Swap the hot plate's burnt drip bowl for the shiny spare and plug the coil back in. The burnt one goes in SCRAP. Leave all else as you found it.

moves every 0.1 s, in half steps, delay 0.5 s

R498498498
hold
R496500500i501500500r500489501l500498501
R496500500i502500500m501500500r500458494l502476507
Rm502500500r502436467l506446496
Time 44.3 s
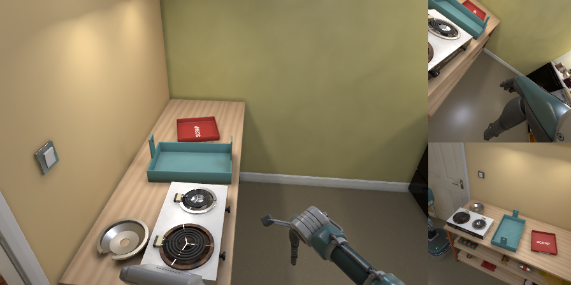C532 R556679392500600501526499597096t515488623i521606624m504606625r487607622l472604602e579624291

Rm502500500r503447447l507438468
Ri501500500r502475452l504460454
hold
Rl501500485
Rr500500498l501500497
Rl501500498 B500499501
B500496504
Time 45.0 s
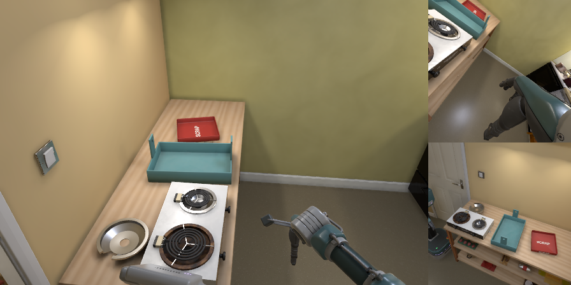C532 R556679393500600501526499597096t515488623i523606624m506606625r489544593l477552599e579624291

Rl500500498 B501492509
Rl500500498 B502488513
B502485517
B502481522
B503477526
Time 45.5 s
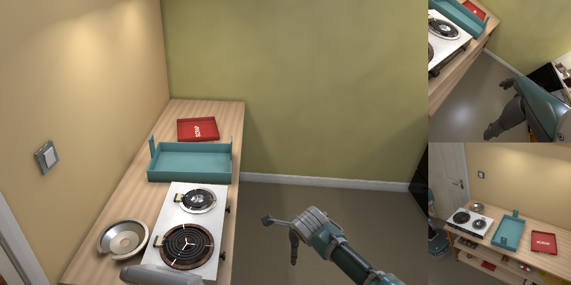C532 R556679393500600501526499597096t515488623i524605624m506606625r490540567l479539563e579624291

B504474529
B504471533
B505468537
B506464540
B506461543
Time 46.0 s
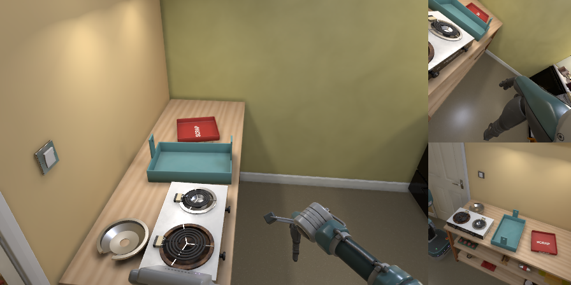C532 R558679396500600501521499598096t515488623i524605624m506606625r490540567l478539560e586624296

B506459546
B507457549
B507455552
B508453554
B508451556
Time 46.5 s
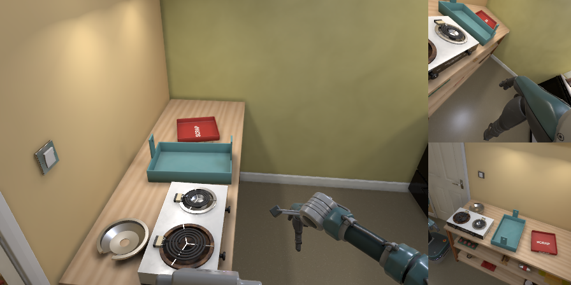C532 R560679405500600501508499600096t515488623i524605624m506606625r490540567l478539560e602624310

B509449557
B509448559
B509447560
B509446561
B509446562
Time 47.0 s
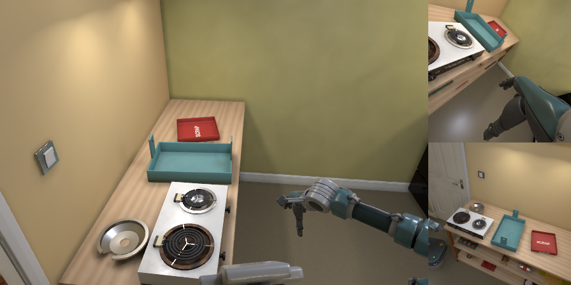C532 R562679419499600501489499599096t515488623i524605624m506606625r490540567l478539560e621624333

B509446562
B509446562
B509446562
B509446561
B509447560
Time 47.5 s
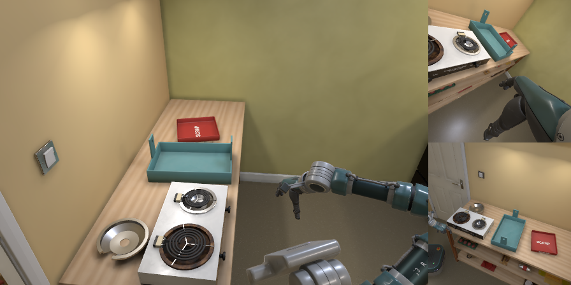C532 R561679436499600500467499594096t515488623i524605624m506606625r490540567l478539560e637624365

B509448559
B509450557
B508451555
B507453553
B507455551
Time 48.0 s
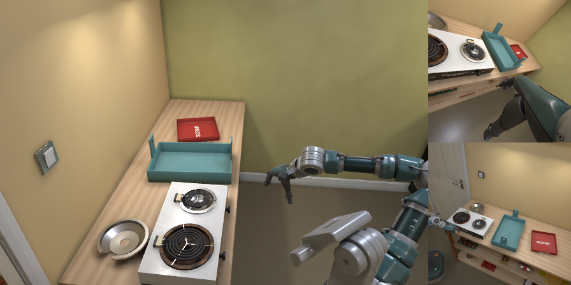C532 R555679452499600500446499584096t515488623i524605624m506606625r490540567l478539560e646623401

B507458548
B506460546
B506462543
B505465540
B505469535
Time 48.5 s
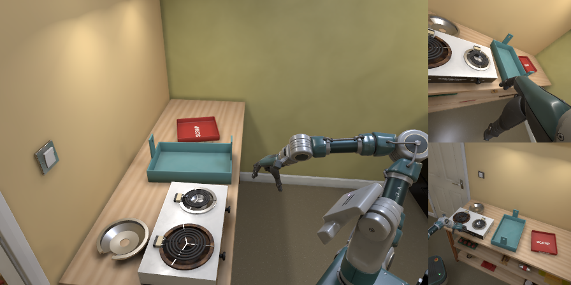C532 R547679466499600500429499570096t515488623i524605624m506606625r490540567l478539560e647623436

B504472532
B503475528
B502478525
B502482520
B502486516
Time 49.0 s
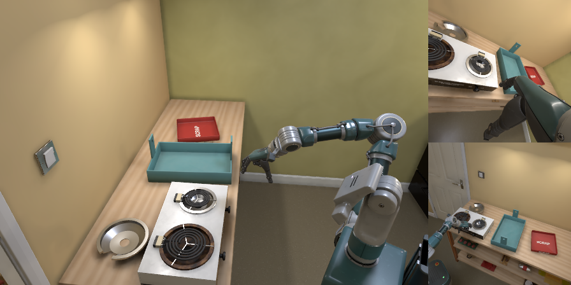C532 R539679476499600500418499557096t515488623i524605624m506606625r490540567l478539560e642623462

B502489512
B501493508
hold
hold
hold
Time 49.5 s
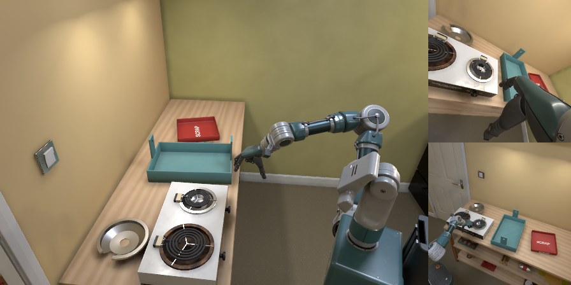C532 R533679480499600500413499549096t515488623i524605624m506606625r490540567l478539560e637623478

hold
hold
hold
hold
hold
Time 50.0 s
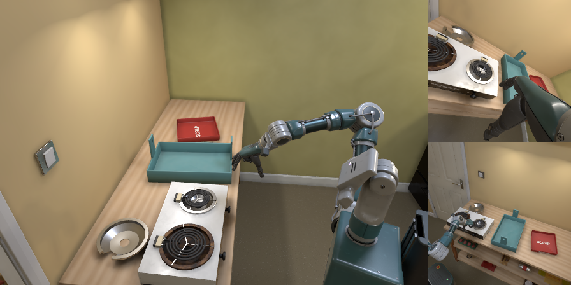C532 R531679482499600500411499546096t515488623i524605624m506606625r490540567l478539560e636623482

hold
B500497503
B500492508
B499487513
B499482517
B499478522
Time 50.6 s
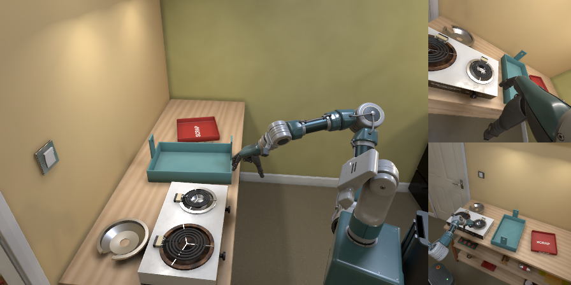C532 R531679482499600500411499546096t515488623i524605624m506606625r490540567l478539560e636624482

B499474526
B499470530
B499466534
B500463537
B500460540
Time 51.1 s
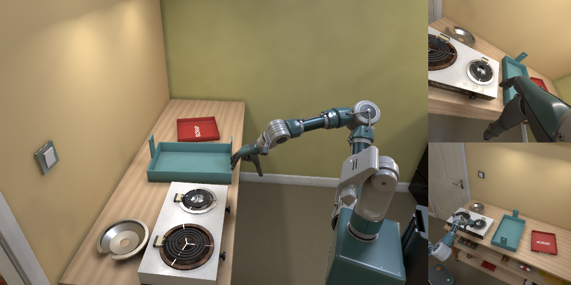C532 R530679484499600500410499543096t515488623i524605624m506606625r490540567l478539560e635624487

B499457543
B499454547
B499451549
B500449550
B500448552
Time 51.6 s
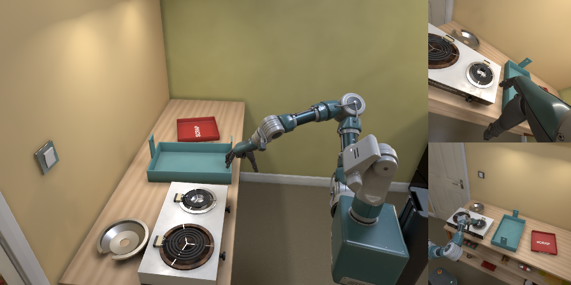C532 R525679489499600500405499531096t515488623i524605624m506606625r490540567l478539560e629624504

B500448553
B499447554
B499446554
B500446554
B500447553
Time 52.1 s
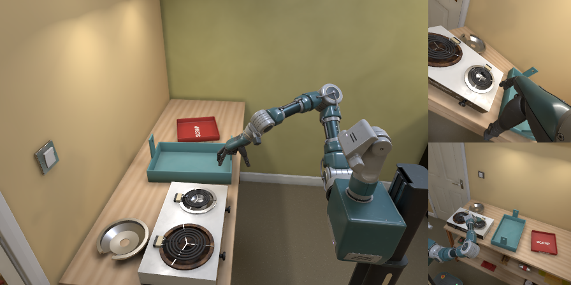C532 R517679496499600499401499513096t515488623i524605624m506606625r490540567l478539560e617624529

B500448553
B500449552
B499450550
B499452547
B499455545
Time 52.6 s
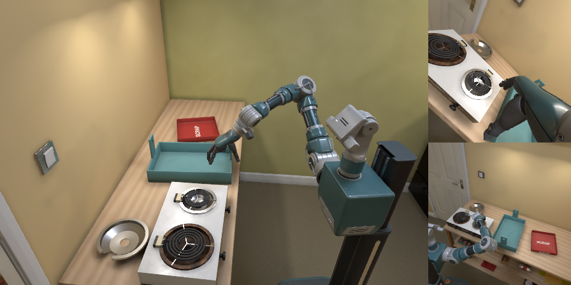C532 R507679501499600499400499492096t515488623i524605624m506606625r490540567l478539560e598623554

B500458542
B499461540
B499464536
B499468532
B499471528
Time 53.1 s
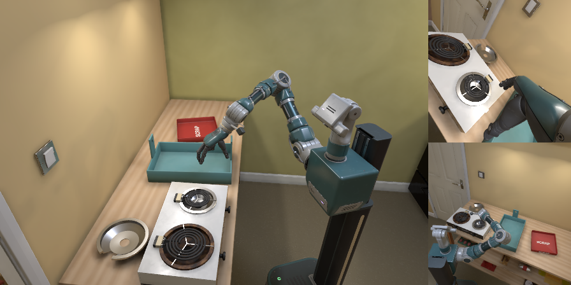C532 R497679505500600499404499474096t515488623i524605624m506606625r490540567l478539560e575623574

B499475525
B499480521
B500485516
B500489511
B500494506
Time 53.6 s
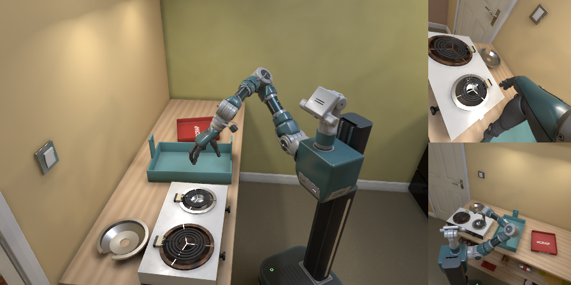C532 R489679506500600499408499461096t515488623i524605624m506606625r490540567l478539560e556623585

hold
hold
hold
hold
hold
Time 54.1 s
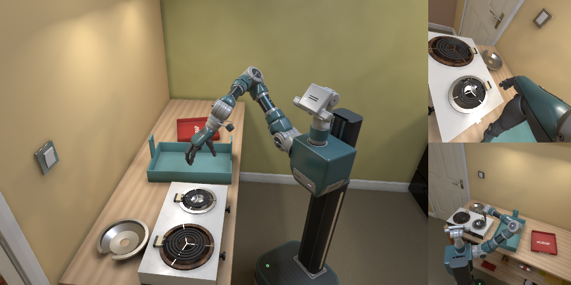C532 R485679505500600499411499455096t515488623i524605624m506606625r490540567l478539560e546623590

hold
R504500498
Re498494504
Re494486503
Re494482503
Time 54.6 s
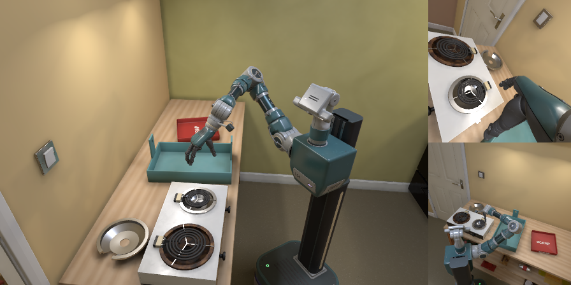C532 R485679505500600499411499455096t515488623i524605624m506606625r490540567l478539560e545624590

Re492480503
Re492476503
Re490472501
Re490470501
Re488470501
Re488470501
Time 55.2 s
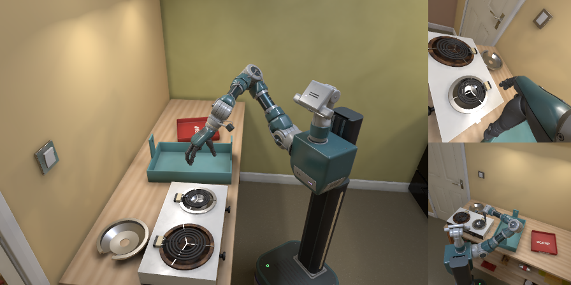C532 R485679505500600499411499455096t515488623i524605624m506606625r490540567l478539560e544621591

Re486470500
Re486472500
Re488474501
Re490478501
R504498498e490484501
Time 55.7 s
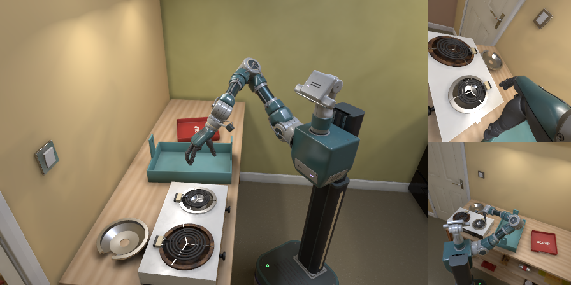C532 R485679505500600499411499455096t515488623i524605624m506606625r490540567l478539560e542612590

Re494488501
hold
Re498498504
hold
hold
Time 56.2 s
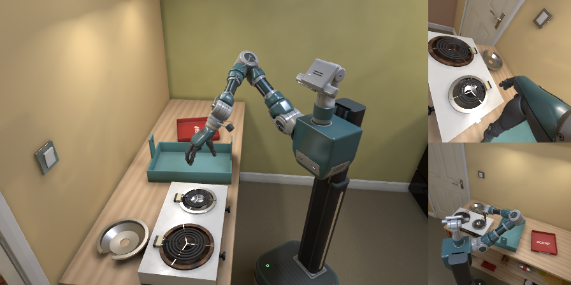C532 R485679505500600499411499455096t515488623i524605624m506606625r490540567l478539560e538604589

hold
hold
hold
R500496502
R495494507498504502500
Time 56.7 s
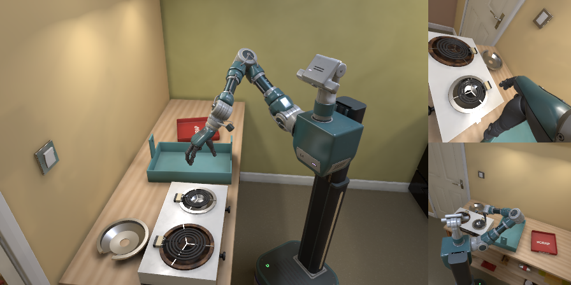C532 R485679505500600499411499455096t515488623i524605624m506606625r490540567l478539560e537601589

R488490515496508502500
R481486522494512501500
R477484527492516501500
R472484535490520501500
R467482542488522501500e514540536
R464484548488524501500e515548542
R464488552486526498500e515552540
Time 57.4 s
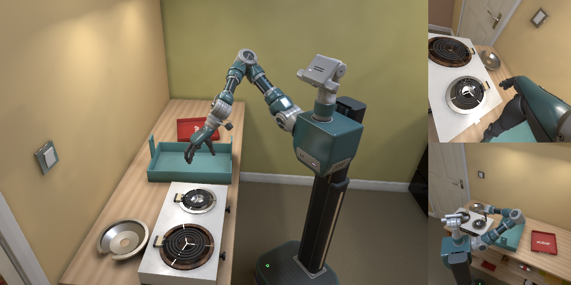C532 R483678507499600498410498457096t515488623i524605624m506606625r490540567l478539560e538603591

R462490554482528498500e515558540
R463496554480530496500e512568538
R466504552479530491500e508578535
R466514546477528489500e503584529
R468522536477526487500e494590519
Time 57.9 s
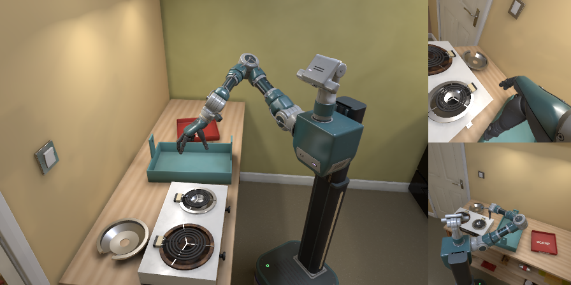C532 R474674517498599488403495475096t515488623i524605624m506606625r490540567l478539560e542611599

R469532525476522485500e490594513
R471538509476520483500e480594500
R473542489476516481500e469594488
R475544469478512479500e463590476
R476542445478508479500e452584460
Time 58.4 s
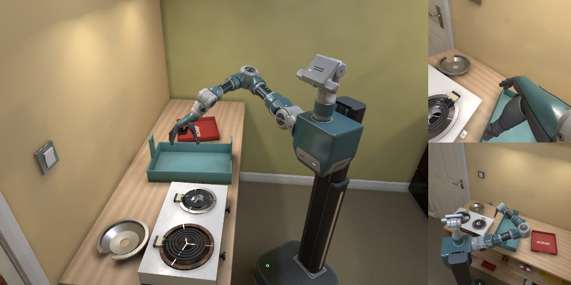C532 R464674532498595469400499503096t515488623i524605624m506606625r490540567l478539560e544630609

R479538423480502478500e444574447
R483530405485496476500e435564432
R489518388488492479500e431546421
R497506373492490481500e430532411
R504492364498486484500e429518401
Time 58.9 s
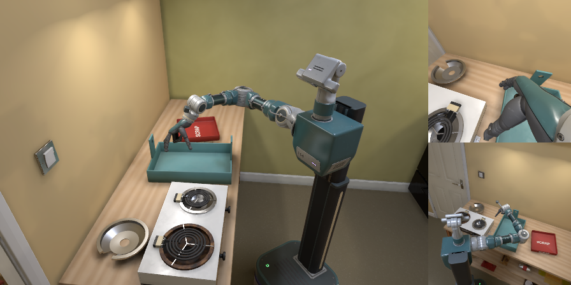C532 R456685531508585447404520518096t515488623i524605624m506606625r490540567l478539560e537656607

R510480358502482486500e430502391
R519470357507482491500e435484388
R527462358511482493500e441466384
R534454363517482496500e451454382
R537448371520484500500e460438379
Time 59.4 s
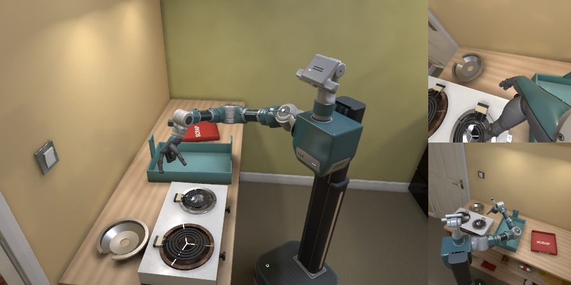C532 R452692504527573437410542510096t515488623i524605624m506606625r490540567l478539560e519671587

R542444382524490503500e473428384
R543442394526494505500e485418387
R543442406527496509500
R540442420529500513500e510418400
R538442432526504517500e517412407
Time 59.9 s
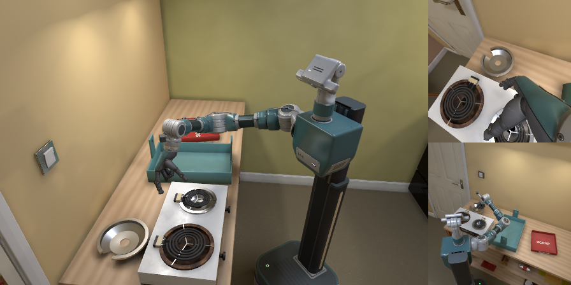C532 R458684466544574450414550498096t515488623i524605624m506606625r490540567l478539560e502665555

R535438442526506519500e528416415
R534438452524508521500e533424421
R531438459522510523500e538430430
R528440469519512524500e541436438
R527444475516512522500e542442449
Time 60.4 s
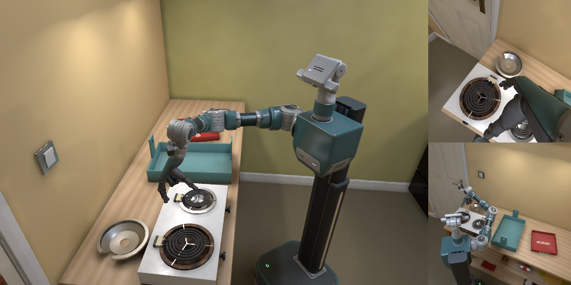C532 R468669439542587473411545505096t515488623i524605624m506606625r490540567l478539560e499644525

R525446479514510522500e542452455
R522450484512510519500e539460458
R520458486508510517500e534468466
R517464490506508515500e529474473
R515472494505506513500e523480478
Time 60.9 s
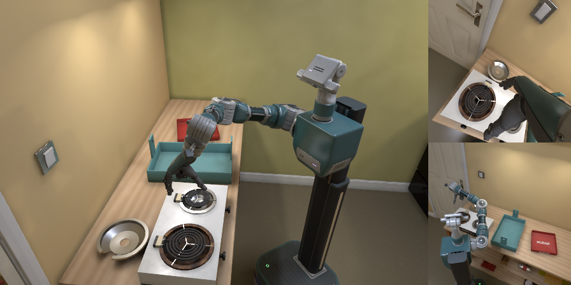C532 R476653427522597490405523521096t515488623i524605624m506606625r490540567l478539560e509623505

R510480497503504508500
R506488499502502504500
hold
hold
hold
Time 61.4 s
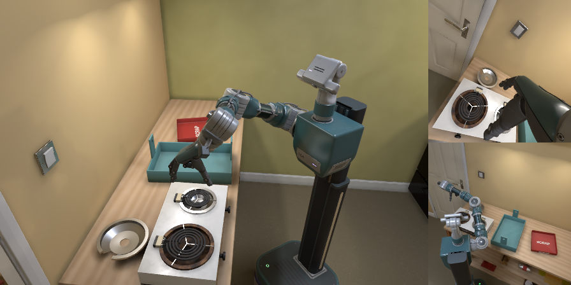C532 R480641423504600498405504531096t515488623i524605624m506606625r490540567l478539560e519612496

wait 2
R506498501
hold
R506498499
hold
R504500500
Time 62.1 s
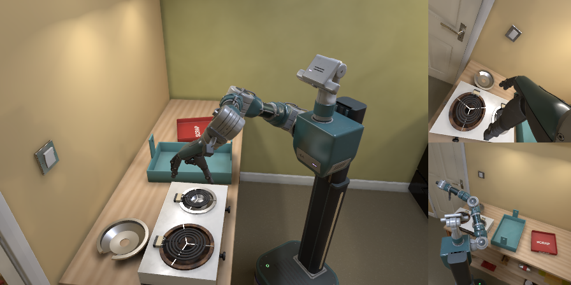C532 R481638423500600500406500533096t515488623i524605624m506606625r490540567l478539560e521610494

R504502500t500503501i500494501m500497500
R502514500t500508501i500489501m500492500
R502528500t500512501i500486501m500488500
R502536500t500512501i500488500m500488500
R504536500t500512500i500489500m500488500
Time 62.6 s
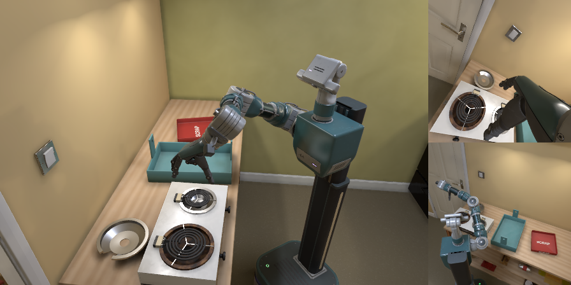C532 R482638422500600500406500533096t515488623i524605624m506606625r490540567l478539560e521610494

R504528500t500511500i500496500m500488500
R502520500502502500500t500504500i500496500m500495500
R502510500t500504500m500496500
R504504500500500500500t500508500i500495500m500497500r500501499l501500499
Rt500501500i500499500m500498500
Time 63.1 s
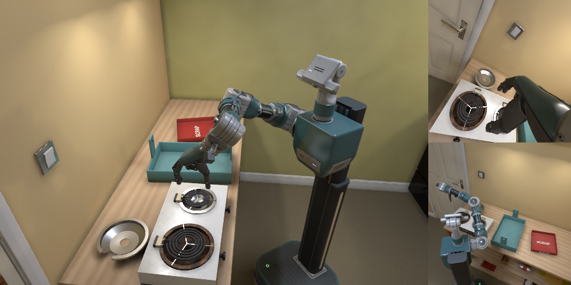C532 R481644422500600500406500533076t515501625i524589626m506593625r490540567l478539560e519612495

Rt500505500i500497500m500496500r500500499
Rt500498500i500501500m501500500
Rm500501500
Rr500500501
Rm500501500
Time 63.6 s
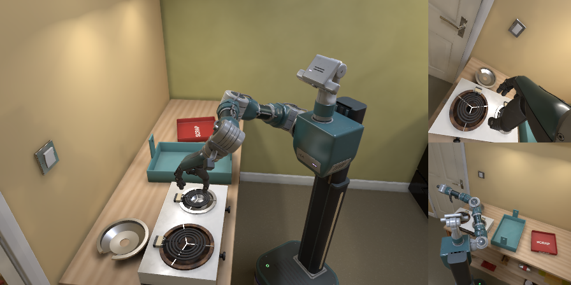C532 R481648423500600500406500534056t515512625i524583626m506584625r490540566l479539560e517614496

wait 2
R504520500
R504546498e490518503
R504568498e485526504
R506576499
R506582501
R504584500
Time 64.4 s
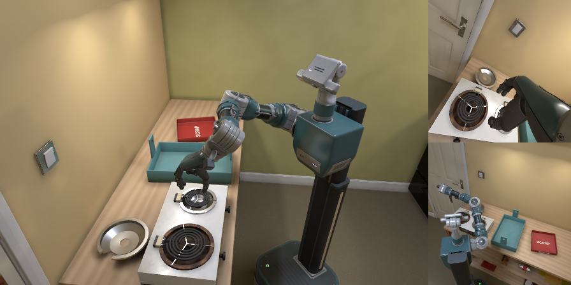C532 R481648423500600500406500534057t515511625i524583626m506584625r490540566l479539559e517614496

R506584501
R506584499e490540499
R506584499e492538497
R506584499e493542495
R504584500e493546495
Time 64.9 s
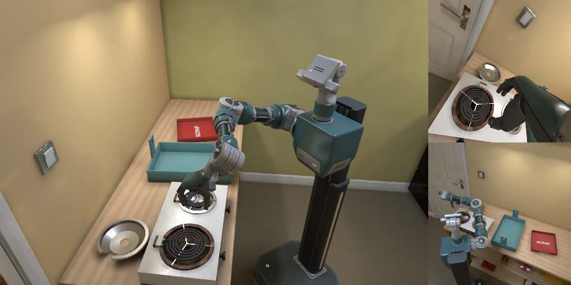C532 R482668422500600500406500534057t515511625i524583626m506584625r490540566l479539559e513622497

R504584500e495548493
R504580498e499542494
R506574499
R504560498
R504546500500498500500
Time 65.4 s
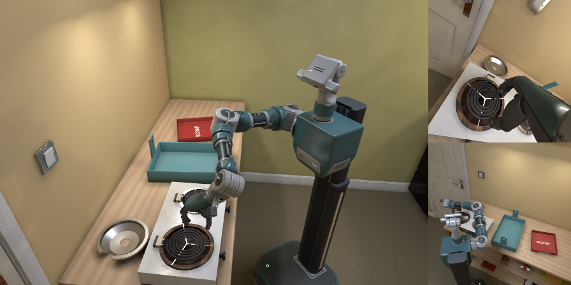C532 R483691422500600500406500534057t515511625i524583626m506584625r490540566l479539559e510633497

R504532500
R504524500
R502512500
hold
hold
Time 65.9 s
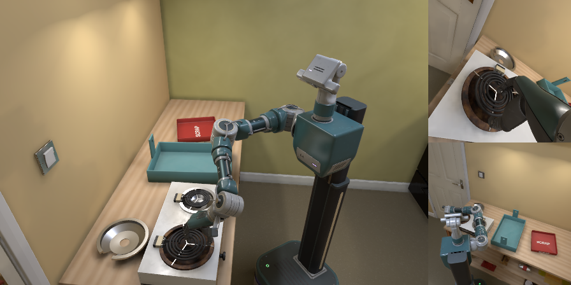C532 R483711422500600500406500534057t515511625i524583626m506584625r490540566l479539559e509644495

hold
hold
hold
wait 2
R502502500t500502500i500498500m500497500
R500506500500502500500t500505500i500495500m500495500
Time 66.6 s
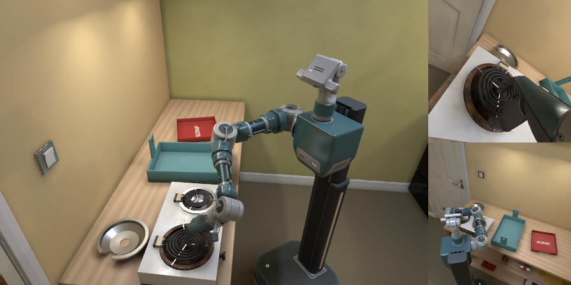C532 R483716422500600500406500533057t515511625i524583626m506584625r490540566l479539559e509648495

Rm500495500
Rt500504500i500495500m500498500
Rt500504500i500495500m500501500
Rt500504500i500495500
Rt500506499i500497499m500496499r500500499
Rt501519496i499490498m499488497r500500497l500501498
Rt502532491i498484496m499483495l500500497
Rt503534489i498482496m499483495r500500497
Rt504535490i499480496m499482496r500500497l501500498
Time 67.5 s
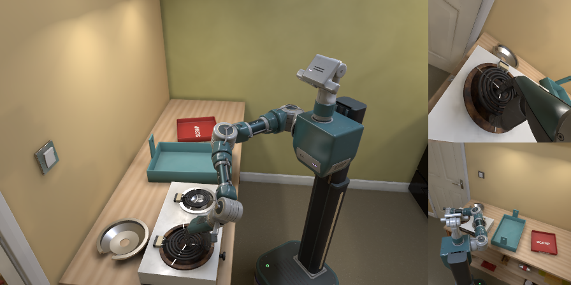C532 R483717422500600500406500534048t515516625i524577626m507581625r490540566l479539559e509648495

R504498500r500500497l501501498
R508498499r500500497l501501498
R512498497t504535489r500500497l500500498
R519496496m499482495l500500498
R525496497498500500500t504534489r500501497l500500498
R529494495
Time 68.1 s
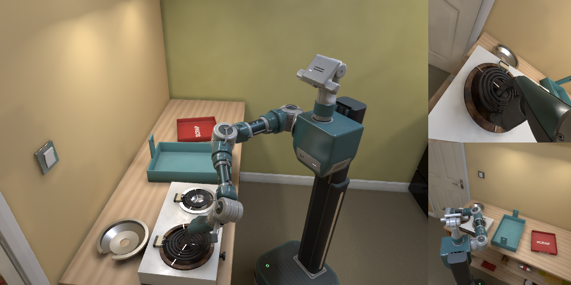C532 R483717422500600500406500534044t514518624i523576625m507578625r490540562l479539556e509648495

R531494496t504531490i498477495m498479494l500501498
R519496496
R508498497t503530491i498480495m498483495r500501499
R504496498t503534489i498480495m498483494l500501499
hold
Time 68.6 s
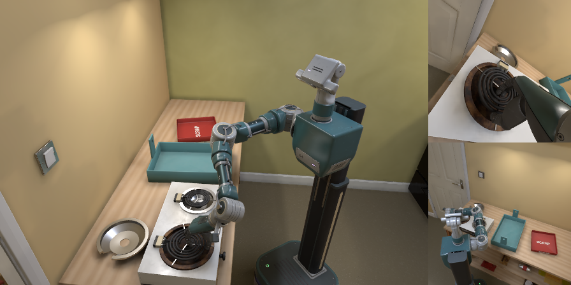C532 R485716422500600500406500534043t515520624i524577626m508579625r490540558l479540553e509648495

Rm499483495r499501499
hold
hold
R502496500502500502500
R502494500
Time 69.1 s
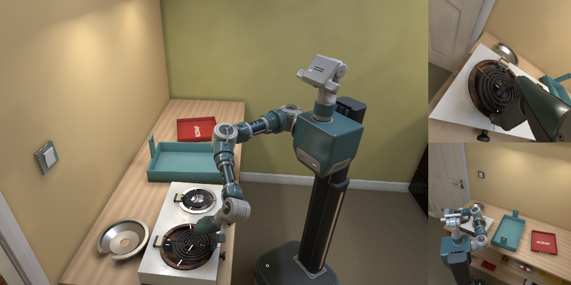C532 R488716421500600499406501534043t516518624i523576626m506577625r490541557l478541551e509648494

R502480500
R502462504500498502500e497478508
R488454521500494502500e489464523
R473456539502492502500
R454470563502490502500
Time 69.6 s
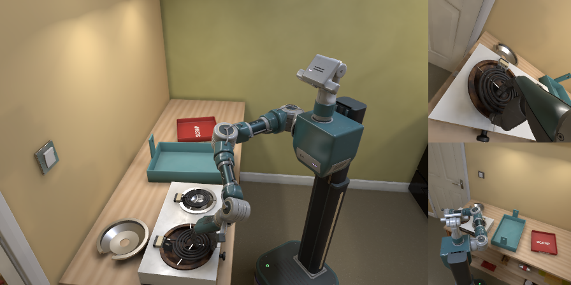C532 R488716421500600500406500534043t516518624i523576626m507577625r490542556l478542551e509648494

R441488578502490502500
R433496587502490502500t502534489r500501500
R436496585502490502500e478492586
R438496585502490502500e484492585
R438496583502490502500e490492585
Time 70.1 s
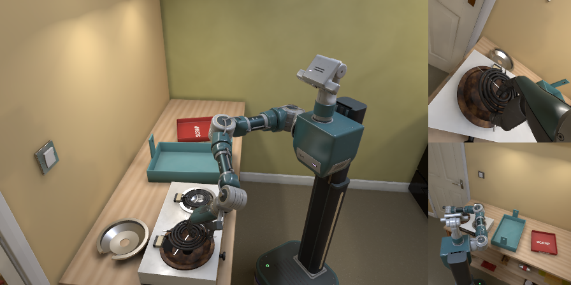C532 R484706427499600500404499529043t516518624i523576626m507577625r490542556l478542551e507641500

R438496585502490502500e494496584
R436494585502490504500e498498582
R436496583502490504500e503500579
R438498583502488502500e506504573
R436496583502488502500e508506569
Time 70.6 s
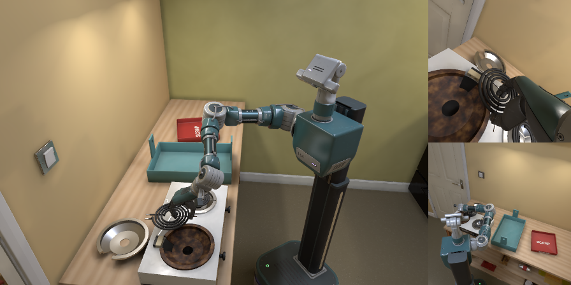C532 R465706451498600501402498520043t516518624i523576626m507577625r490543556l478542551e500639524

R436494585502490504500e510506566
R436494585502490504500t501534490e511506558
R438496583502490502500e512510552
R438496583502490502500e513508546
R438502581502490504500e511512540
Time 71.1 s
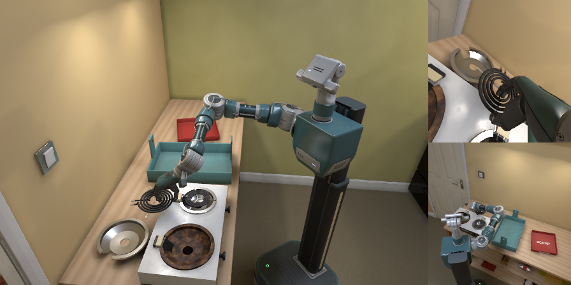C532 R447706474497600502401496509043t515518624i523576626m507577625r490543556l478542551e500638546

R446520570500490504500e509518529
R459544556500488504500
R478566532502488504500
R495578511502490504500
R502580498502492502500
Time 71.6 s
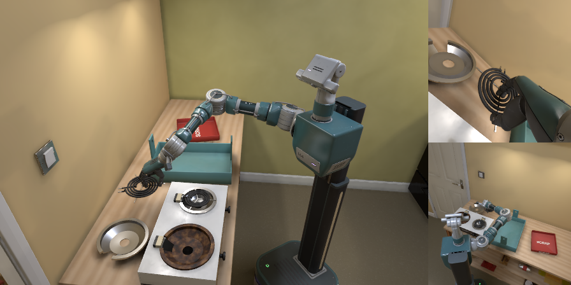C532 R428706497495600503400495500043t514518624i523576626m507577625r490543556l478542551e503640562

R504572498502494502500
R504556498500496502500e496524485
R504538500500498502500t504535489i500481495
R504524498
R504518498
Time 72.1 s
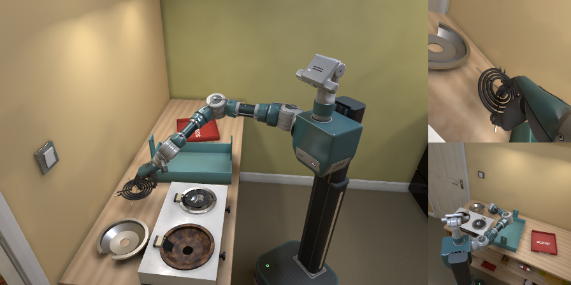C532 R420722508493600503401493489043t514518624i523576626m507577625r490543556l478542551e504647566

R502508498
hold
hold
hold
hold
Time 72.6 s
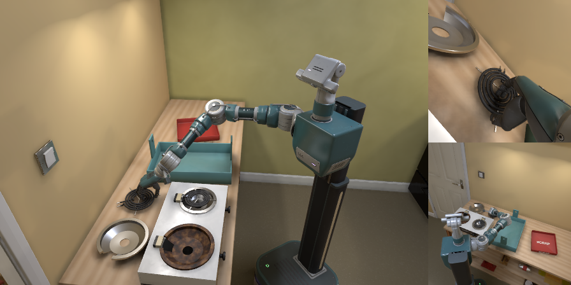C532 R420735508492600504401493486043t514518624i524576625m507578625r490543556l478542551e503654563

hold
hold
R502494498t505535490
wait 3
R504498500t502518497i499490499m499491498
Rt499500500i500501500m500501500
Rt500499500
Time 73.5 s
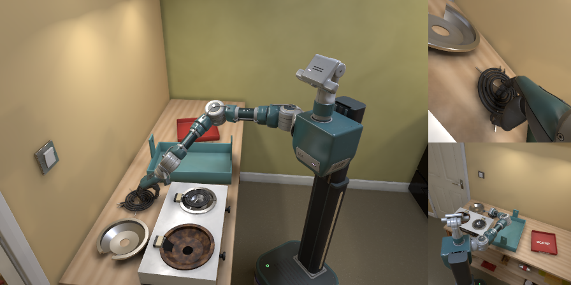C532 R420736507492600504401493487043t515518624i524576625m507577625r490543556l478542551e503654562

Rt500499500i500502500m500502500
Rt500499500i500502500m500502500
Rt500499500i500503500m500503500
R502490498t500498500
R502476498i500501500m500501500
R504458498i500499500m500498500
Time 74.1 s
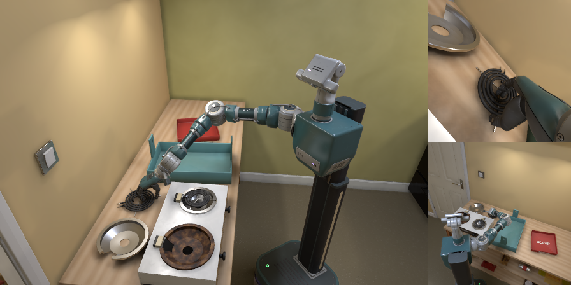C532 R420736507492600504401493487047t515515625i524577626m507579626r490543556l478542551e503654562

R504444498r500499502l500499501
R504430500500504502500m499498500r500499504l501498505e502470514
R504416500500506504500t500501500r500497505l500498504e506464515
R512414485500506504500r500499506l501499506e503464506
R523424460500508504500e499468492
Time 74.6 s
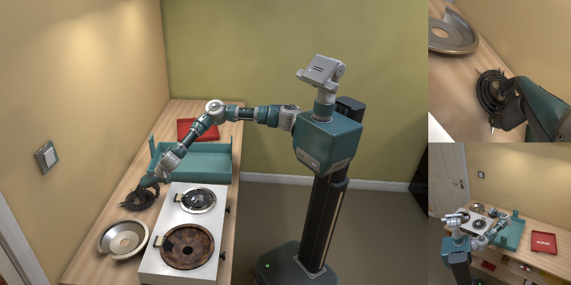C532 R420734507492600504401492487053t515513625i524580626m507582626r490543556l478542551e503654563

R536446434497508506500t500501500r500501503l501500504
R546476417499508506500r500500502
R551496407500508504500r500500502
R551500405500508504500e483500440
R551500405499506506500r500499501e484496432
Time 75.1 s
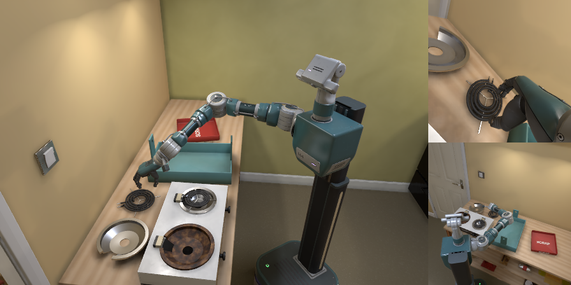C532 R421714506489599504401490490051t515513625i524579626m506579626r490540561l478539555e505645567

R551500405499506506500e486498428
R553500406500508504500e489502422
R551500405500508504500e493504421
R551500405500506504500e496506413
R551498405499506506500e500510409
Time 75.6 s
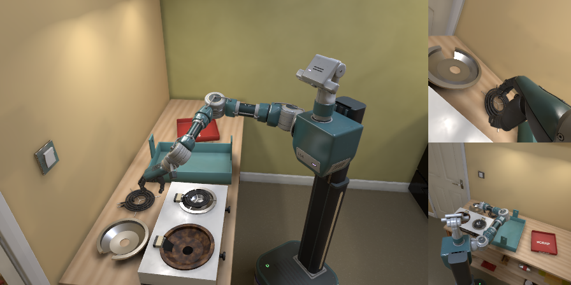C532 R432708485485599503401485498050t515514625i524579626m506579626r490541565l479539559e501642556

R551498405497508506500e506510410
R553500406498508504500e513508409
R551500409500506504500
R546502415500506504500
R538508430500506504500
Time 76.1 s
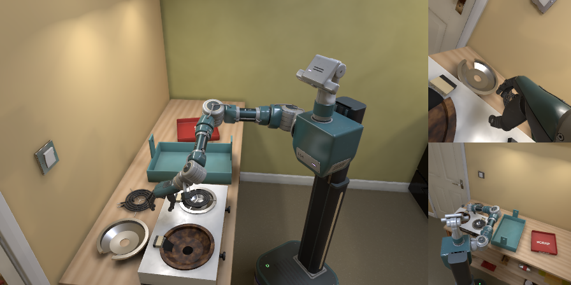C532 R446708459481598504402481504050t515514625i524579626m506579626r490540566l479539559e499642535

R528516453500504504500
R515516476500504504500
R507508491
R504502498
hold
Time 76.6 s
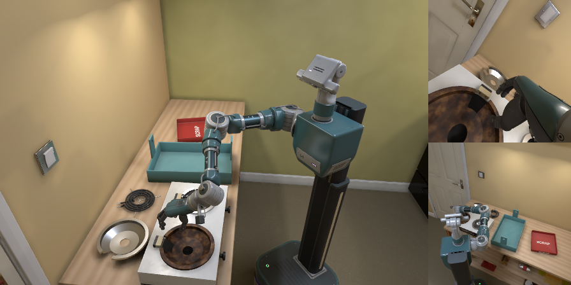C532 R459708434477597504403477511050t515514625i524579626m506579626r490540566l479539559e503645510

hold
hold
R504516498t500503500i500499500m500498500e503506494
R504534498t500510499i500495499m500495499r500500499l500500499e503514490
R504542498498500500500t500503500i500498500m500498500r500501500l500499500
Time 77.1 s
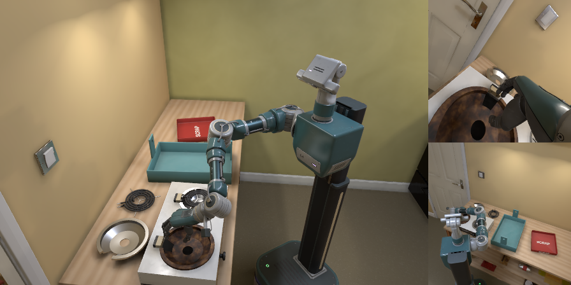C532 R462711427475597504404475514050t515514625i524579626m506579626r490540566l479539559e505648502

R504538500t500499500r500500501l500500501
R504534500r500500501
R504534500m500501500
R502534500
R502534500
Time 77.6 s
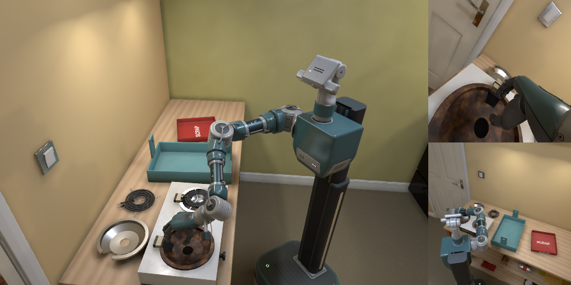C532 R462716427476597504404475514042t515519624i524576625m506576625r490540565l479539559e506650501

R502530498
R504524498
R504514500
hold
hold
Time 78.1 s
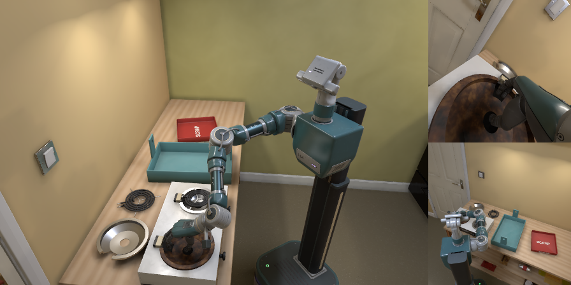C532 R462726427476597503404476515046t515516625i524577626m506577626r490540566l478539560e506656501

hold
R502498498t500506500i500495500m500495500
hold
Ri500494500m500495500
Rt500505500i500494500m500495500
Rt500504500i500494500m500495500
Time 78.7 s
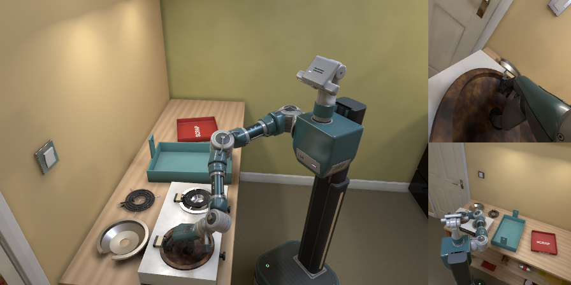C532 R463731427476597503404475515046t515516625i524577626m506577626r490540566l478539560e507660500

Rt500504500i500494500m500495500
Rt500505500i500499500m500494500
Rt499505500m500495500
Rt499505500m500494500
Rt500505500m500494500
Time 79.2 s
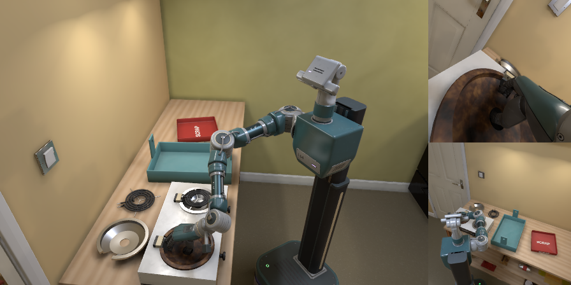C532 R462731427476597503404475515032t515523625i524570626m506571626r490540566l478539560e507660500

Rt500505500m500500499
Rt500505500
Rt500503499i500496499m500496498
Rt501510496i499492498m500490497r500500498l500500498
Rt502517494i498488497m499487496r500500497l501500497
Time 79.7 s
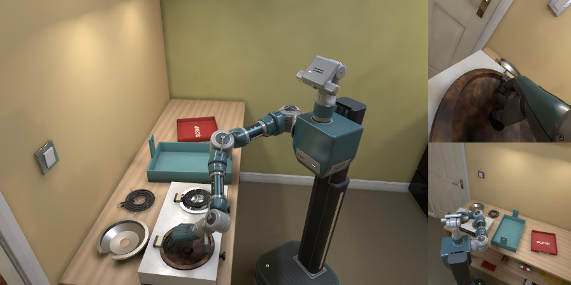C532 R462731427476597503404475515022t515530625i524569626m506564626r490540566l478539560e507660500

Rt502519493i498488497m499488496
R504494500500500496500m499492497r500500497l501501497
R502486500499500492500r500500497
R502478500499500488500t501514495l500500498
R502472498498500486500r500500497l500500498
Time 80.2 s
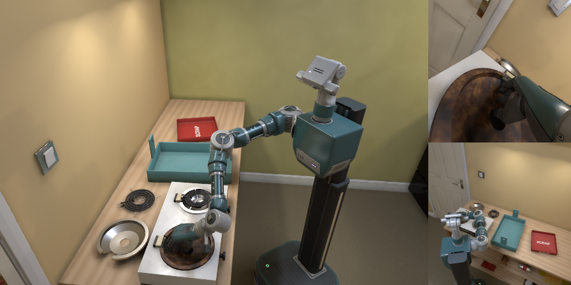C532 R462731427476597503404475515013t515535623i524566625m506560624r490540565l478539559e507660500

R502470500498500484500
R502470500498500484500r500501497l500501498
R502468500496500481500
R502462498496500479500t501514495r500501498l500501498
R500454500497500477500
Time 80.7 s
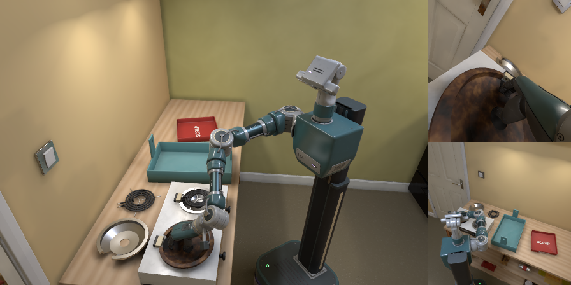C532 R463728427483598503403482514008t515538622i523564625m506557624r490540561l479540555e506658501

R500448500497502473500r500501498l500501498
R500442500497502473500e498474500
R502434500497502475500e502470498
R502424504498502484500t501513495m500494498r499502499e502466502
R502414514499506494500e499460510
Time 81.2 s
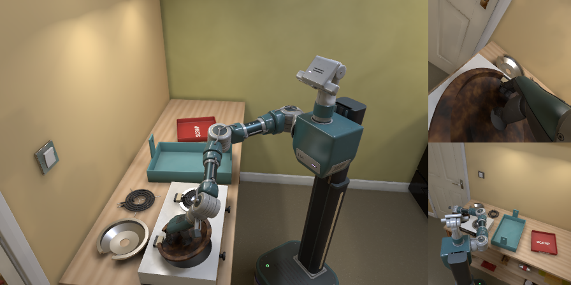C532 R463719427500600500401500515008t515538622i523564625m506557624r490541558l478541552e505654504

R503426541500508500500e490462535
R505460579502508502500e479478574
R504488605502508502500e477490598
R503496611502508502500
R505498609502508502500
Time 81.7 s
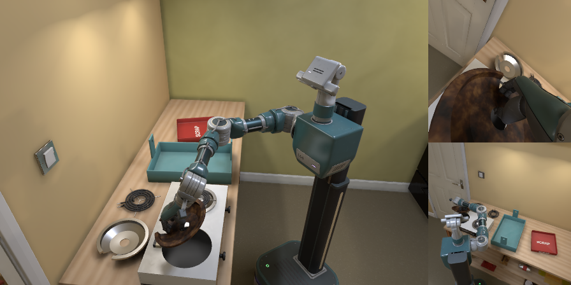C532 R464701428520598497403520516007t515538622i523564625m506557624r490543556l478542551e504647505

R505500609502508502500
R505500609502508500500
R505498609502508500500e511498598
R506498607502508500500e517494595
R504498607502508502500
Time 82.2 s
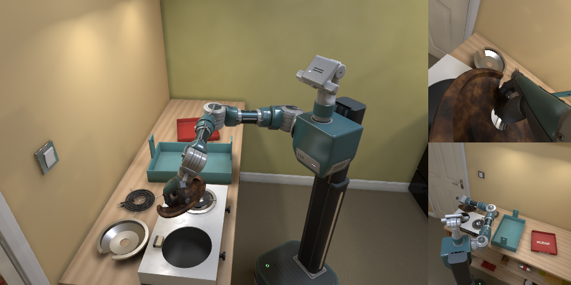C532 R464693452517598496405518524007t515538622i523564625m506558624r490543556l478542551e500640527

R503498609504508502500t500512496i499490497m500493497
R505498609504508500500
R506498607502508500500
R504498607502508502500
R503498609502508502500e551506582
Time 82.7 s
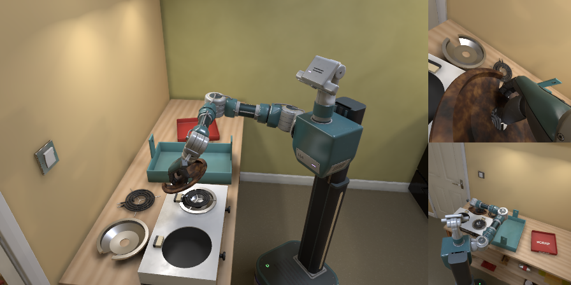C532 R464694482515599495406516531007t515538622i523564625m506558624r490543556l478542551e501640555

R505498609502508502500
R506498607502508502500
R504498607502508502500
R504498607502508502500t503513496i499492498
R505498609502508502500
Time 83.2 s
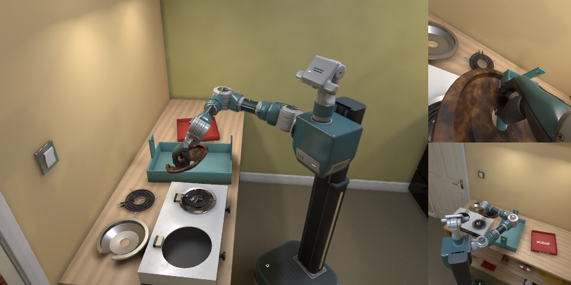C532 R464694512513599496409514539007t513538622i523563624m506558624r490543556l478542551e511643580

R505498609502508502500
R504498607502508502500
R504498607502508502500
R504498607502508502500
R503498609502508502500
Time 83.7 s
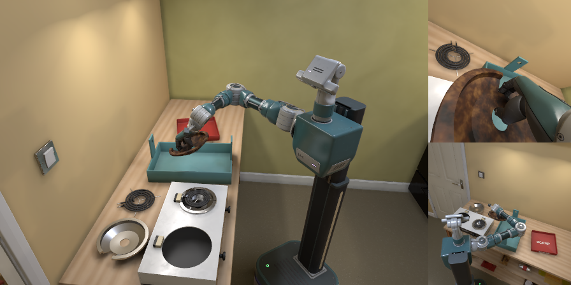C532 R465694542510599496412511546007t514538622i523563624m506557624r490543556l478542551e528647600

R503498609502508502500e560518523
R505498609502508502500e554518520
R506498607502508502500e549518516
R504498607504508502500
R504498607502508502500
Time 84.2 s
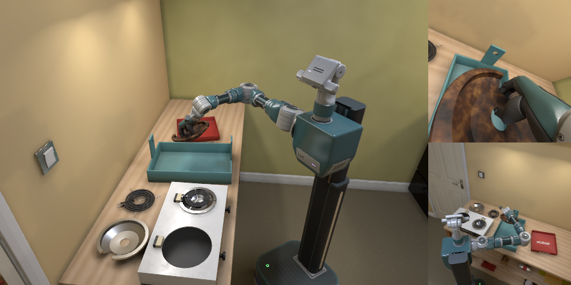C532 R465694572508600496415509552008t514538622i523564624m506557624r490543556l478542551e546651612

R503498609502508502500
R505498609502508502500
R504498607502508502500
R504496607502508504500e512510501
R504496607504508504500
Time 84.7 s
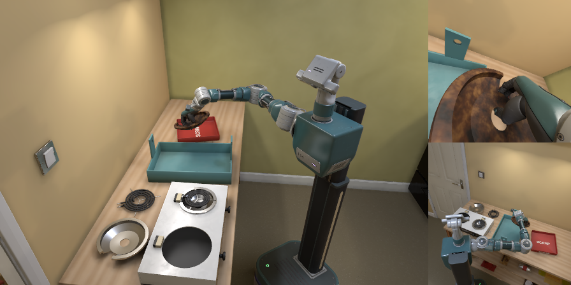C532 R465694603506600497419507559008t514538622i523564624m506557624r490543556l478542551e560655617

R504498607504508502500
R504498607502508502500
R504498607502508502500
R502504603504508502500
R503514597504508502500
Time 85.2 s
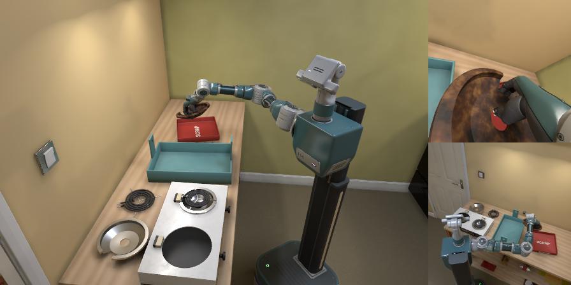C532 R465694633504600497424505564008t514538622i523564624m506557624r490543556l478542551e566656619

R503532577502508502500
R502552549502508504500
R501560524504508504500e483506494
R503554506e486510496
R502536496502502500500
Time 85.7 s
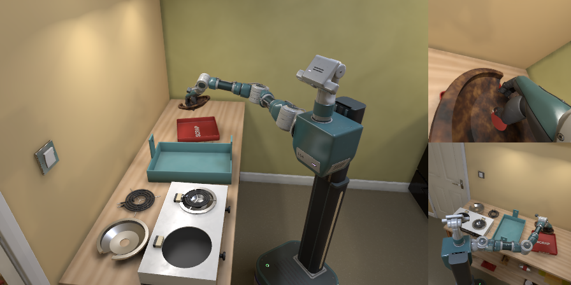C532 R466695663502600499429503570008t514538622i523564624m506557624r490543556l478542551e562655618

R502516496500502500500
hold
Rt502512496i499491497
hold
hold
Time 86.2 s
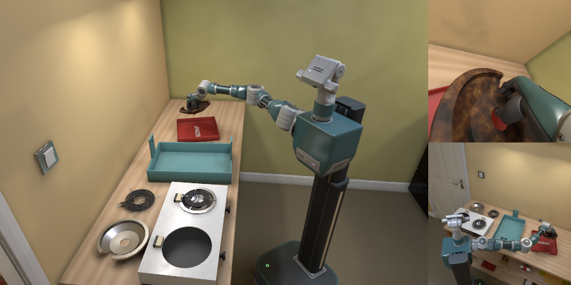C532 R466709673500600500433500574008t514538622i523564624m506557624r490543556l478542551e557656617

R503496494
R503498492
R505498493
hold
hold
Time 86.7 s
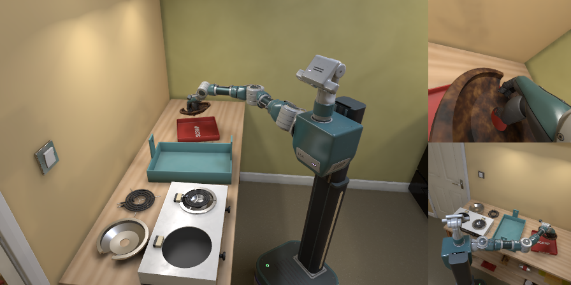C532 R466710673500600500433500575007t515538622i523563624m506557624r490543556l478542551e557656616

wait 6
R500516502
R497536508
R497544508
R500544504
R504544500
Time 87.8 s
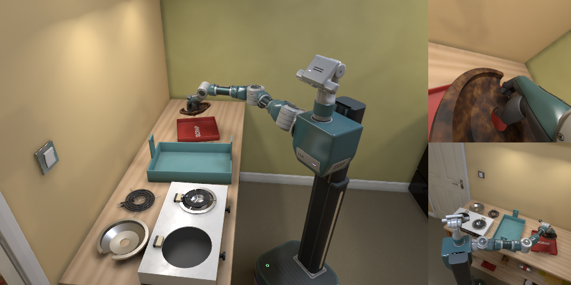C532 R466710673500600500433500575007t515537622i523563624m506557624r490543556l478542551e557656617

R506544497
R507544495
R507540495
R507532495
R507522493
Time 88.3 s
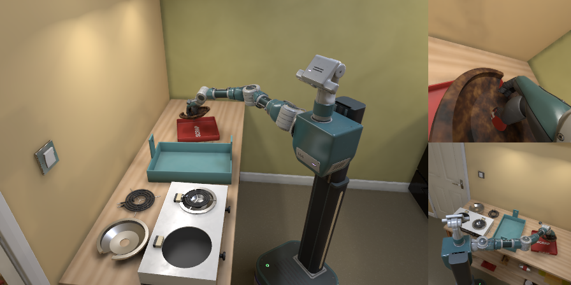C532 R464720675500600500433500574007t515537622i523563624m506557624r490543556l478542551e552655615

R507518491
R509516491
R509506493
hold
R507494491
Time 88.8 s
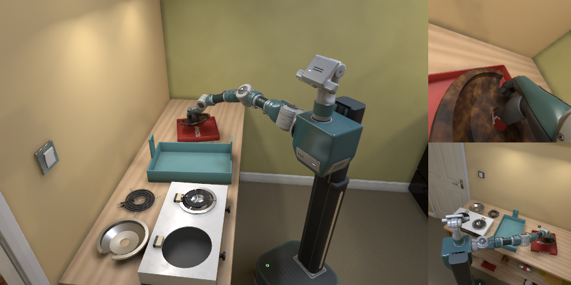C532 R464732676500600500433500574007t515537622i523563624m506557624r490543556l478542551e544654611

hold
hold
hold
hold
Rt501506498i500496499m500497499
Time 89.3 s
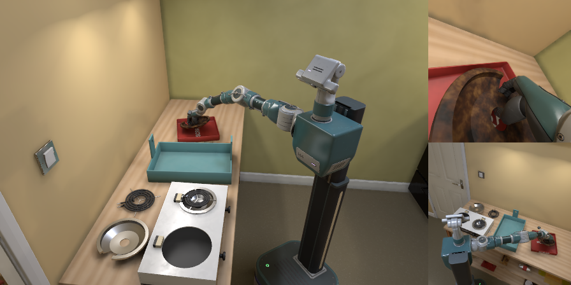C532 R464736676500600500433500574007t515537622i523563624m506557624r490543556l478542551e540654609

Rt500499500i500499500m500499500
Ri500501500m500501500
Rt500499500i500502500m500502500
Ri500502500m500503500
Rt500498500i500503500m500503500
Rt500489501i500510501m500513501r500498504l500499503
Rt501482501i500517501m500517501
Rt501482501i500516501m500516501r500498507l501498506
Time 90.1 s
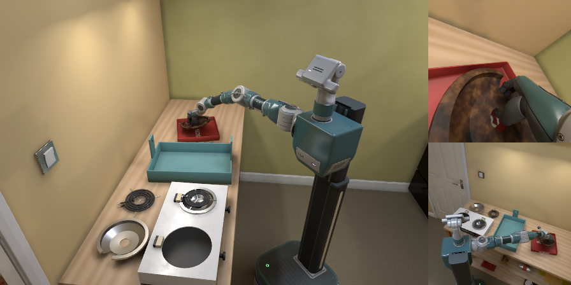C532 R464736676500600500433500574011t514534623i524564624m506558624r490543556l478542551e539654609

Rt500490500i500513500m500511500r500500504l501499503
Rt500497500i500508500m500507500r500500504
Ri500505500m500505500l500500502
R507490491i500502500r500500502
R507480491r500500502
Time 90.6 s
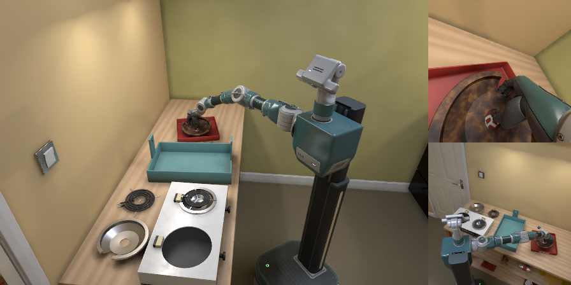C532 R464736676500600500433500574037t515522624i524577625m506572625r490541559l478541553e540654609

R507466493i500495500m500498500l500500501
R507456493i500493500m500496500r500499501
R507448491i500492500r500499501l501500501
R507442493i500494500e528494515
R507442493l501499501e519488510
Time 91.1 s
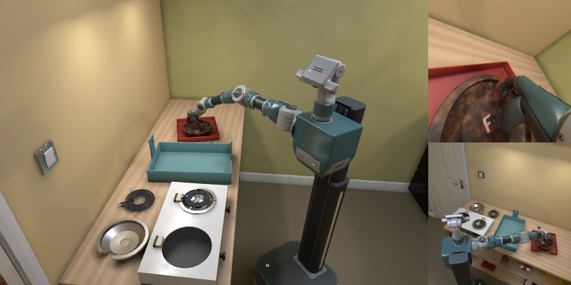C532 R464735675500600500433500574053t515516624i524587625m506582625r490541564l478540558e540654609

R505448493
R503462494
hold
hold
hold
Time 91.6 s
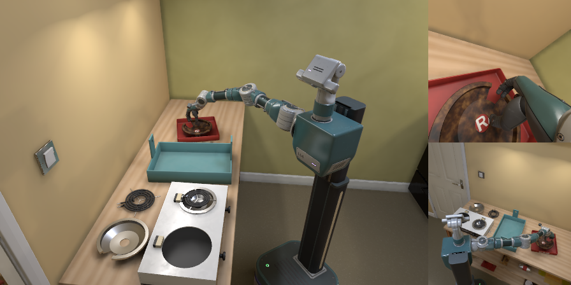C532 R465723676500600500433500575047t515516624i524578625m506578625r490540566l479540559e549654614

hold
hold
hold
R505498493
hold
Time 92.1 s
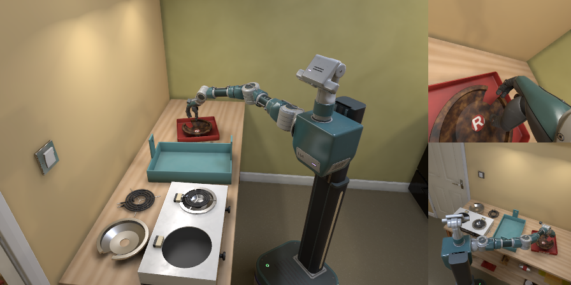C532 R465718675500600500433500575046t515516624i524577625m506578625r490540566l479539559e552652615

hold
hold
hold
Rt500497501i500504501m500501500r500500501
Rt500488502i499513502m499509501r500498512l500499504
Rt500479500i498519501m499519501r498512541l501501526
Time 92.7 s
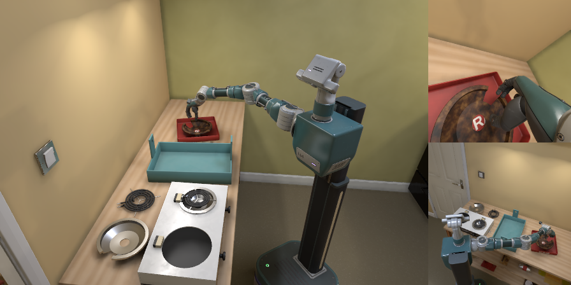C532 R465718675500600500433500574046t515516624i524577625m506578625r490540566l479539559e552652615

Rt500476498i498523498m498525500r496543554l497524546
Rt500482497i498516497m498520499r497566541l492558540
Rt500490498r499550517l491561519
Rr502525501l496539500
Rr501512498l500515495
Rr500508499l501507496
hold
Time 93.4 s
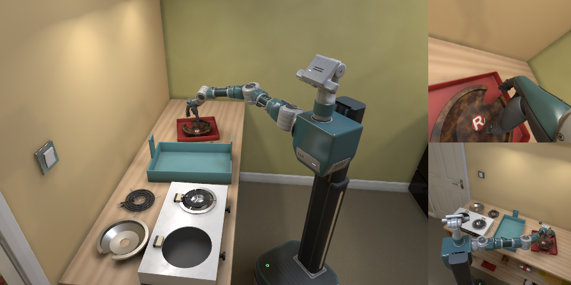C532 R465718675500600500433500575091t515494624i522600626m505599626r487562616l478547597e552652615

hold
Rl500501500
Rl500501500
hold
hold
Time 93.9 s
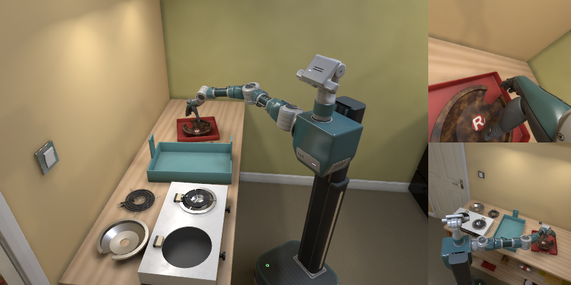C532 R465718675500600500433500575096t515488623i521605624m504606625r488606622l472602603e552652615

hold
R503474490502494502500t500510501i500491501m500495500r500496500l500497502
R500452480502486504500t500515501i500486501m500490500r500490500l500493504
R496452451504478504500t500516501i500485501m500488500r500489500l500491505
R489466420504474504500t500514500i500487500m500488500r500489500l501491504
R482482399503472506500t500514500i500487500m500488500r500489500l501490504
R479494391503472506500t500514500i500488500m500488500r500489500l501491502
R477498389504474504500t500507500i500489500m500488500r500489500l500489501
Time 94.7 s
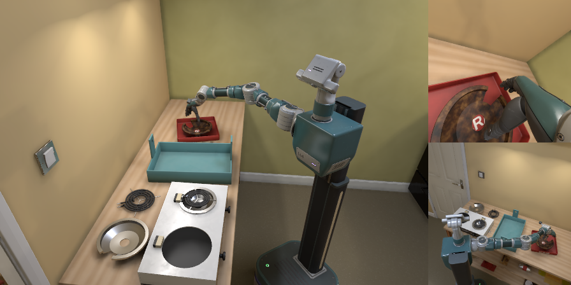C532 R464716675499600500432499573096t515490623i521604625m504605625r487606622l472604602e554652615

R479500389504474504500t500504500i500495500m500488500r500488500l500488500
R477500389501474506500t500502500i500496500m500495500r500490500l500495500
R479500389501474506500i500499500m500495500r500495500l500495500
R479500389501472506500t500503500r500497500
R479500391501472506500t501506499i500496499e484506496
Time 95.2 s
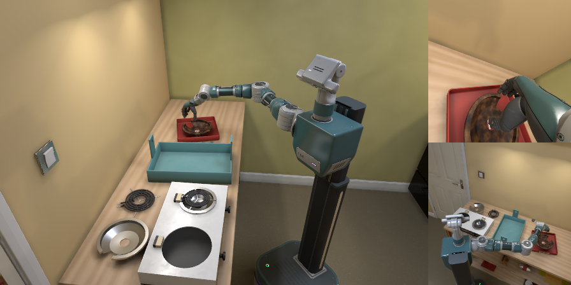C532 R460708654494600503417493555055t515513624i521581625m504586625r487588622l473589609e565652619

R479498391501474506500t500501500i501500500
R479498391499474506500t500505500i500497500m500498500
R479500391499472506500t500498501i500502501m500500501
R479500391499472508500i500501500m500501500
R478500393499474508500m500501500
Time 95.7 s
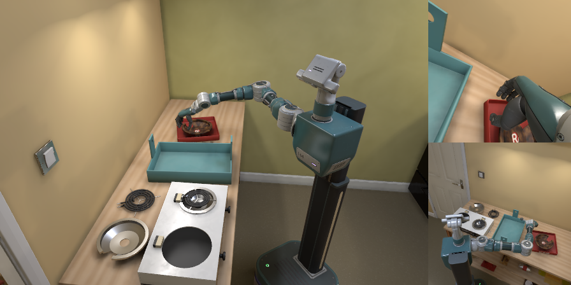C532 R454708624488599504407487533041t515518624i521574625m504575625r488576622l473578609e565651619

R478500393501474506500
R479500391501474506500
R479498391499474506500
R479498391497472508500
R478498393497472508500
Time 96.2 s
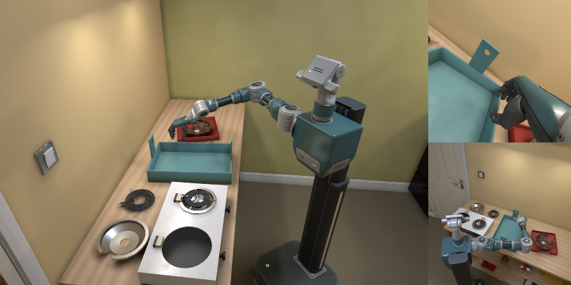C532 R447708595481598501402481508038t515521624i521573626m504574626r488575622l473577609e559651617

R480498395497474506500
R480498395497474506500
R478500393497474508500
R478500393497474508500e440498459
R480500393497474508500e441496455
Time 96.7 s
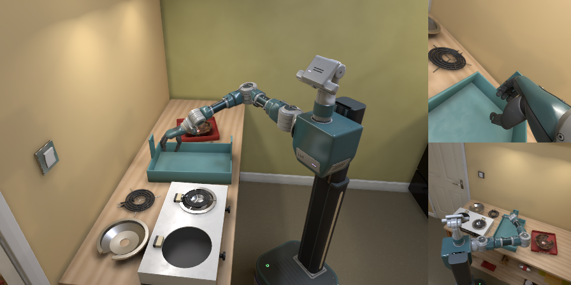C532 R440708565475597496405475484039t515520625i521574625m504574625r488575622l473577609e546651612

R478496393497474508500e441496451
R478498393497474506500
R478498395497474506500
R480500395495474505500
R480498395493472505500
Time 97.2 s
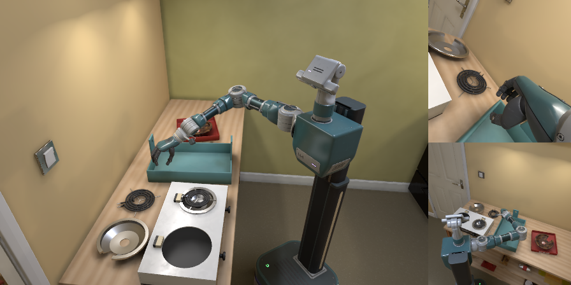C532 R434708539472595488412469464039t515520625i521574625m504574625r488575622l473577609e531652603

R478498393495474505500
R476496393495474507500
R480500393495474505500
R482504399495474505500
R486516414495474505500
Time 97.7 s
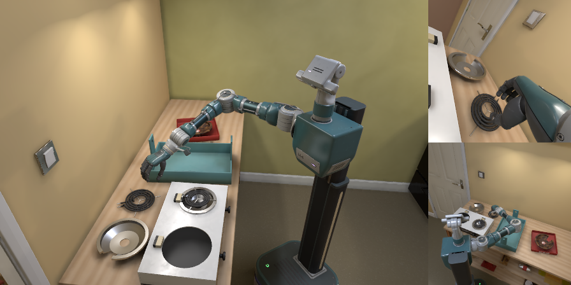C532 R427709506471593477427463442039t515520625i521574625m504574625r488575622l473577609e516651587

R489532436493476505500
R494542465495480505500
R499544488498484504500
R504526498
hold
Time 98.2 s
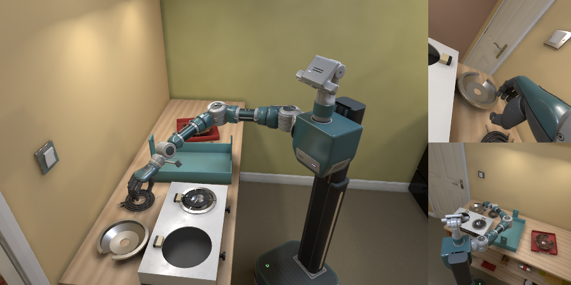C532 R420709477475591466445458428039t515520625i521574625m504574625r488575622l473577609e504660566

R504494498500500502500
R502496498
hold
hold
hold
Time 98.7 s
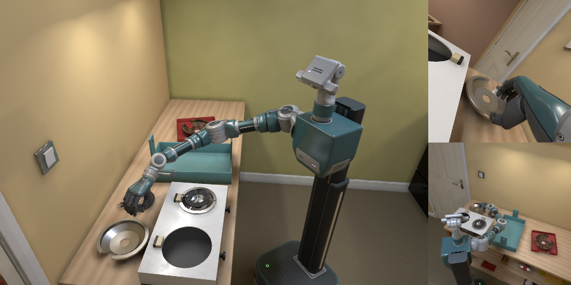C532 R418719468479589459458454422039t515520625i521574625m504574625r488575622l473577609e504675553

hold
hold
R504496504
hold
R504498502
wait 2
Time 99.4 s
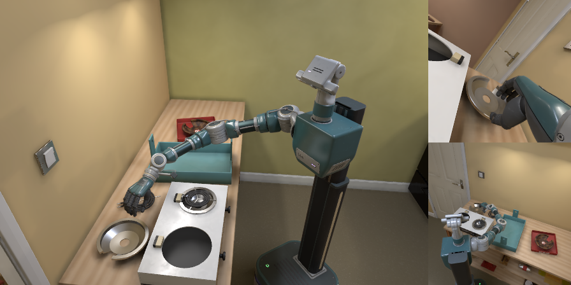C532 R418719468478589459459453422039t515520625i521574625m504574625r488575622l473577609e504675552

R504514498
R502530500498500500500
R502540498
R500540498498500502500
R500536496
R501528494
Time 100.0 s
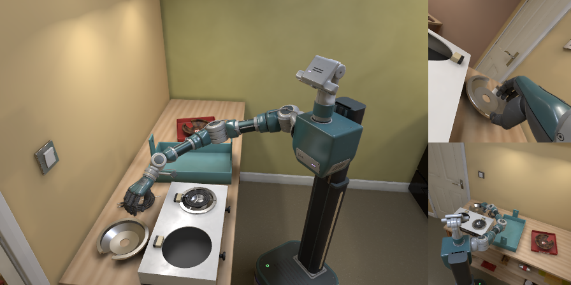C532 R418718469478589459459453422039t515520625i521574625m504574625r488575622l473577609e504675553

R499520492
R499516492
hold
hold
hold
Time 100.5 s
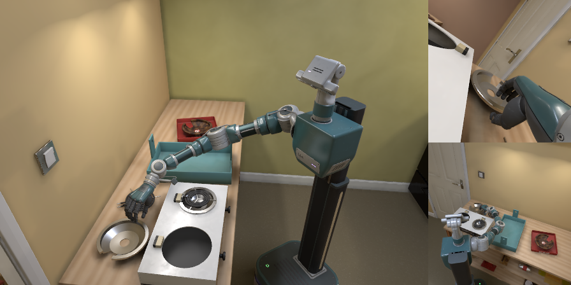C532 R417729468478588457459452422039t515520625i521574625m504574625r488575622l473577609e506682548

R504498500
Rt500504500i500498500m500497500r500497500l500497500
Rt500506500i500496500m500495500r500494500l500495500
Ri500496500m500495500l500495500
Rt500505500i500496500m500495500r500494500l500495500
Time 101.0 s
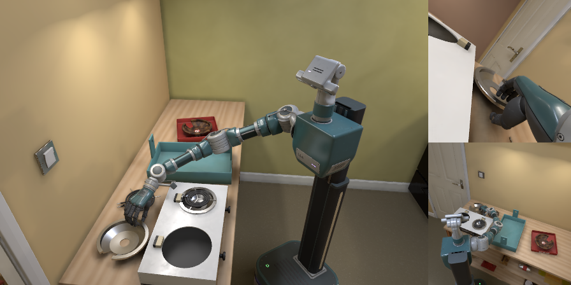C532 R416732467478588457459452422039t515520625i521574625m504574625r488575622l473577609e506684544

Rt500505500i500496500m500495500r500494500l500495500
Ri500496500m500495500r500494500l500495500
Rt500505500i500496500m500495500r500494500l500495500
Rt499504500i500496500m500495500r500494499l500495500
Rt499504500i500496500m500495500r500494499l500495500
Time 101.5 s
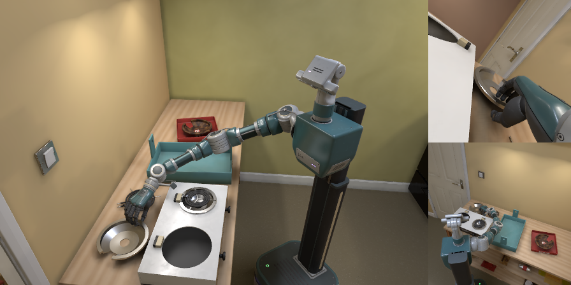C532 R416732467478588458459452422030t515525625i521570625m504569625r488569622l473572609e506684544

Rt500505500i500496500m500495500r500499500l500495500
Rt500501500i500496500m500494500l500495500
Ri500495500m500494500l500495500
Ri500495500m500494499l500495500
Ri500495500m500494499l500495500
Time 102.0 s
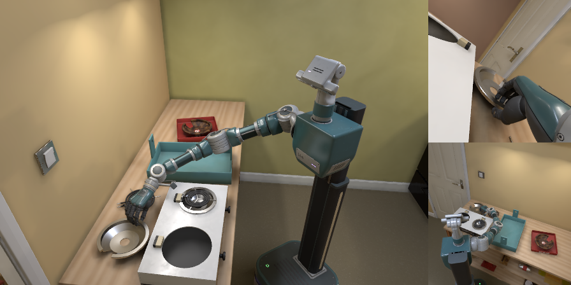C532 R416732467478588458459452422017t515531625i521564625m504562626r487561622l472564609e506684544

Ri500495500m500500499l500495500
Ri500495500
Rt500503499m500499499r500499499
Rt501515496i499495498m500495499r500497499l501497500
Rt503526490i499489494m501492497r500496499
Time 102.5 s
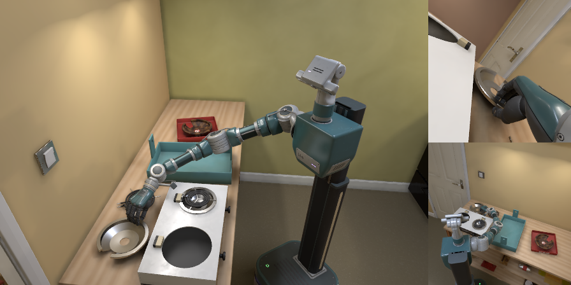C532 R416732467478588458459452422009t515532625i521557625m504555626r487561622l472557609e506684544

Rt504533485i499485492m501490496r500496499
Ri499484492m501490495r501496499
Rt503528487m500489495l500499500
R504500498l499499500e504514486
Re508522483
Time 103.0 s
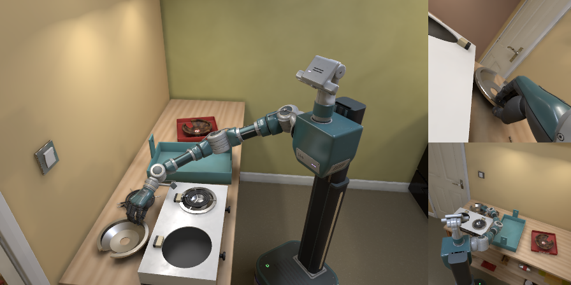C532 R416732467478588458459452422004t515534624i521553625m504553625r487559621l472552609e506684544

R504500498t502528487e508520481
Re507518479
Re507518479
Re507516479
Re507514477
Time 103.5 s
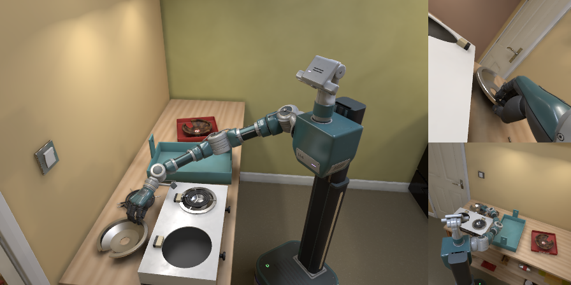C532 R416732467477587457459451423001t517537624i524553625m503553625r488557621l473551610e506685544

R502498498e507512473
Rt501528487i496484492m502489494r500497499e507512473
R504492500500500500500
R504482500498500502500e505508493
R504472500494500501500t501527488r500496499l499498499e504506496
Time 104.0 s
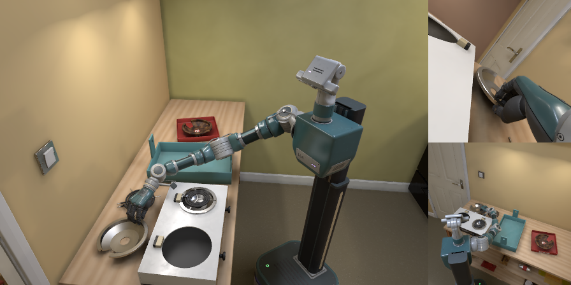C532 R416732467477587457459451423001t517537624i524553625m503553625r488557621l473550610e509691540

R506462499492500503500e504502504
R502452498491500505500e501498506
R499448492491502507500r500495498l501500500e498498502
R494442479491504509500
R489434471491506511500
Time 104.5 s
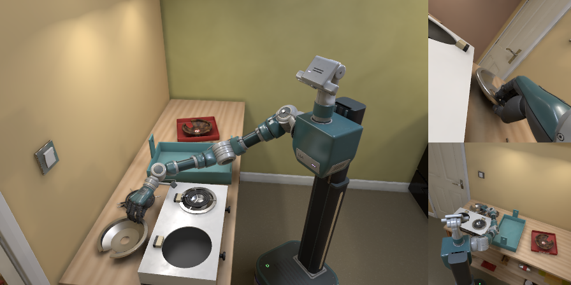C532 R416730467477586456460450423000t516538623i524552624m504552625r488557621l473550610e511695537

R487426458491512509500
R484426448495520505500
R494434433500526500500
R514454417502528498500
R531472407502528500500
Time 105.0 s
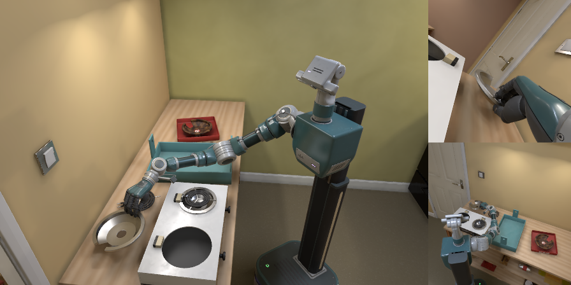C532 R415717464471581449462442428000t516538623i524552624m504551625r487557621l473549609e512696538

R541484406500528502500r501494498e514514445
R549492411500528500500e522520436
R557496422500530500500e528526437
R566496431502532500500e538532434
R581494445502534500500e541534440
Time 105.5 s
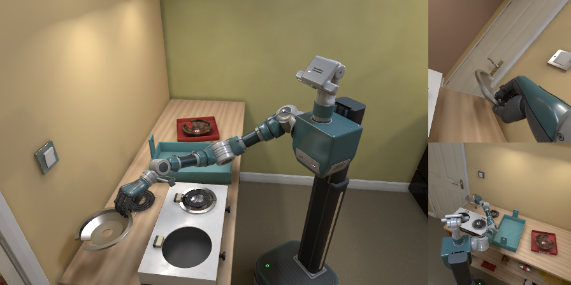C532 R413702447459580456449440438000t516538623i524552624m504551625r487557621l473549609e510692532

R594496457502534500500e535528460
R602498470502532502500e527522477
R607498482500530500500e522516484
R608502492500526500500e528522483
R607502498502524500500e537528476
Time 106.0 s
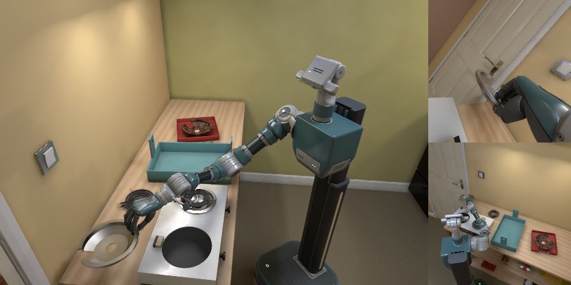C532 R428700425450581470434441454000t516538623i524552624m504551625r488556622l473549609e517699516

R608504503504526498500t501525489i496484493m500490494r501494497e544528469
R608502503504526498500e540520466
R608504505504526498500e519502472
R604506506502526498500i502486494m503490494r500498499e499486478
R592508505502526498500e491478475
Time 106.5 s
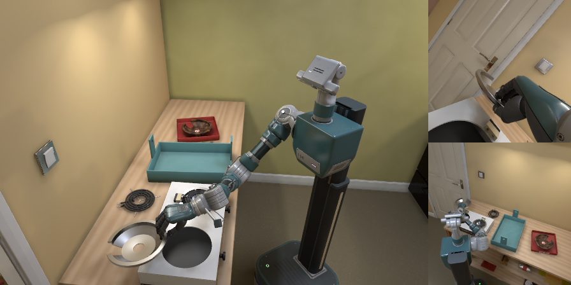C532 R455700420443581484424441474000t516538623i524552624m504551625r488556622l473549609e525706509

R580516503504522498500e493478473
R558526503504520498500t500525489i500485493m497492496e499482476
R536536502504518498500e500486480
R518536502504516498500e496486485
R506530503502510498500i495485492m500490494r501494497e493488491
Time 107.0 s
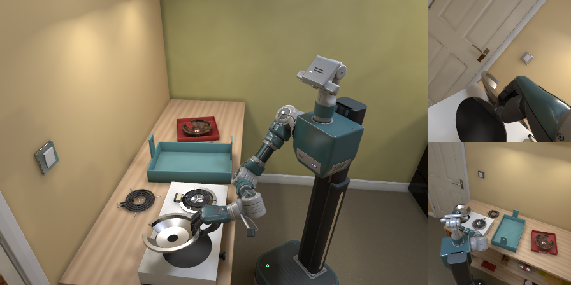C532 R484701422442581499419442492000t516538623i519553625m506550624r488553620l473549609e532709502

R500516502e494492497
R502506502502502500500e496496498
Ri501487494m499491495r500497499
Ri502489495
hold
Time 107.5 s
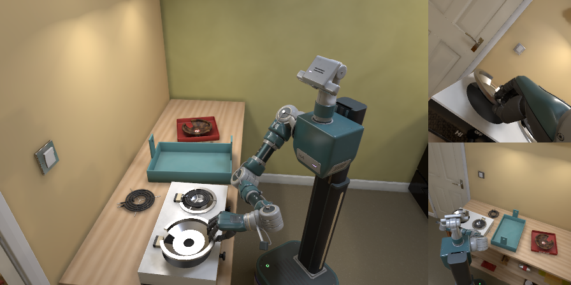C532 R495708422443582510418443505000t517537624i526551624m504551625r488556621l473549609e532705497

Rt500525489i499486494r501496498
hold
R502498500
hold
hold
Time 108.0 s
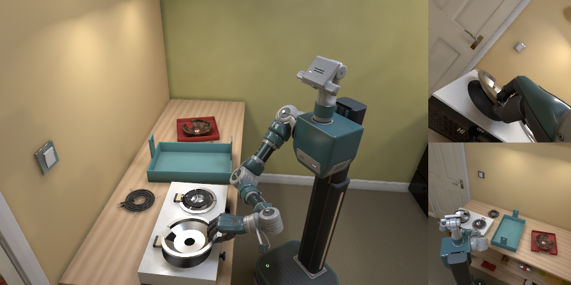C532 R495710423444582511418443506000t516538623i521552624m506550624r488554621l473549609e531704496

R500500500
hold
hold
hold
R500502502502496500500
R500506504504492498500e487494511
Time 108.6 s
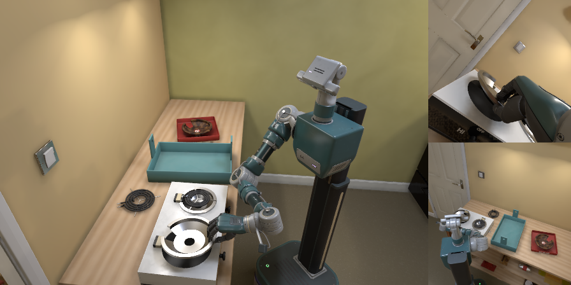C532 R495710423444582511418443505000t516538623i521552624m506550624r488554620l473549609e531704496

R500508504504492496500
R500508502504490496500t500524490m499490494
R500510502506490497500
R500508502506490497500
R500510502504492498500
R500512502502494498500
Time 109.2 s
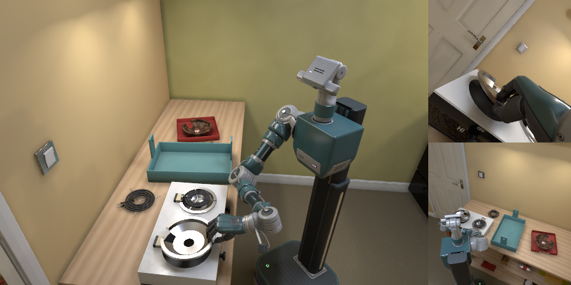C532 R494711423444582511417444501000t516538623i521552624m506550624r488554620l473549609e530704498

R502514500
R502516500
R502516500t500525489i499487494m497489493
R502514500
hold
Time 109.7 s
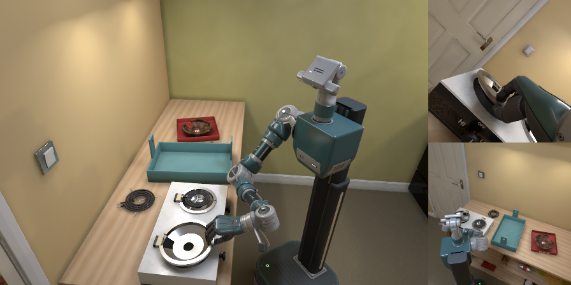C532 R493714423446584510416447492000t516537624i521552624m508550624r488554620l473549609e528704501

R502506500
hold
hold
hold
R500504500501500492500t500513496i497493497m499494496r500498499
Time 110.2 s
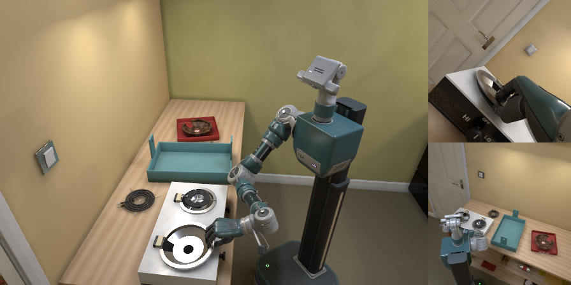C532 R493718424446584510416447491000t516538623i524552624m507550624r488554621l473549609e529706502

R500502498502500486500t500499500i500499500m500499500r500499500
R500502498502500484500i500501500m500501500r500501500l500501500
R502500500504498482500t500498500i501501500m500501500r500502500l500502500
R502500500504498482500t500498500i501502500m500502500r500503500l500503500
R502500498502500482500t499497500i501502500m501502500r500503500l500504500
R500500498502500484500t498490501i501511500m500511500r500509500l499512501e495490493
R500498500502500484500t498481501i499518500m499518500r500510500l499520500
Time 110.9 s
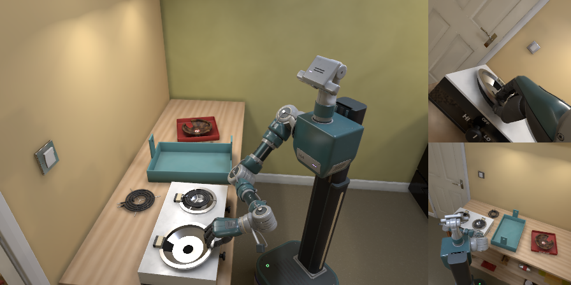C532 R493718423452587510412453491000t517537623i523553625m507551625r488555621l473549609e529706502

R500500500502500482500t498473500i497525498m499520500r500514501l499524500
R500502500502500482500t498467499i497521500m498519501r500516501l500519500e491488495
R500504500502500484500t499468498i498512501m498514501r499514501l501513500
R500502502502500484500t500472497i499504501m498509500r499511500e488484497
R502490500t501485499m498504500l500506500
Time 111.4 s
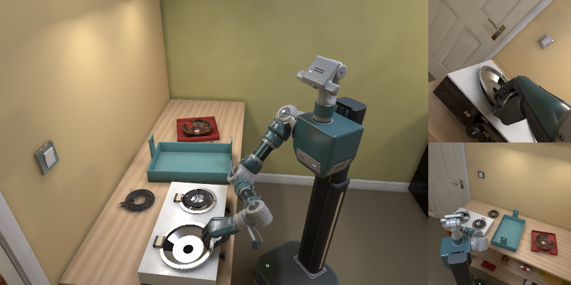C532 R493718423466593512406467490011t516533623i525560625m508559625r488561621l473558609e528704501

R500466500500500498500t501509502r500503500
R502454502t501516503
R500446504500498500500t500515502
R493448507500490500500
R488454513500482500500
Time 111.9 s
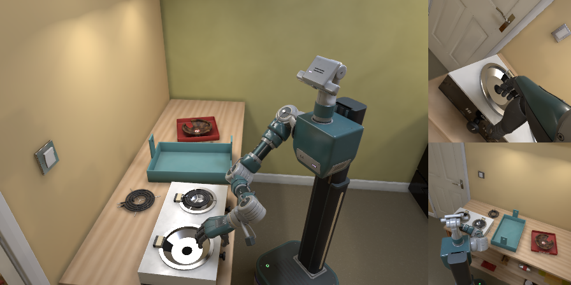C532 R493717423481597513402482490073t514495621i522583625m505583625r488582622l473583609e526701499

R484456516500478500500t500501500e470482529
R484458516500476502500
R486464515500480500500
R491470511500484500500
R496482504500490500500
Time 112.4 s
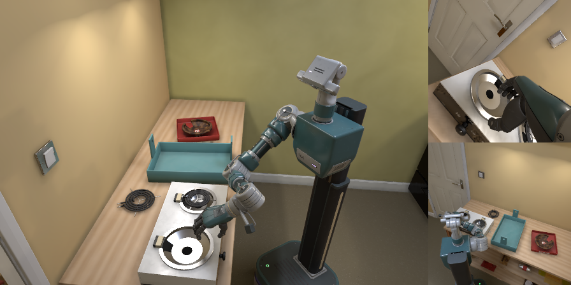C532 R492705424481597512403483484059t515510624i521583625m504583625r488583622l473586610e523696498

hold
hold
hold
R504500500
hold
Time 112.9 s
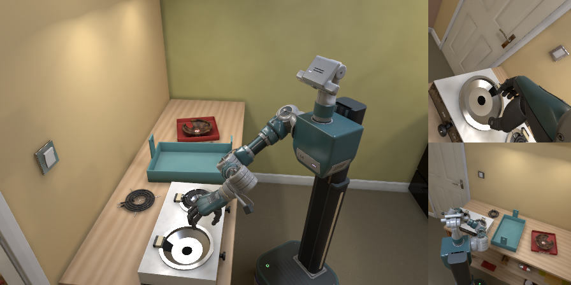C532 R487695428479597508407482467058t515510624i521583625m504583625r488583622l473586610e517693505

Rt500498501i500504501m500501500r500499500
Rt500491501i501510502m501507501r500485495l501492500
Rt500483500i502518500m502515501r501464478l504468493
Rt500481498i502517498m502520500r502461459l507453472
Rt500486498i501512498m502516499r503472455l505463454
Rr502490469l503483460
Rl500500479
Rr500500496l500502493
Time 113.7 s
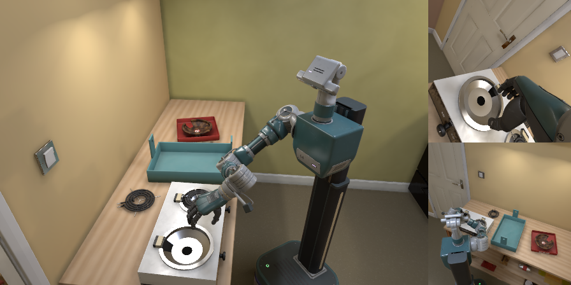C532 R487695428479597508407483466064t515507625i522588626m504585626r488580621l473585610e516692506

Rr500500498l500501497e496494502
Rr500501496l500500497e476470513
Re461444522
Rr500500498e457432525
R502500500r500500499e461426524
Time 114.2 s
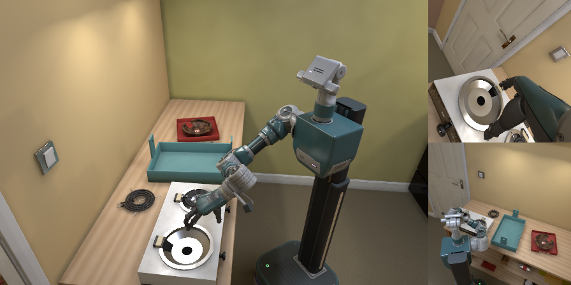C532 R487695428479597508407483466096t515488623i523606624m507606626r490539571l479538564e516692506

Re465422520
Re472420515
Re476416513
R502500500e483416508
Re490416503
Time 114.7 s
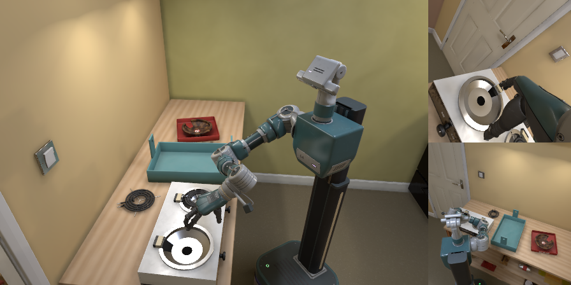C532 R487695428478597508407482467096t515488623i523606624m507606625r490540566l479539560e509682510

hold
R502498500502500500500
Re500422498
hold
hold
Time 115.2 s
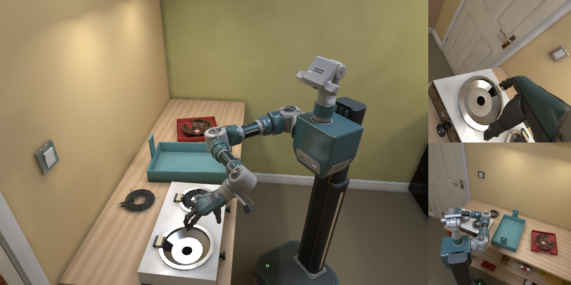C532 R487696428478597508407482467096t515488623i523606624m507606625r490540566l479539560e502660514

R488502517t500504501i500492501m500496500
R472504537498502498500t500510501i500487501m500490500
R455506559498504496500t500511501i500486501m500488500
R444508570498504496500t500512500i500488500m500488500
R437510577498506496500t500512500i500490500m500488500e492504584
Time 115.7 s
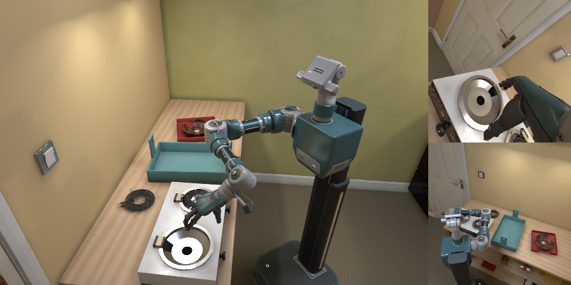C532 R487695428478597509407483467096t515488623i523606624m507606625r490540566l479539560e502654514

R434510581498506498500t500511500i500496500m500489500e496500582
R434510581498506498500t500506500i500497500m500495500e501500581
R434510581498506496500t500504500i500498500e505506577
R432508581498506496500t501513499i500492499m500495499r500500498l500500498e508502571
R432510581498506498500t500503500i500499500m500498500r499500500l500500499e512502572
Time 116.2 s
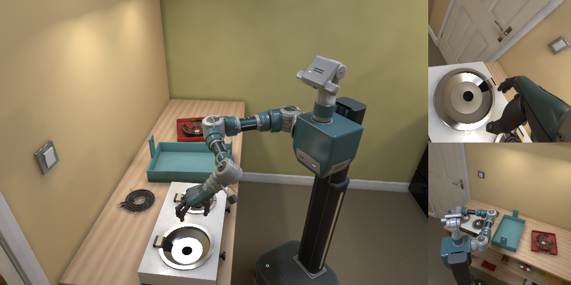C532 R476697442481598508406485469074t515501624i523588626m507592625r490540566l479539560e499656527

R432510581498506498500t500498500l500500501e513506562
R434510583498506496500r500500501l500500501e515504560
R434510583496506496500t500496500m500501500e514500552
R432506581496506498500
R432508581498506498500
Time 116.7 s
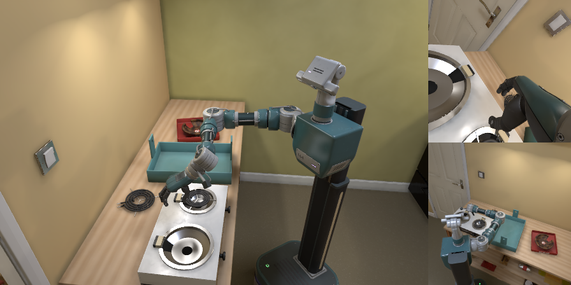C532 R457700464485599507404488475051t515515624i523580625m507583625r490540565l479539559e500656548

R434510581498506498500
R434516579498506498500
R439524573498506496500
R453540557498506496500e504508504
R471554539498506498500
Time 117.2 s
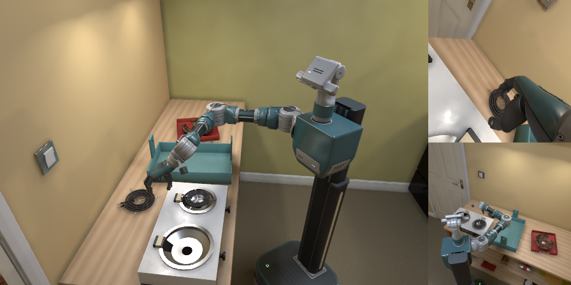C532 R437703487489599506402491481058t515510624i523583626m507583625r490540566l478539560e503656564

R488568519498506498500
R497572506
R502564500500504500500
R504548498500504500500
R504526498
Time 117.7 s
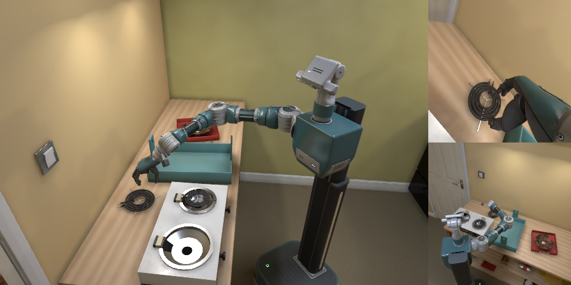C532 R421711506494600504401494486058t515510624i523583626m507583625r490540566l478539560e506658569

hold
R502498500500500500500
hold
hold
hold
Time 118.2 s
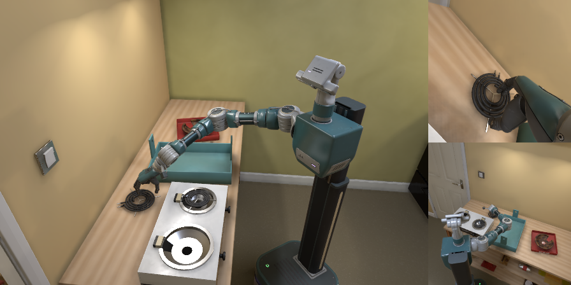C532 R420728507495600504401496490058t515510624i523583626m507583625r490540566l478539560e506665567

hold
hold
R504496498
hold
R504498498
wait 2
R504514498
R506528499498498500500
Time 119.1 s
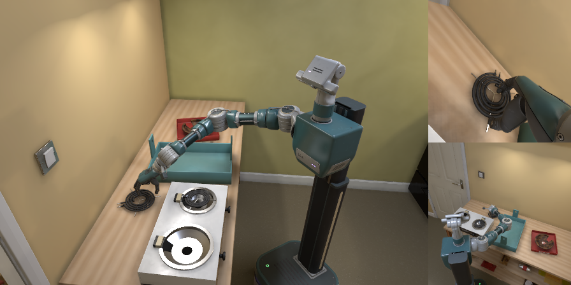C532 R420728507496600504401496490058t515510624i523583626m507583625r490540566l478539560e506666566

R506530501
R504524500
R504522498
R504518498e499502494
hold
R502500498
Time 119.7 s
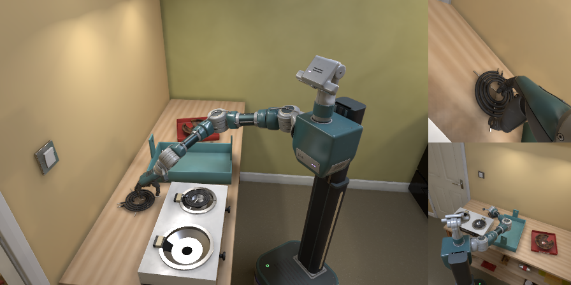C532 R421732507496600503401496489058t515510624i523583626m507583625r490540566l478539560e506667566

hold
hold
Rt500504500i500498500m500497500
Rt500506500i500495500m500495500
hold
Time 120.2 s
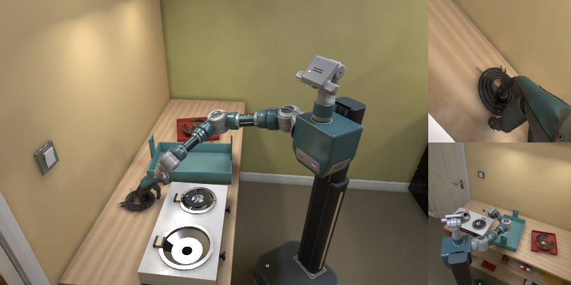C532 R421737507496600503401496489058t515510624i523583626m506583625r490540566l478539560e506668566

Rt500505500i501495500m500495500
Rt501505500i500495500m500501500
Ri500495500m500501500
Rt501501500i500499500m500499500
Rt501514499i500493499m500492499r500500499l501500499
Rt502527494i499487497m500485496r500500497l501500497
Rt503536490i498482496m499483495
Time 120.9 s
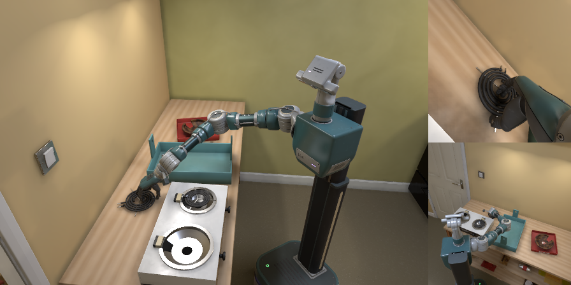C532 R421737507496600503401496489049t514514624i524578626m506579625r490540566l478539560e506668565

R502498500r500500497
R502482500t504536489i498481496m499483495r500500497l501500497
R500462500
R500436500500502502500i499480495m499482495r500500497
R504414498500506502500r500500497l500500498
R504400496498510502500
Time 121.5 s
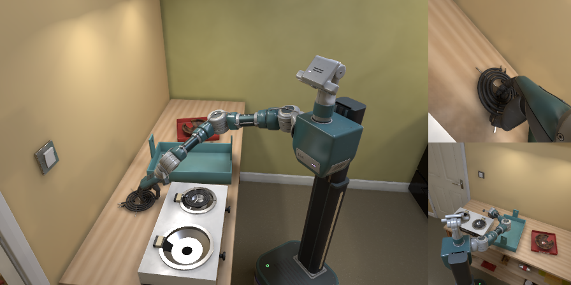C532 R421737507496600503401496489044t514517624i524575625m507577625r490540564l479539557e506668565

R509400489498510500500
R528418465500512500500r499501498l500501499e491468489
R547442439500512500500e489478477
R562468421500510500500e486488466
R568488413500510500500t503535489r500501499l500501499
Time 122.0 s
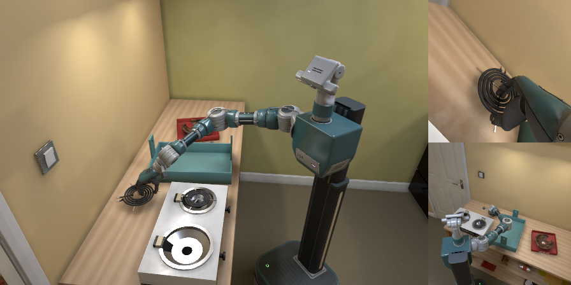C532 R421725507496600503400496491043t514518624i523576626m507577625r491540560l479539554e506664568

R569498411500510500500
R569498411498510500500
R568498413498510500500r500501499l500501499e485504438
R570496414500510500500e488502434
R571496412500510500500e489500424
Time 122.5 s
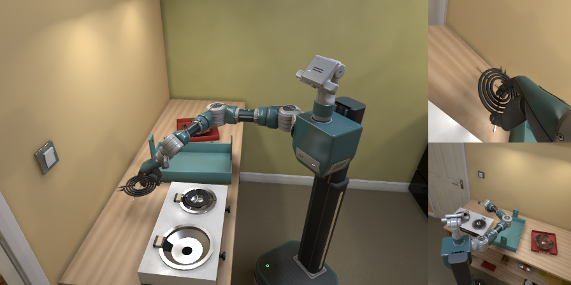C532 R430707496497600502400497502043t515518624i523576626m506577625r490540557l479540552e504657564

R571498412498510500500r500502499
R568496413498512500500
R568496413500512500500
R569496411500510500500e506506410
R571498412500508500500e511500407
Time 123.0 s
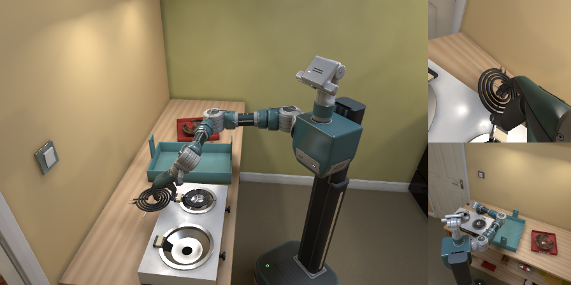C532 R448707472498600502401498512043t515518624i523576626m506577625r490542556l478542551e500659549

R568496413500510500500e517500405
R568496413500510500500e525506404
R566498415498510500500e531506409
R561504425498508500500e532504417
R542520451500506500500
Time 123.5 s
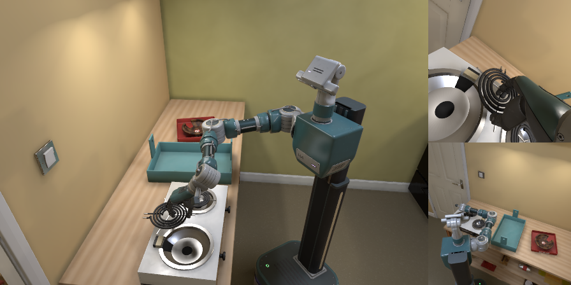C532 R467707448499600501402499522043t515518624i523576626m506577625r490543555l478542551e500660526

R523534475500506502500
R509538491
R504532498
R502516502
R502504502
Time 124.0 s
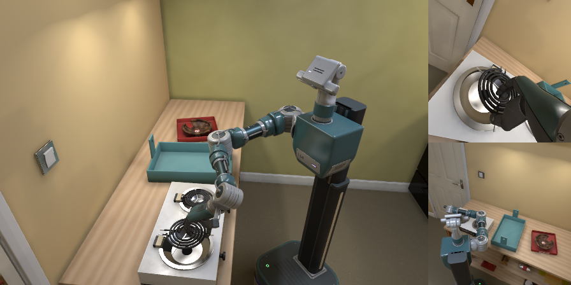C532 R484707425500600500405500531043t515518624i523576626m506577625r490543555l478542551e507661501

hold
hold
hold
R500496500
R496496500502498500500
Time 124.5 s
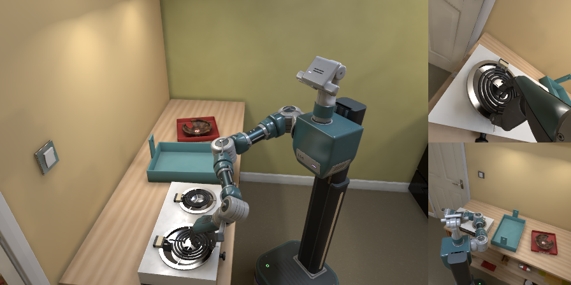C532 R487716422500600500406500533043t515518624i523576625m506577625r490543555l478542551e509666497

R494498499
R496498500500498502500
R496498502
R494498501
R494500501t502535489
R496500502502500504500
R498500502
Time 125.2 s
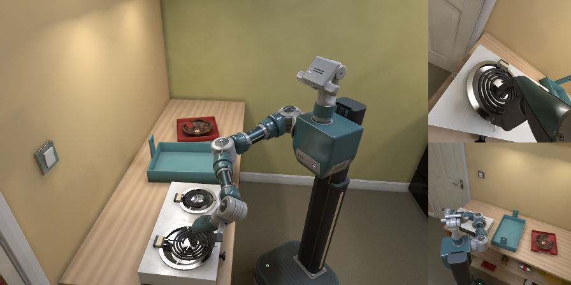C532 R486716422500600501405500532043t515518624i523576625m506577625r490543555l478542551e509666497

hold
hold
R502498498
hold
R498498500
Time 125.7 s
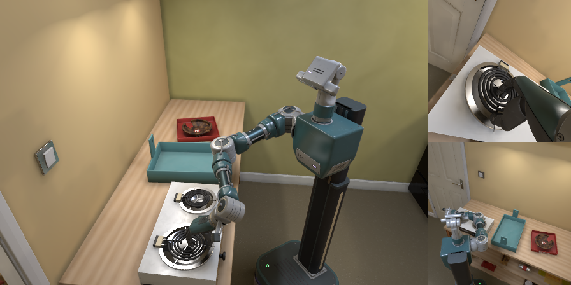C532 R484717422499600500405499532043t514518624i523576625m506577625r490543555l478542551e509666498

R492498501
R486498502
R483498504
R481498504i499483496m500485495
R477498505500500502500
R475498505i500487497m500489496
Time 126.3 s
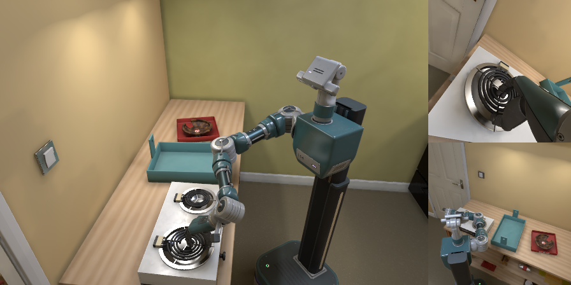C532 R483717422499600501405499532043t514518624i523576625m506577625r490543555l478542551e509666498

R473498505
R475498505t505542489i499487496m500489496
hold
R485498504
R494498503
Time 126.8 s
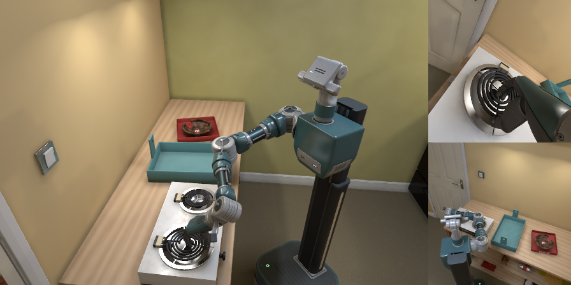C532 R481717422500600500405500531044t513512624i523570625m506571624r490543555l478542551e509666498

R500498502
R506498501
R510498501
R512498501e500496500
R510498501t504539490i499484496m499486495e500496500
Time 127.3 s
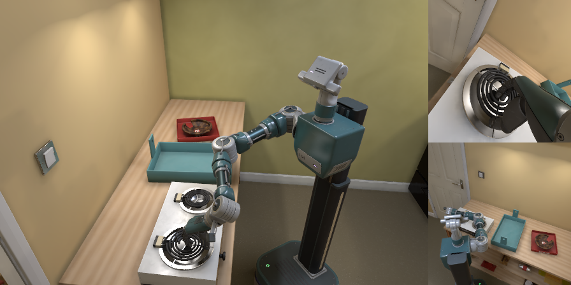C532 R480717423500600500405500532044t513510624i523568624m506569624r490543555l478542551e509666498

Re500498498
Rt504536491i499481495m499483494
hold
R504500500500500500500t502527494i499485496m499487495
Rt500509499i499495499m499495499
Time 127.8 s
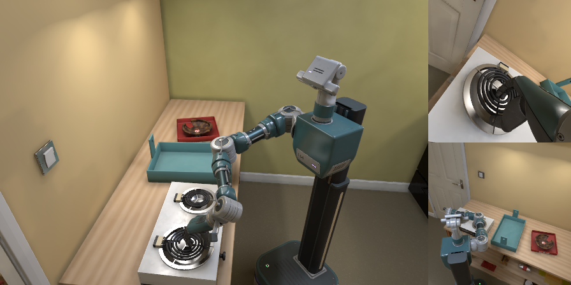C532 R482716423499600500405499532043t514515624i523573625m507573625r490543555l478542551e509666498

Rt500499500i500501500m500501500
Ri500501500m500501500
Rt500498500i500502500m500502500
Rt500498500i500502500m500502500
Rt500495499i500505500m499505500r500499501l500499501
Rt500495500i500508500m499509501r500499502
Rt500497500i500506500m499510500r500498506l500499504
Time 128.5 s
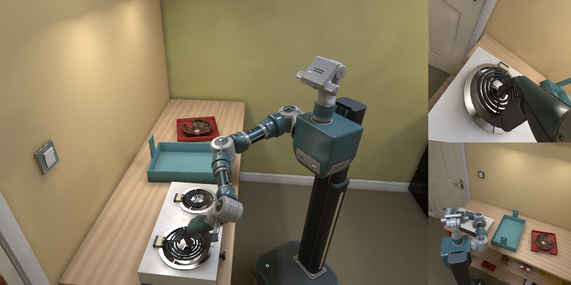C532 R482716423499600500405499532045t514514624i523575625m507575625r490543555l478542551e509665498

Rt501499500i500503500m500504500r500499504l501497505
R504498498m500499500r500498507l501499506
R504486498t501501500
R504470498m500498500r500499505l500501503
R506456501l500500502
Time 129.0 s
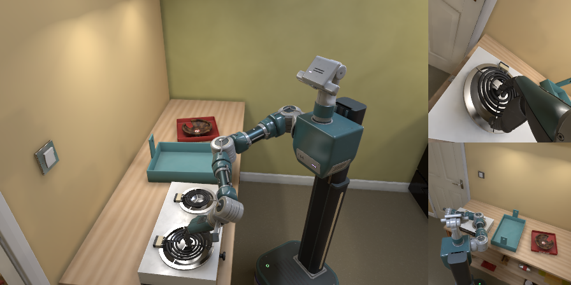C532 R482717423499600501405499532056t514510624i523581626m507581625r490543556l478541551e509665498

R512448499
R525440495e499462494
R537434492e499440492
R543432493e501430488
R543436495
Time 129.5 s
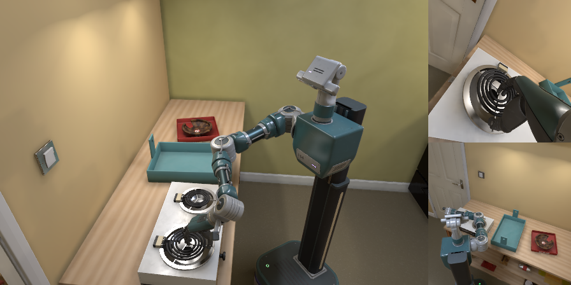C532 R483714422499600500405499532059t515510624i523584626m506584625r490540565l478540558e509664498

R535448496e507438489
R525464497e507442495
R512478497e507464493
R506494499e502494498
Re500504498
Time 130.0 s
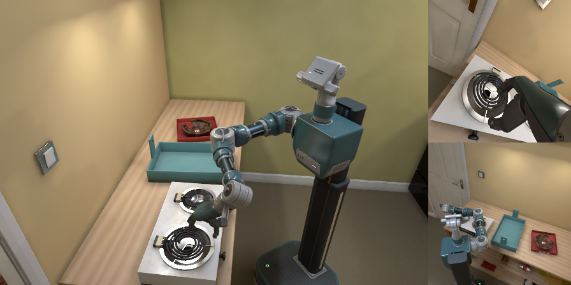C532 R489697421499600500405499532058t515510624i523584626m506584625r490540566l478539559e508652497

hold
hold
hold
hold
R502502500
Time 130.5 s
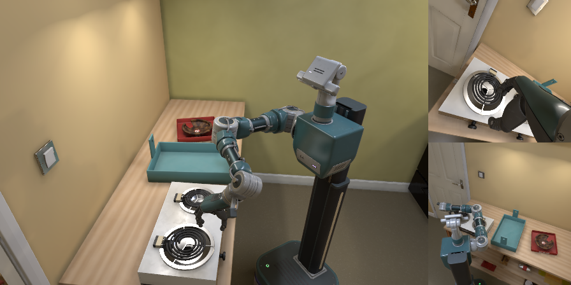C532 R495689421499600500405499532058t515510624i523584626m506584625r490540566l478539559e509641495

hold
hold
hold
hold
hold
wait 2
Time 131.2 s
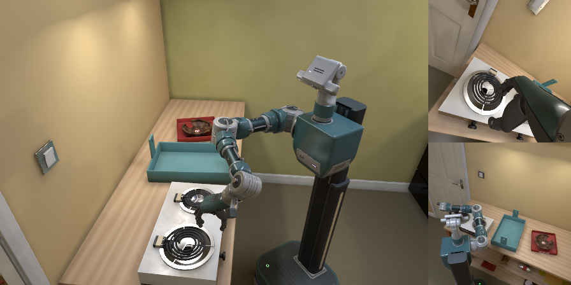C532 R495689421499600500405499532058t515510624i523584626m506584625r490540566l478539559e509641495

hold
hold
hold
hold
hold
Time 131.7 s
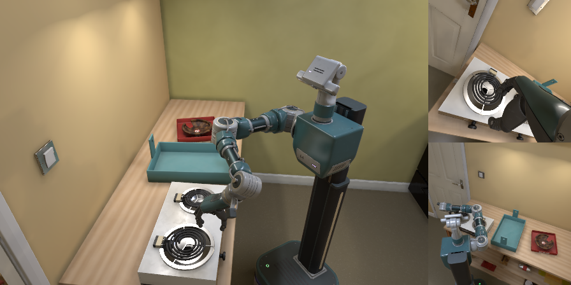C532 R495689421499600500405499532058t515510624i523584626m506584625r490540566l478539559e509641495

hold
hold
hold
hold
hold
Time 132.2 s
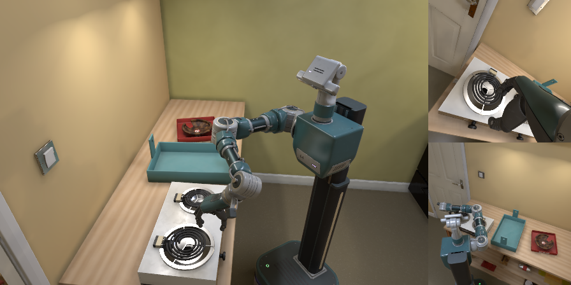C532 R495689421499600500405499532058t515510624i523584626m506584625r490540566l478539559e509641495

done
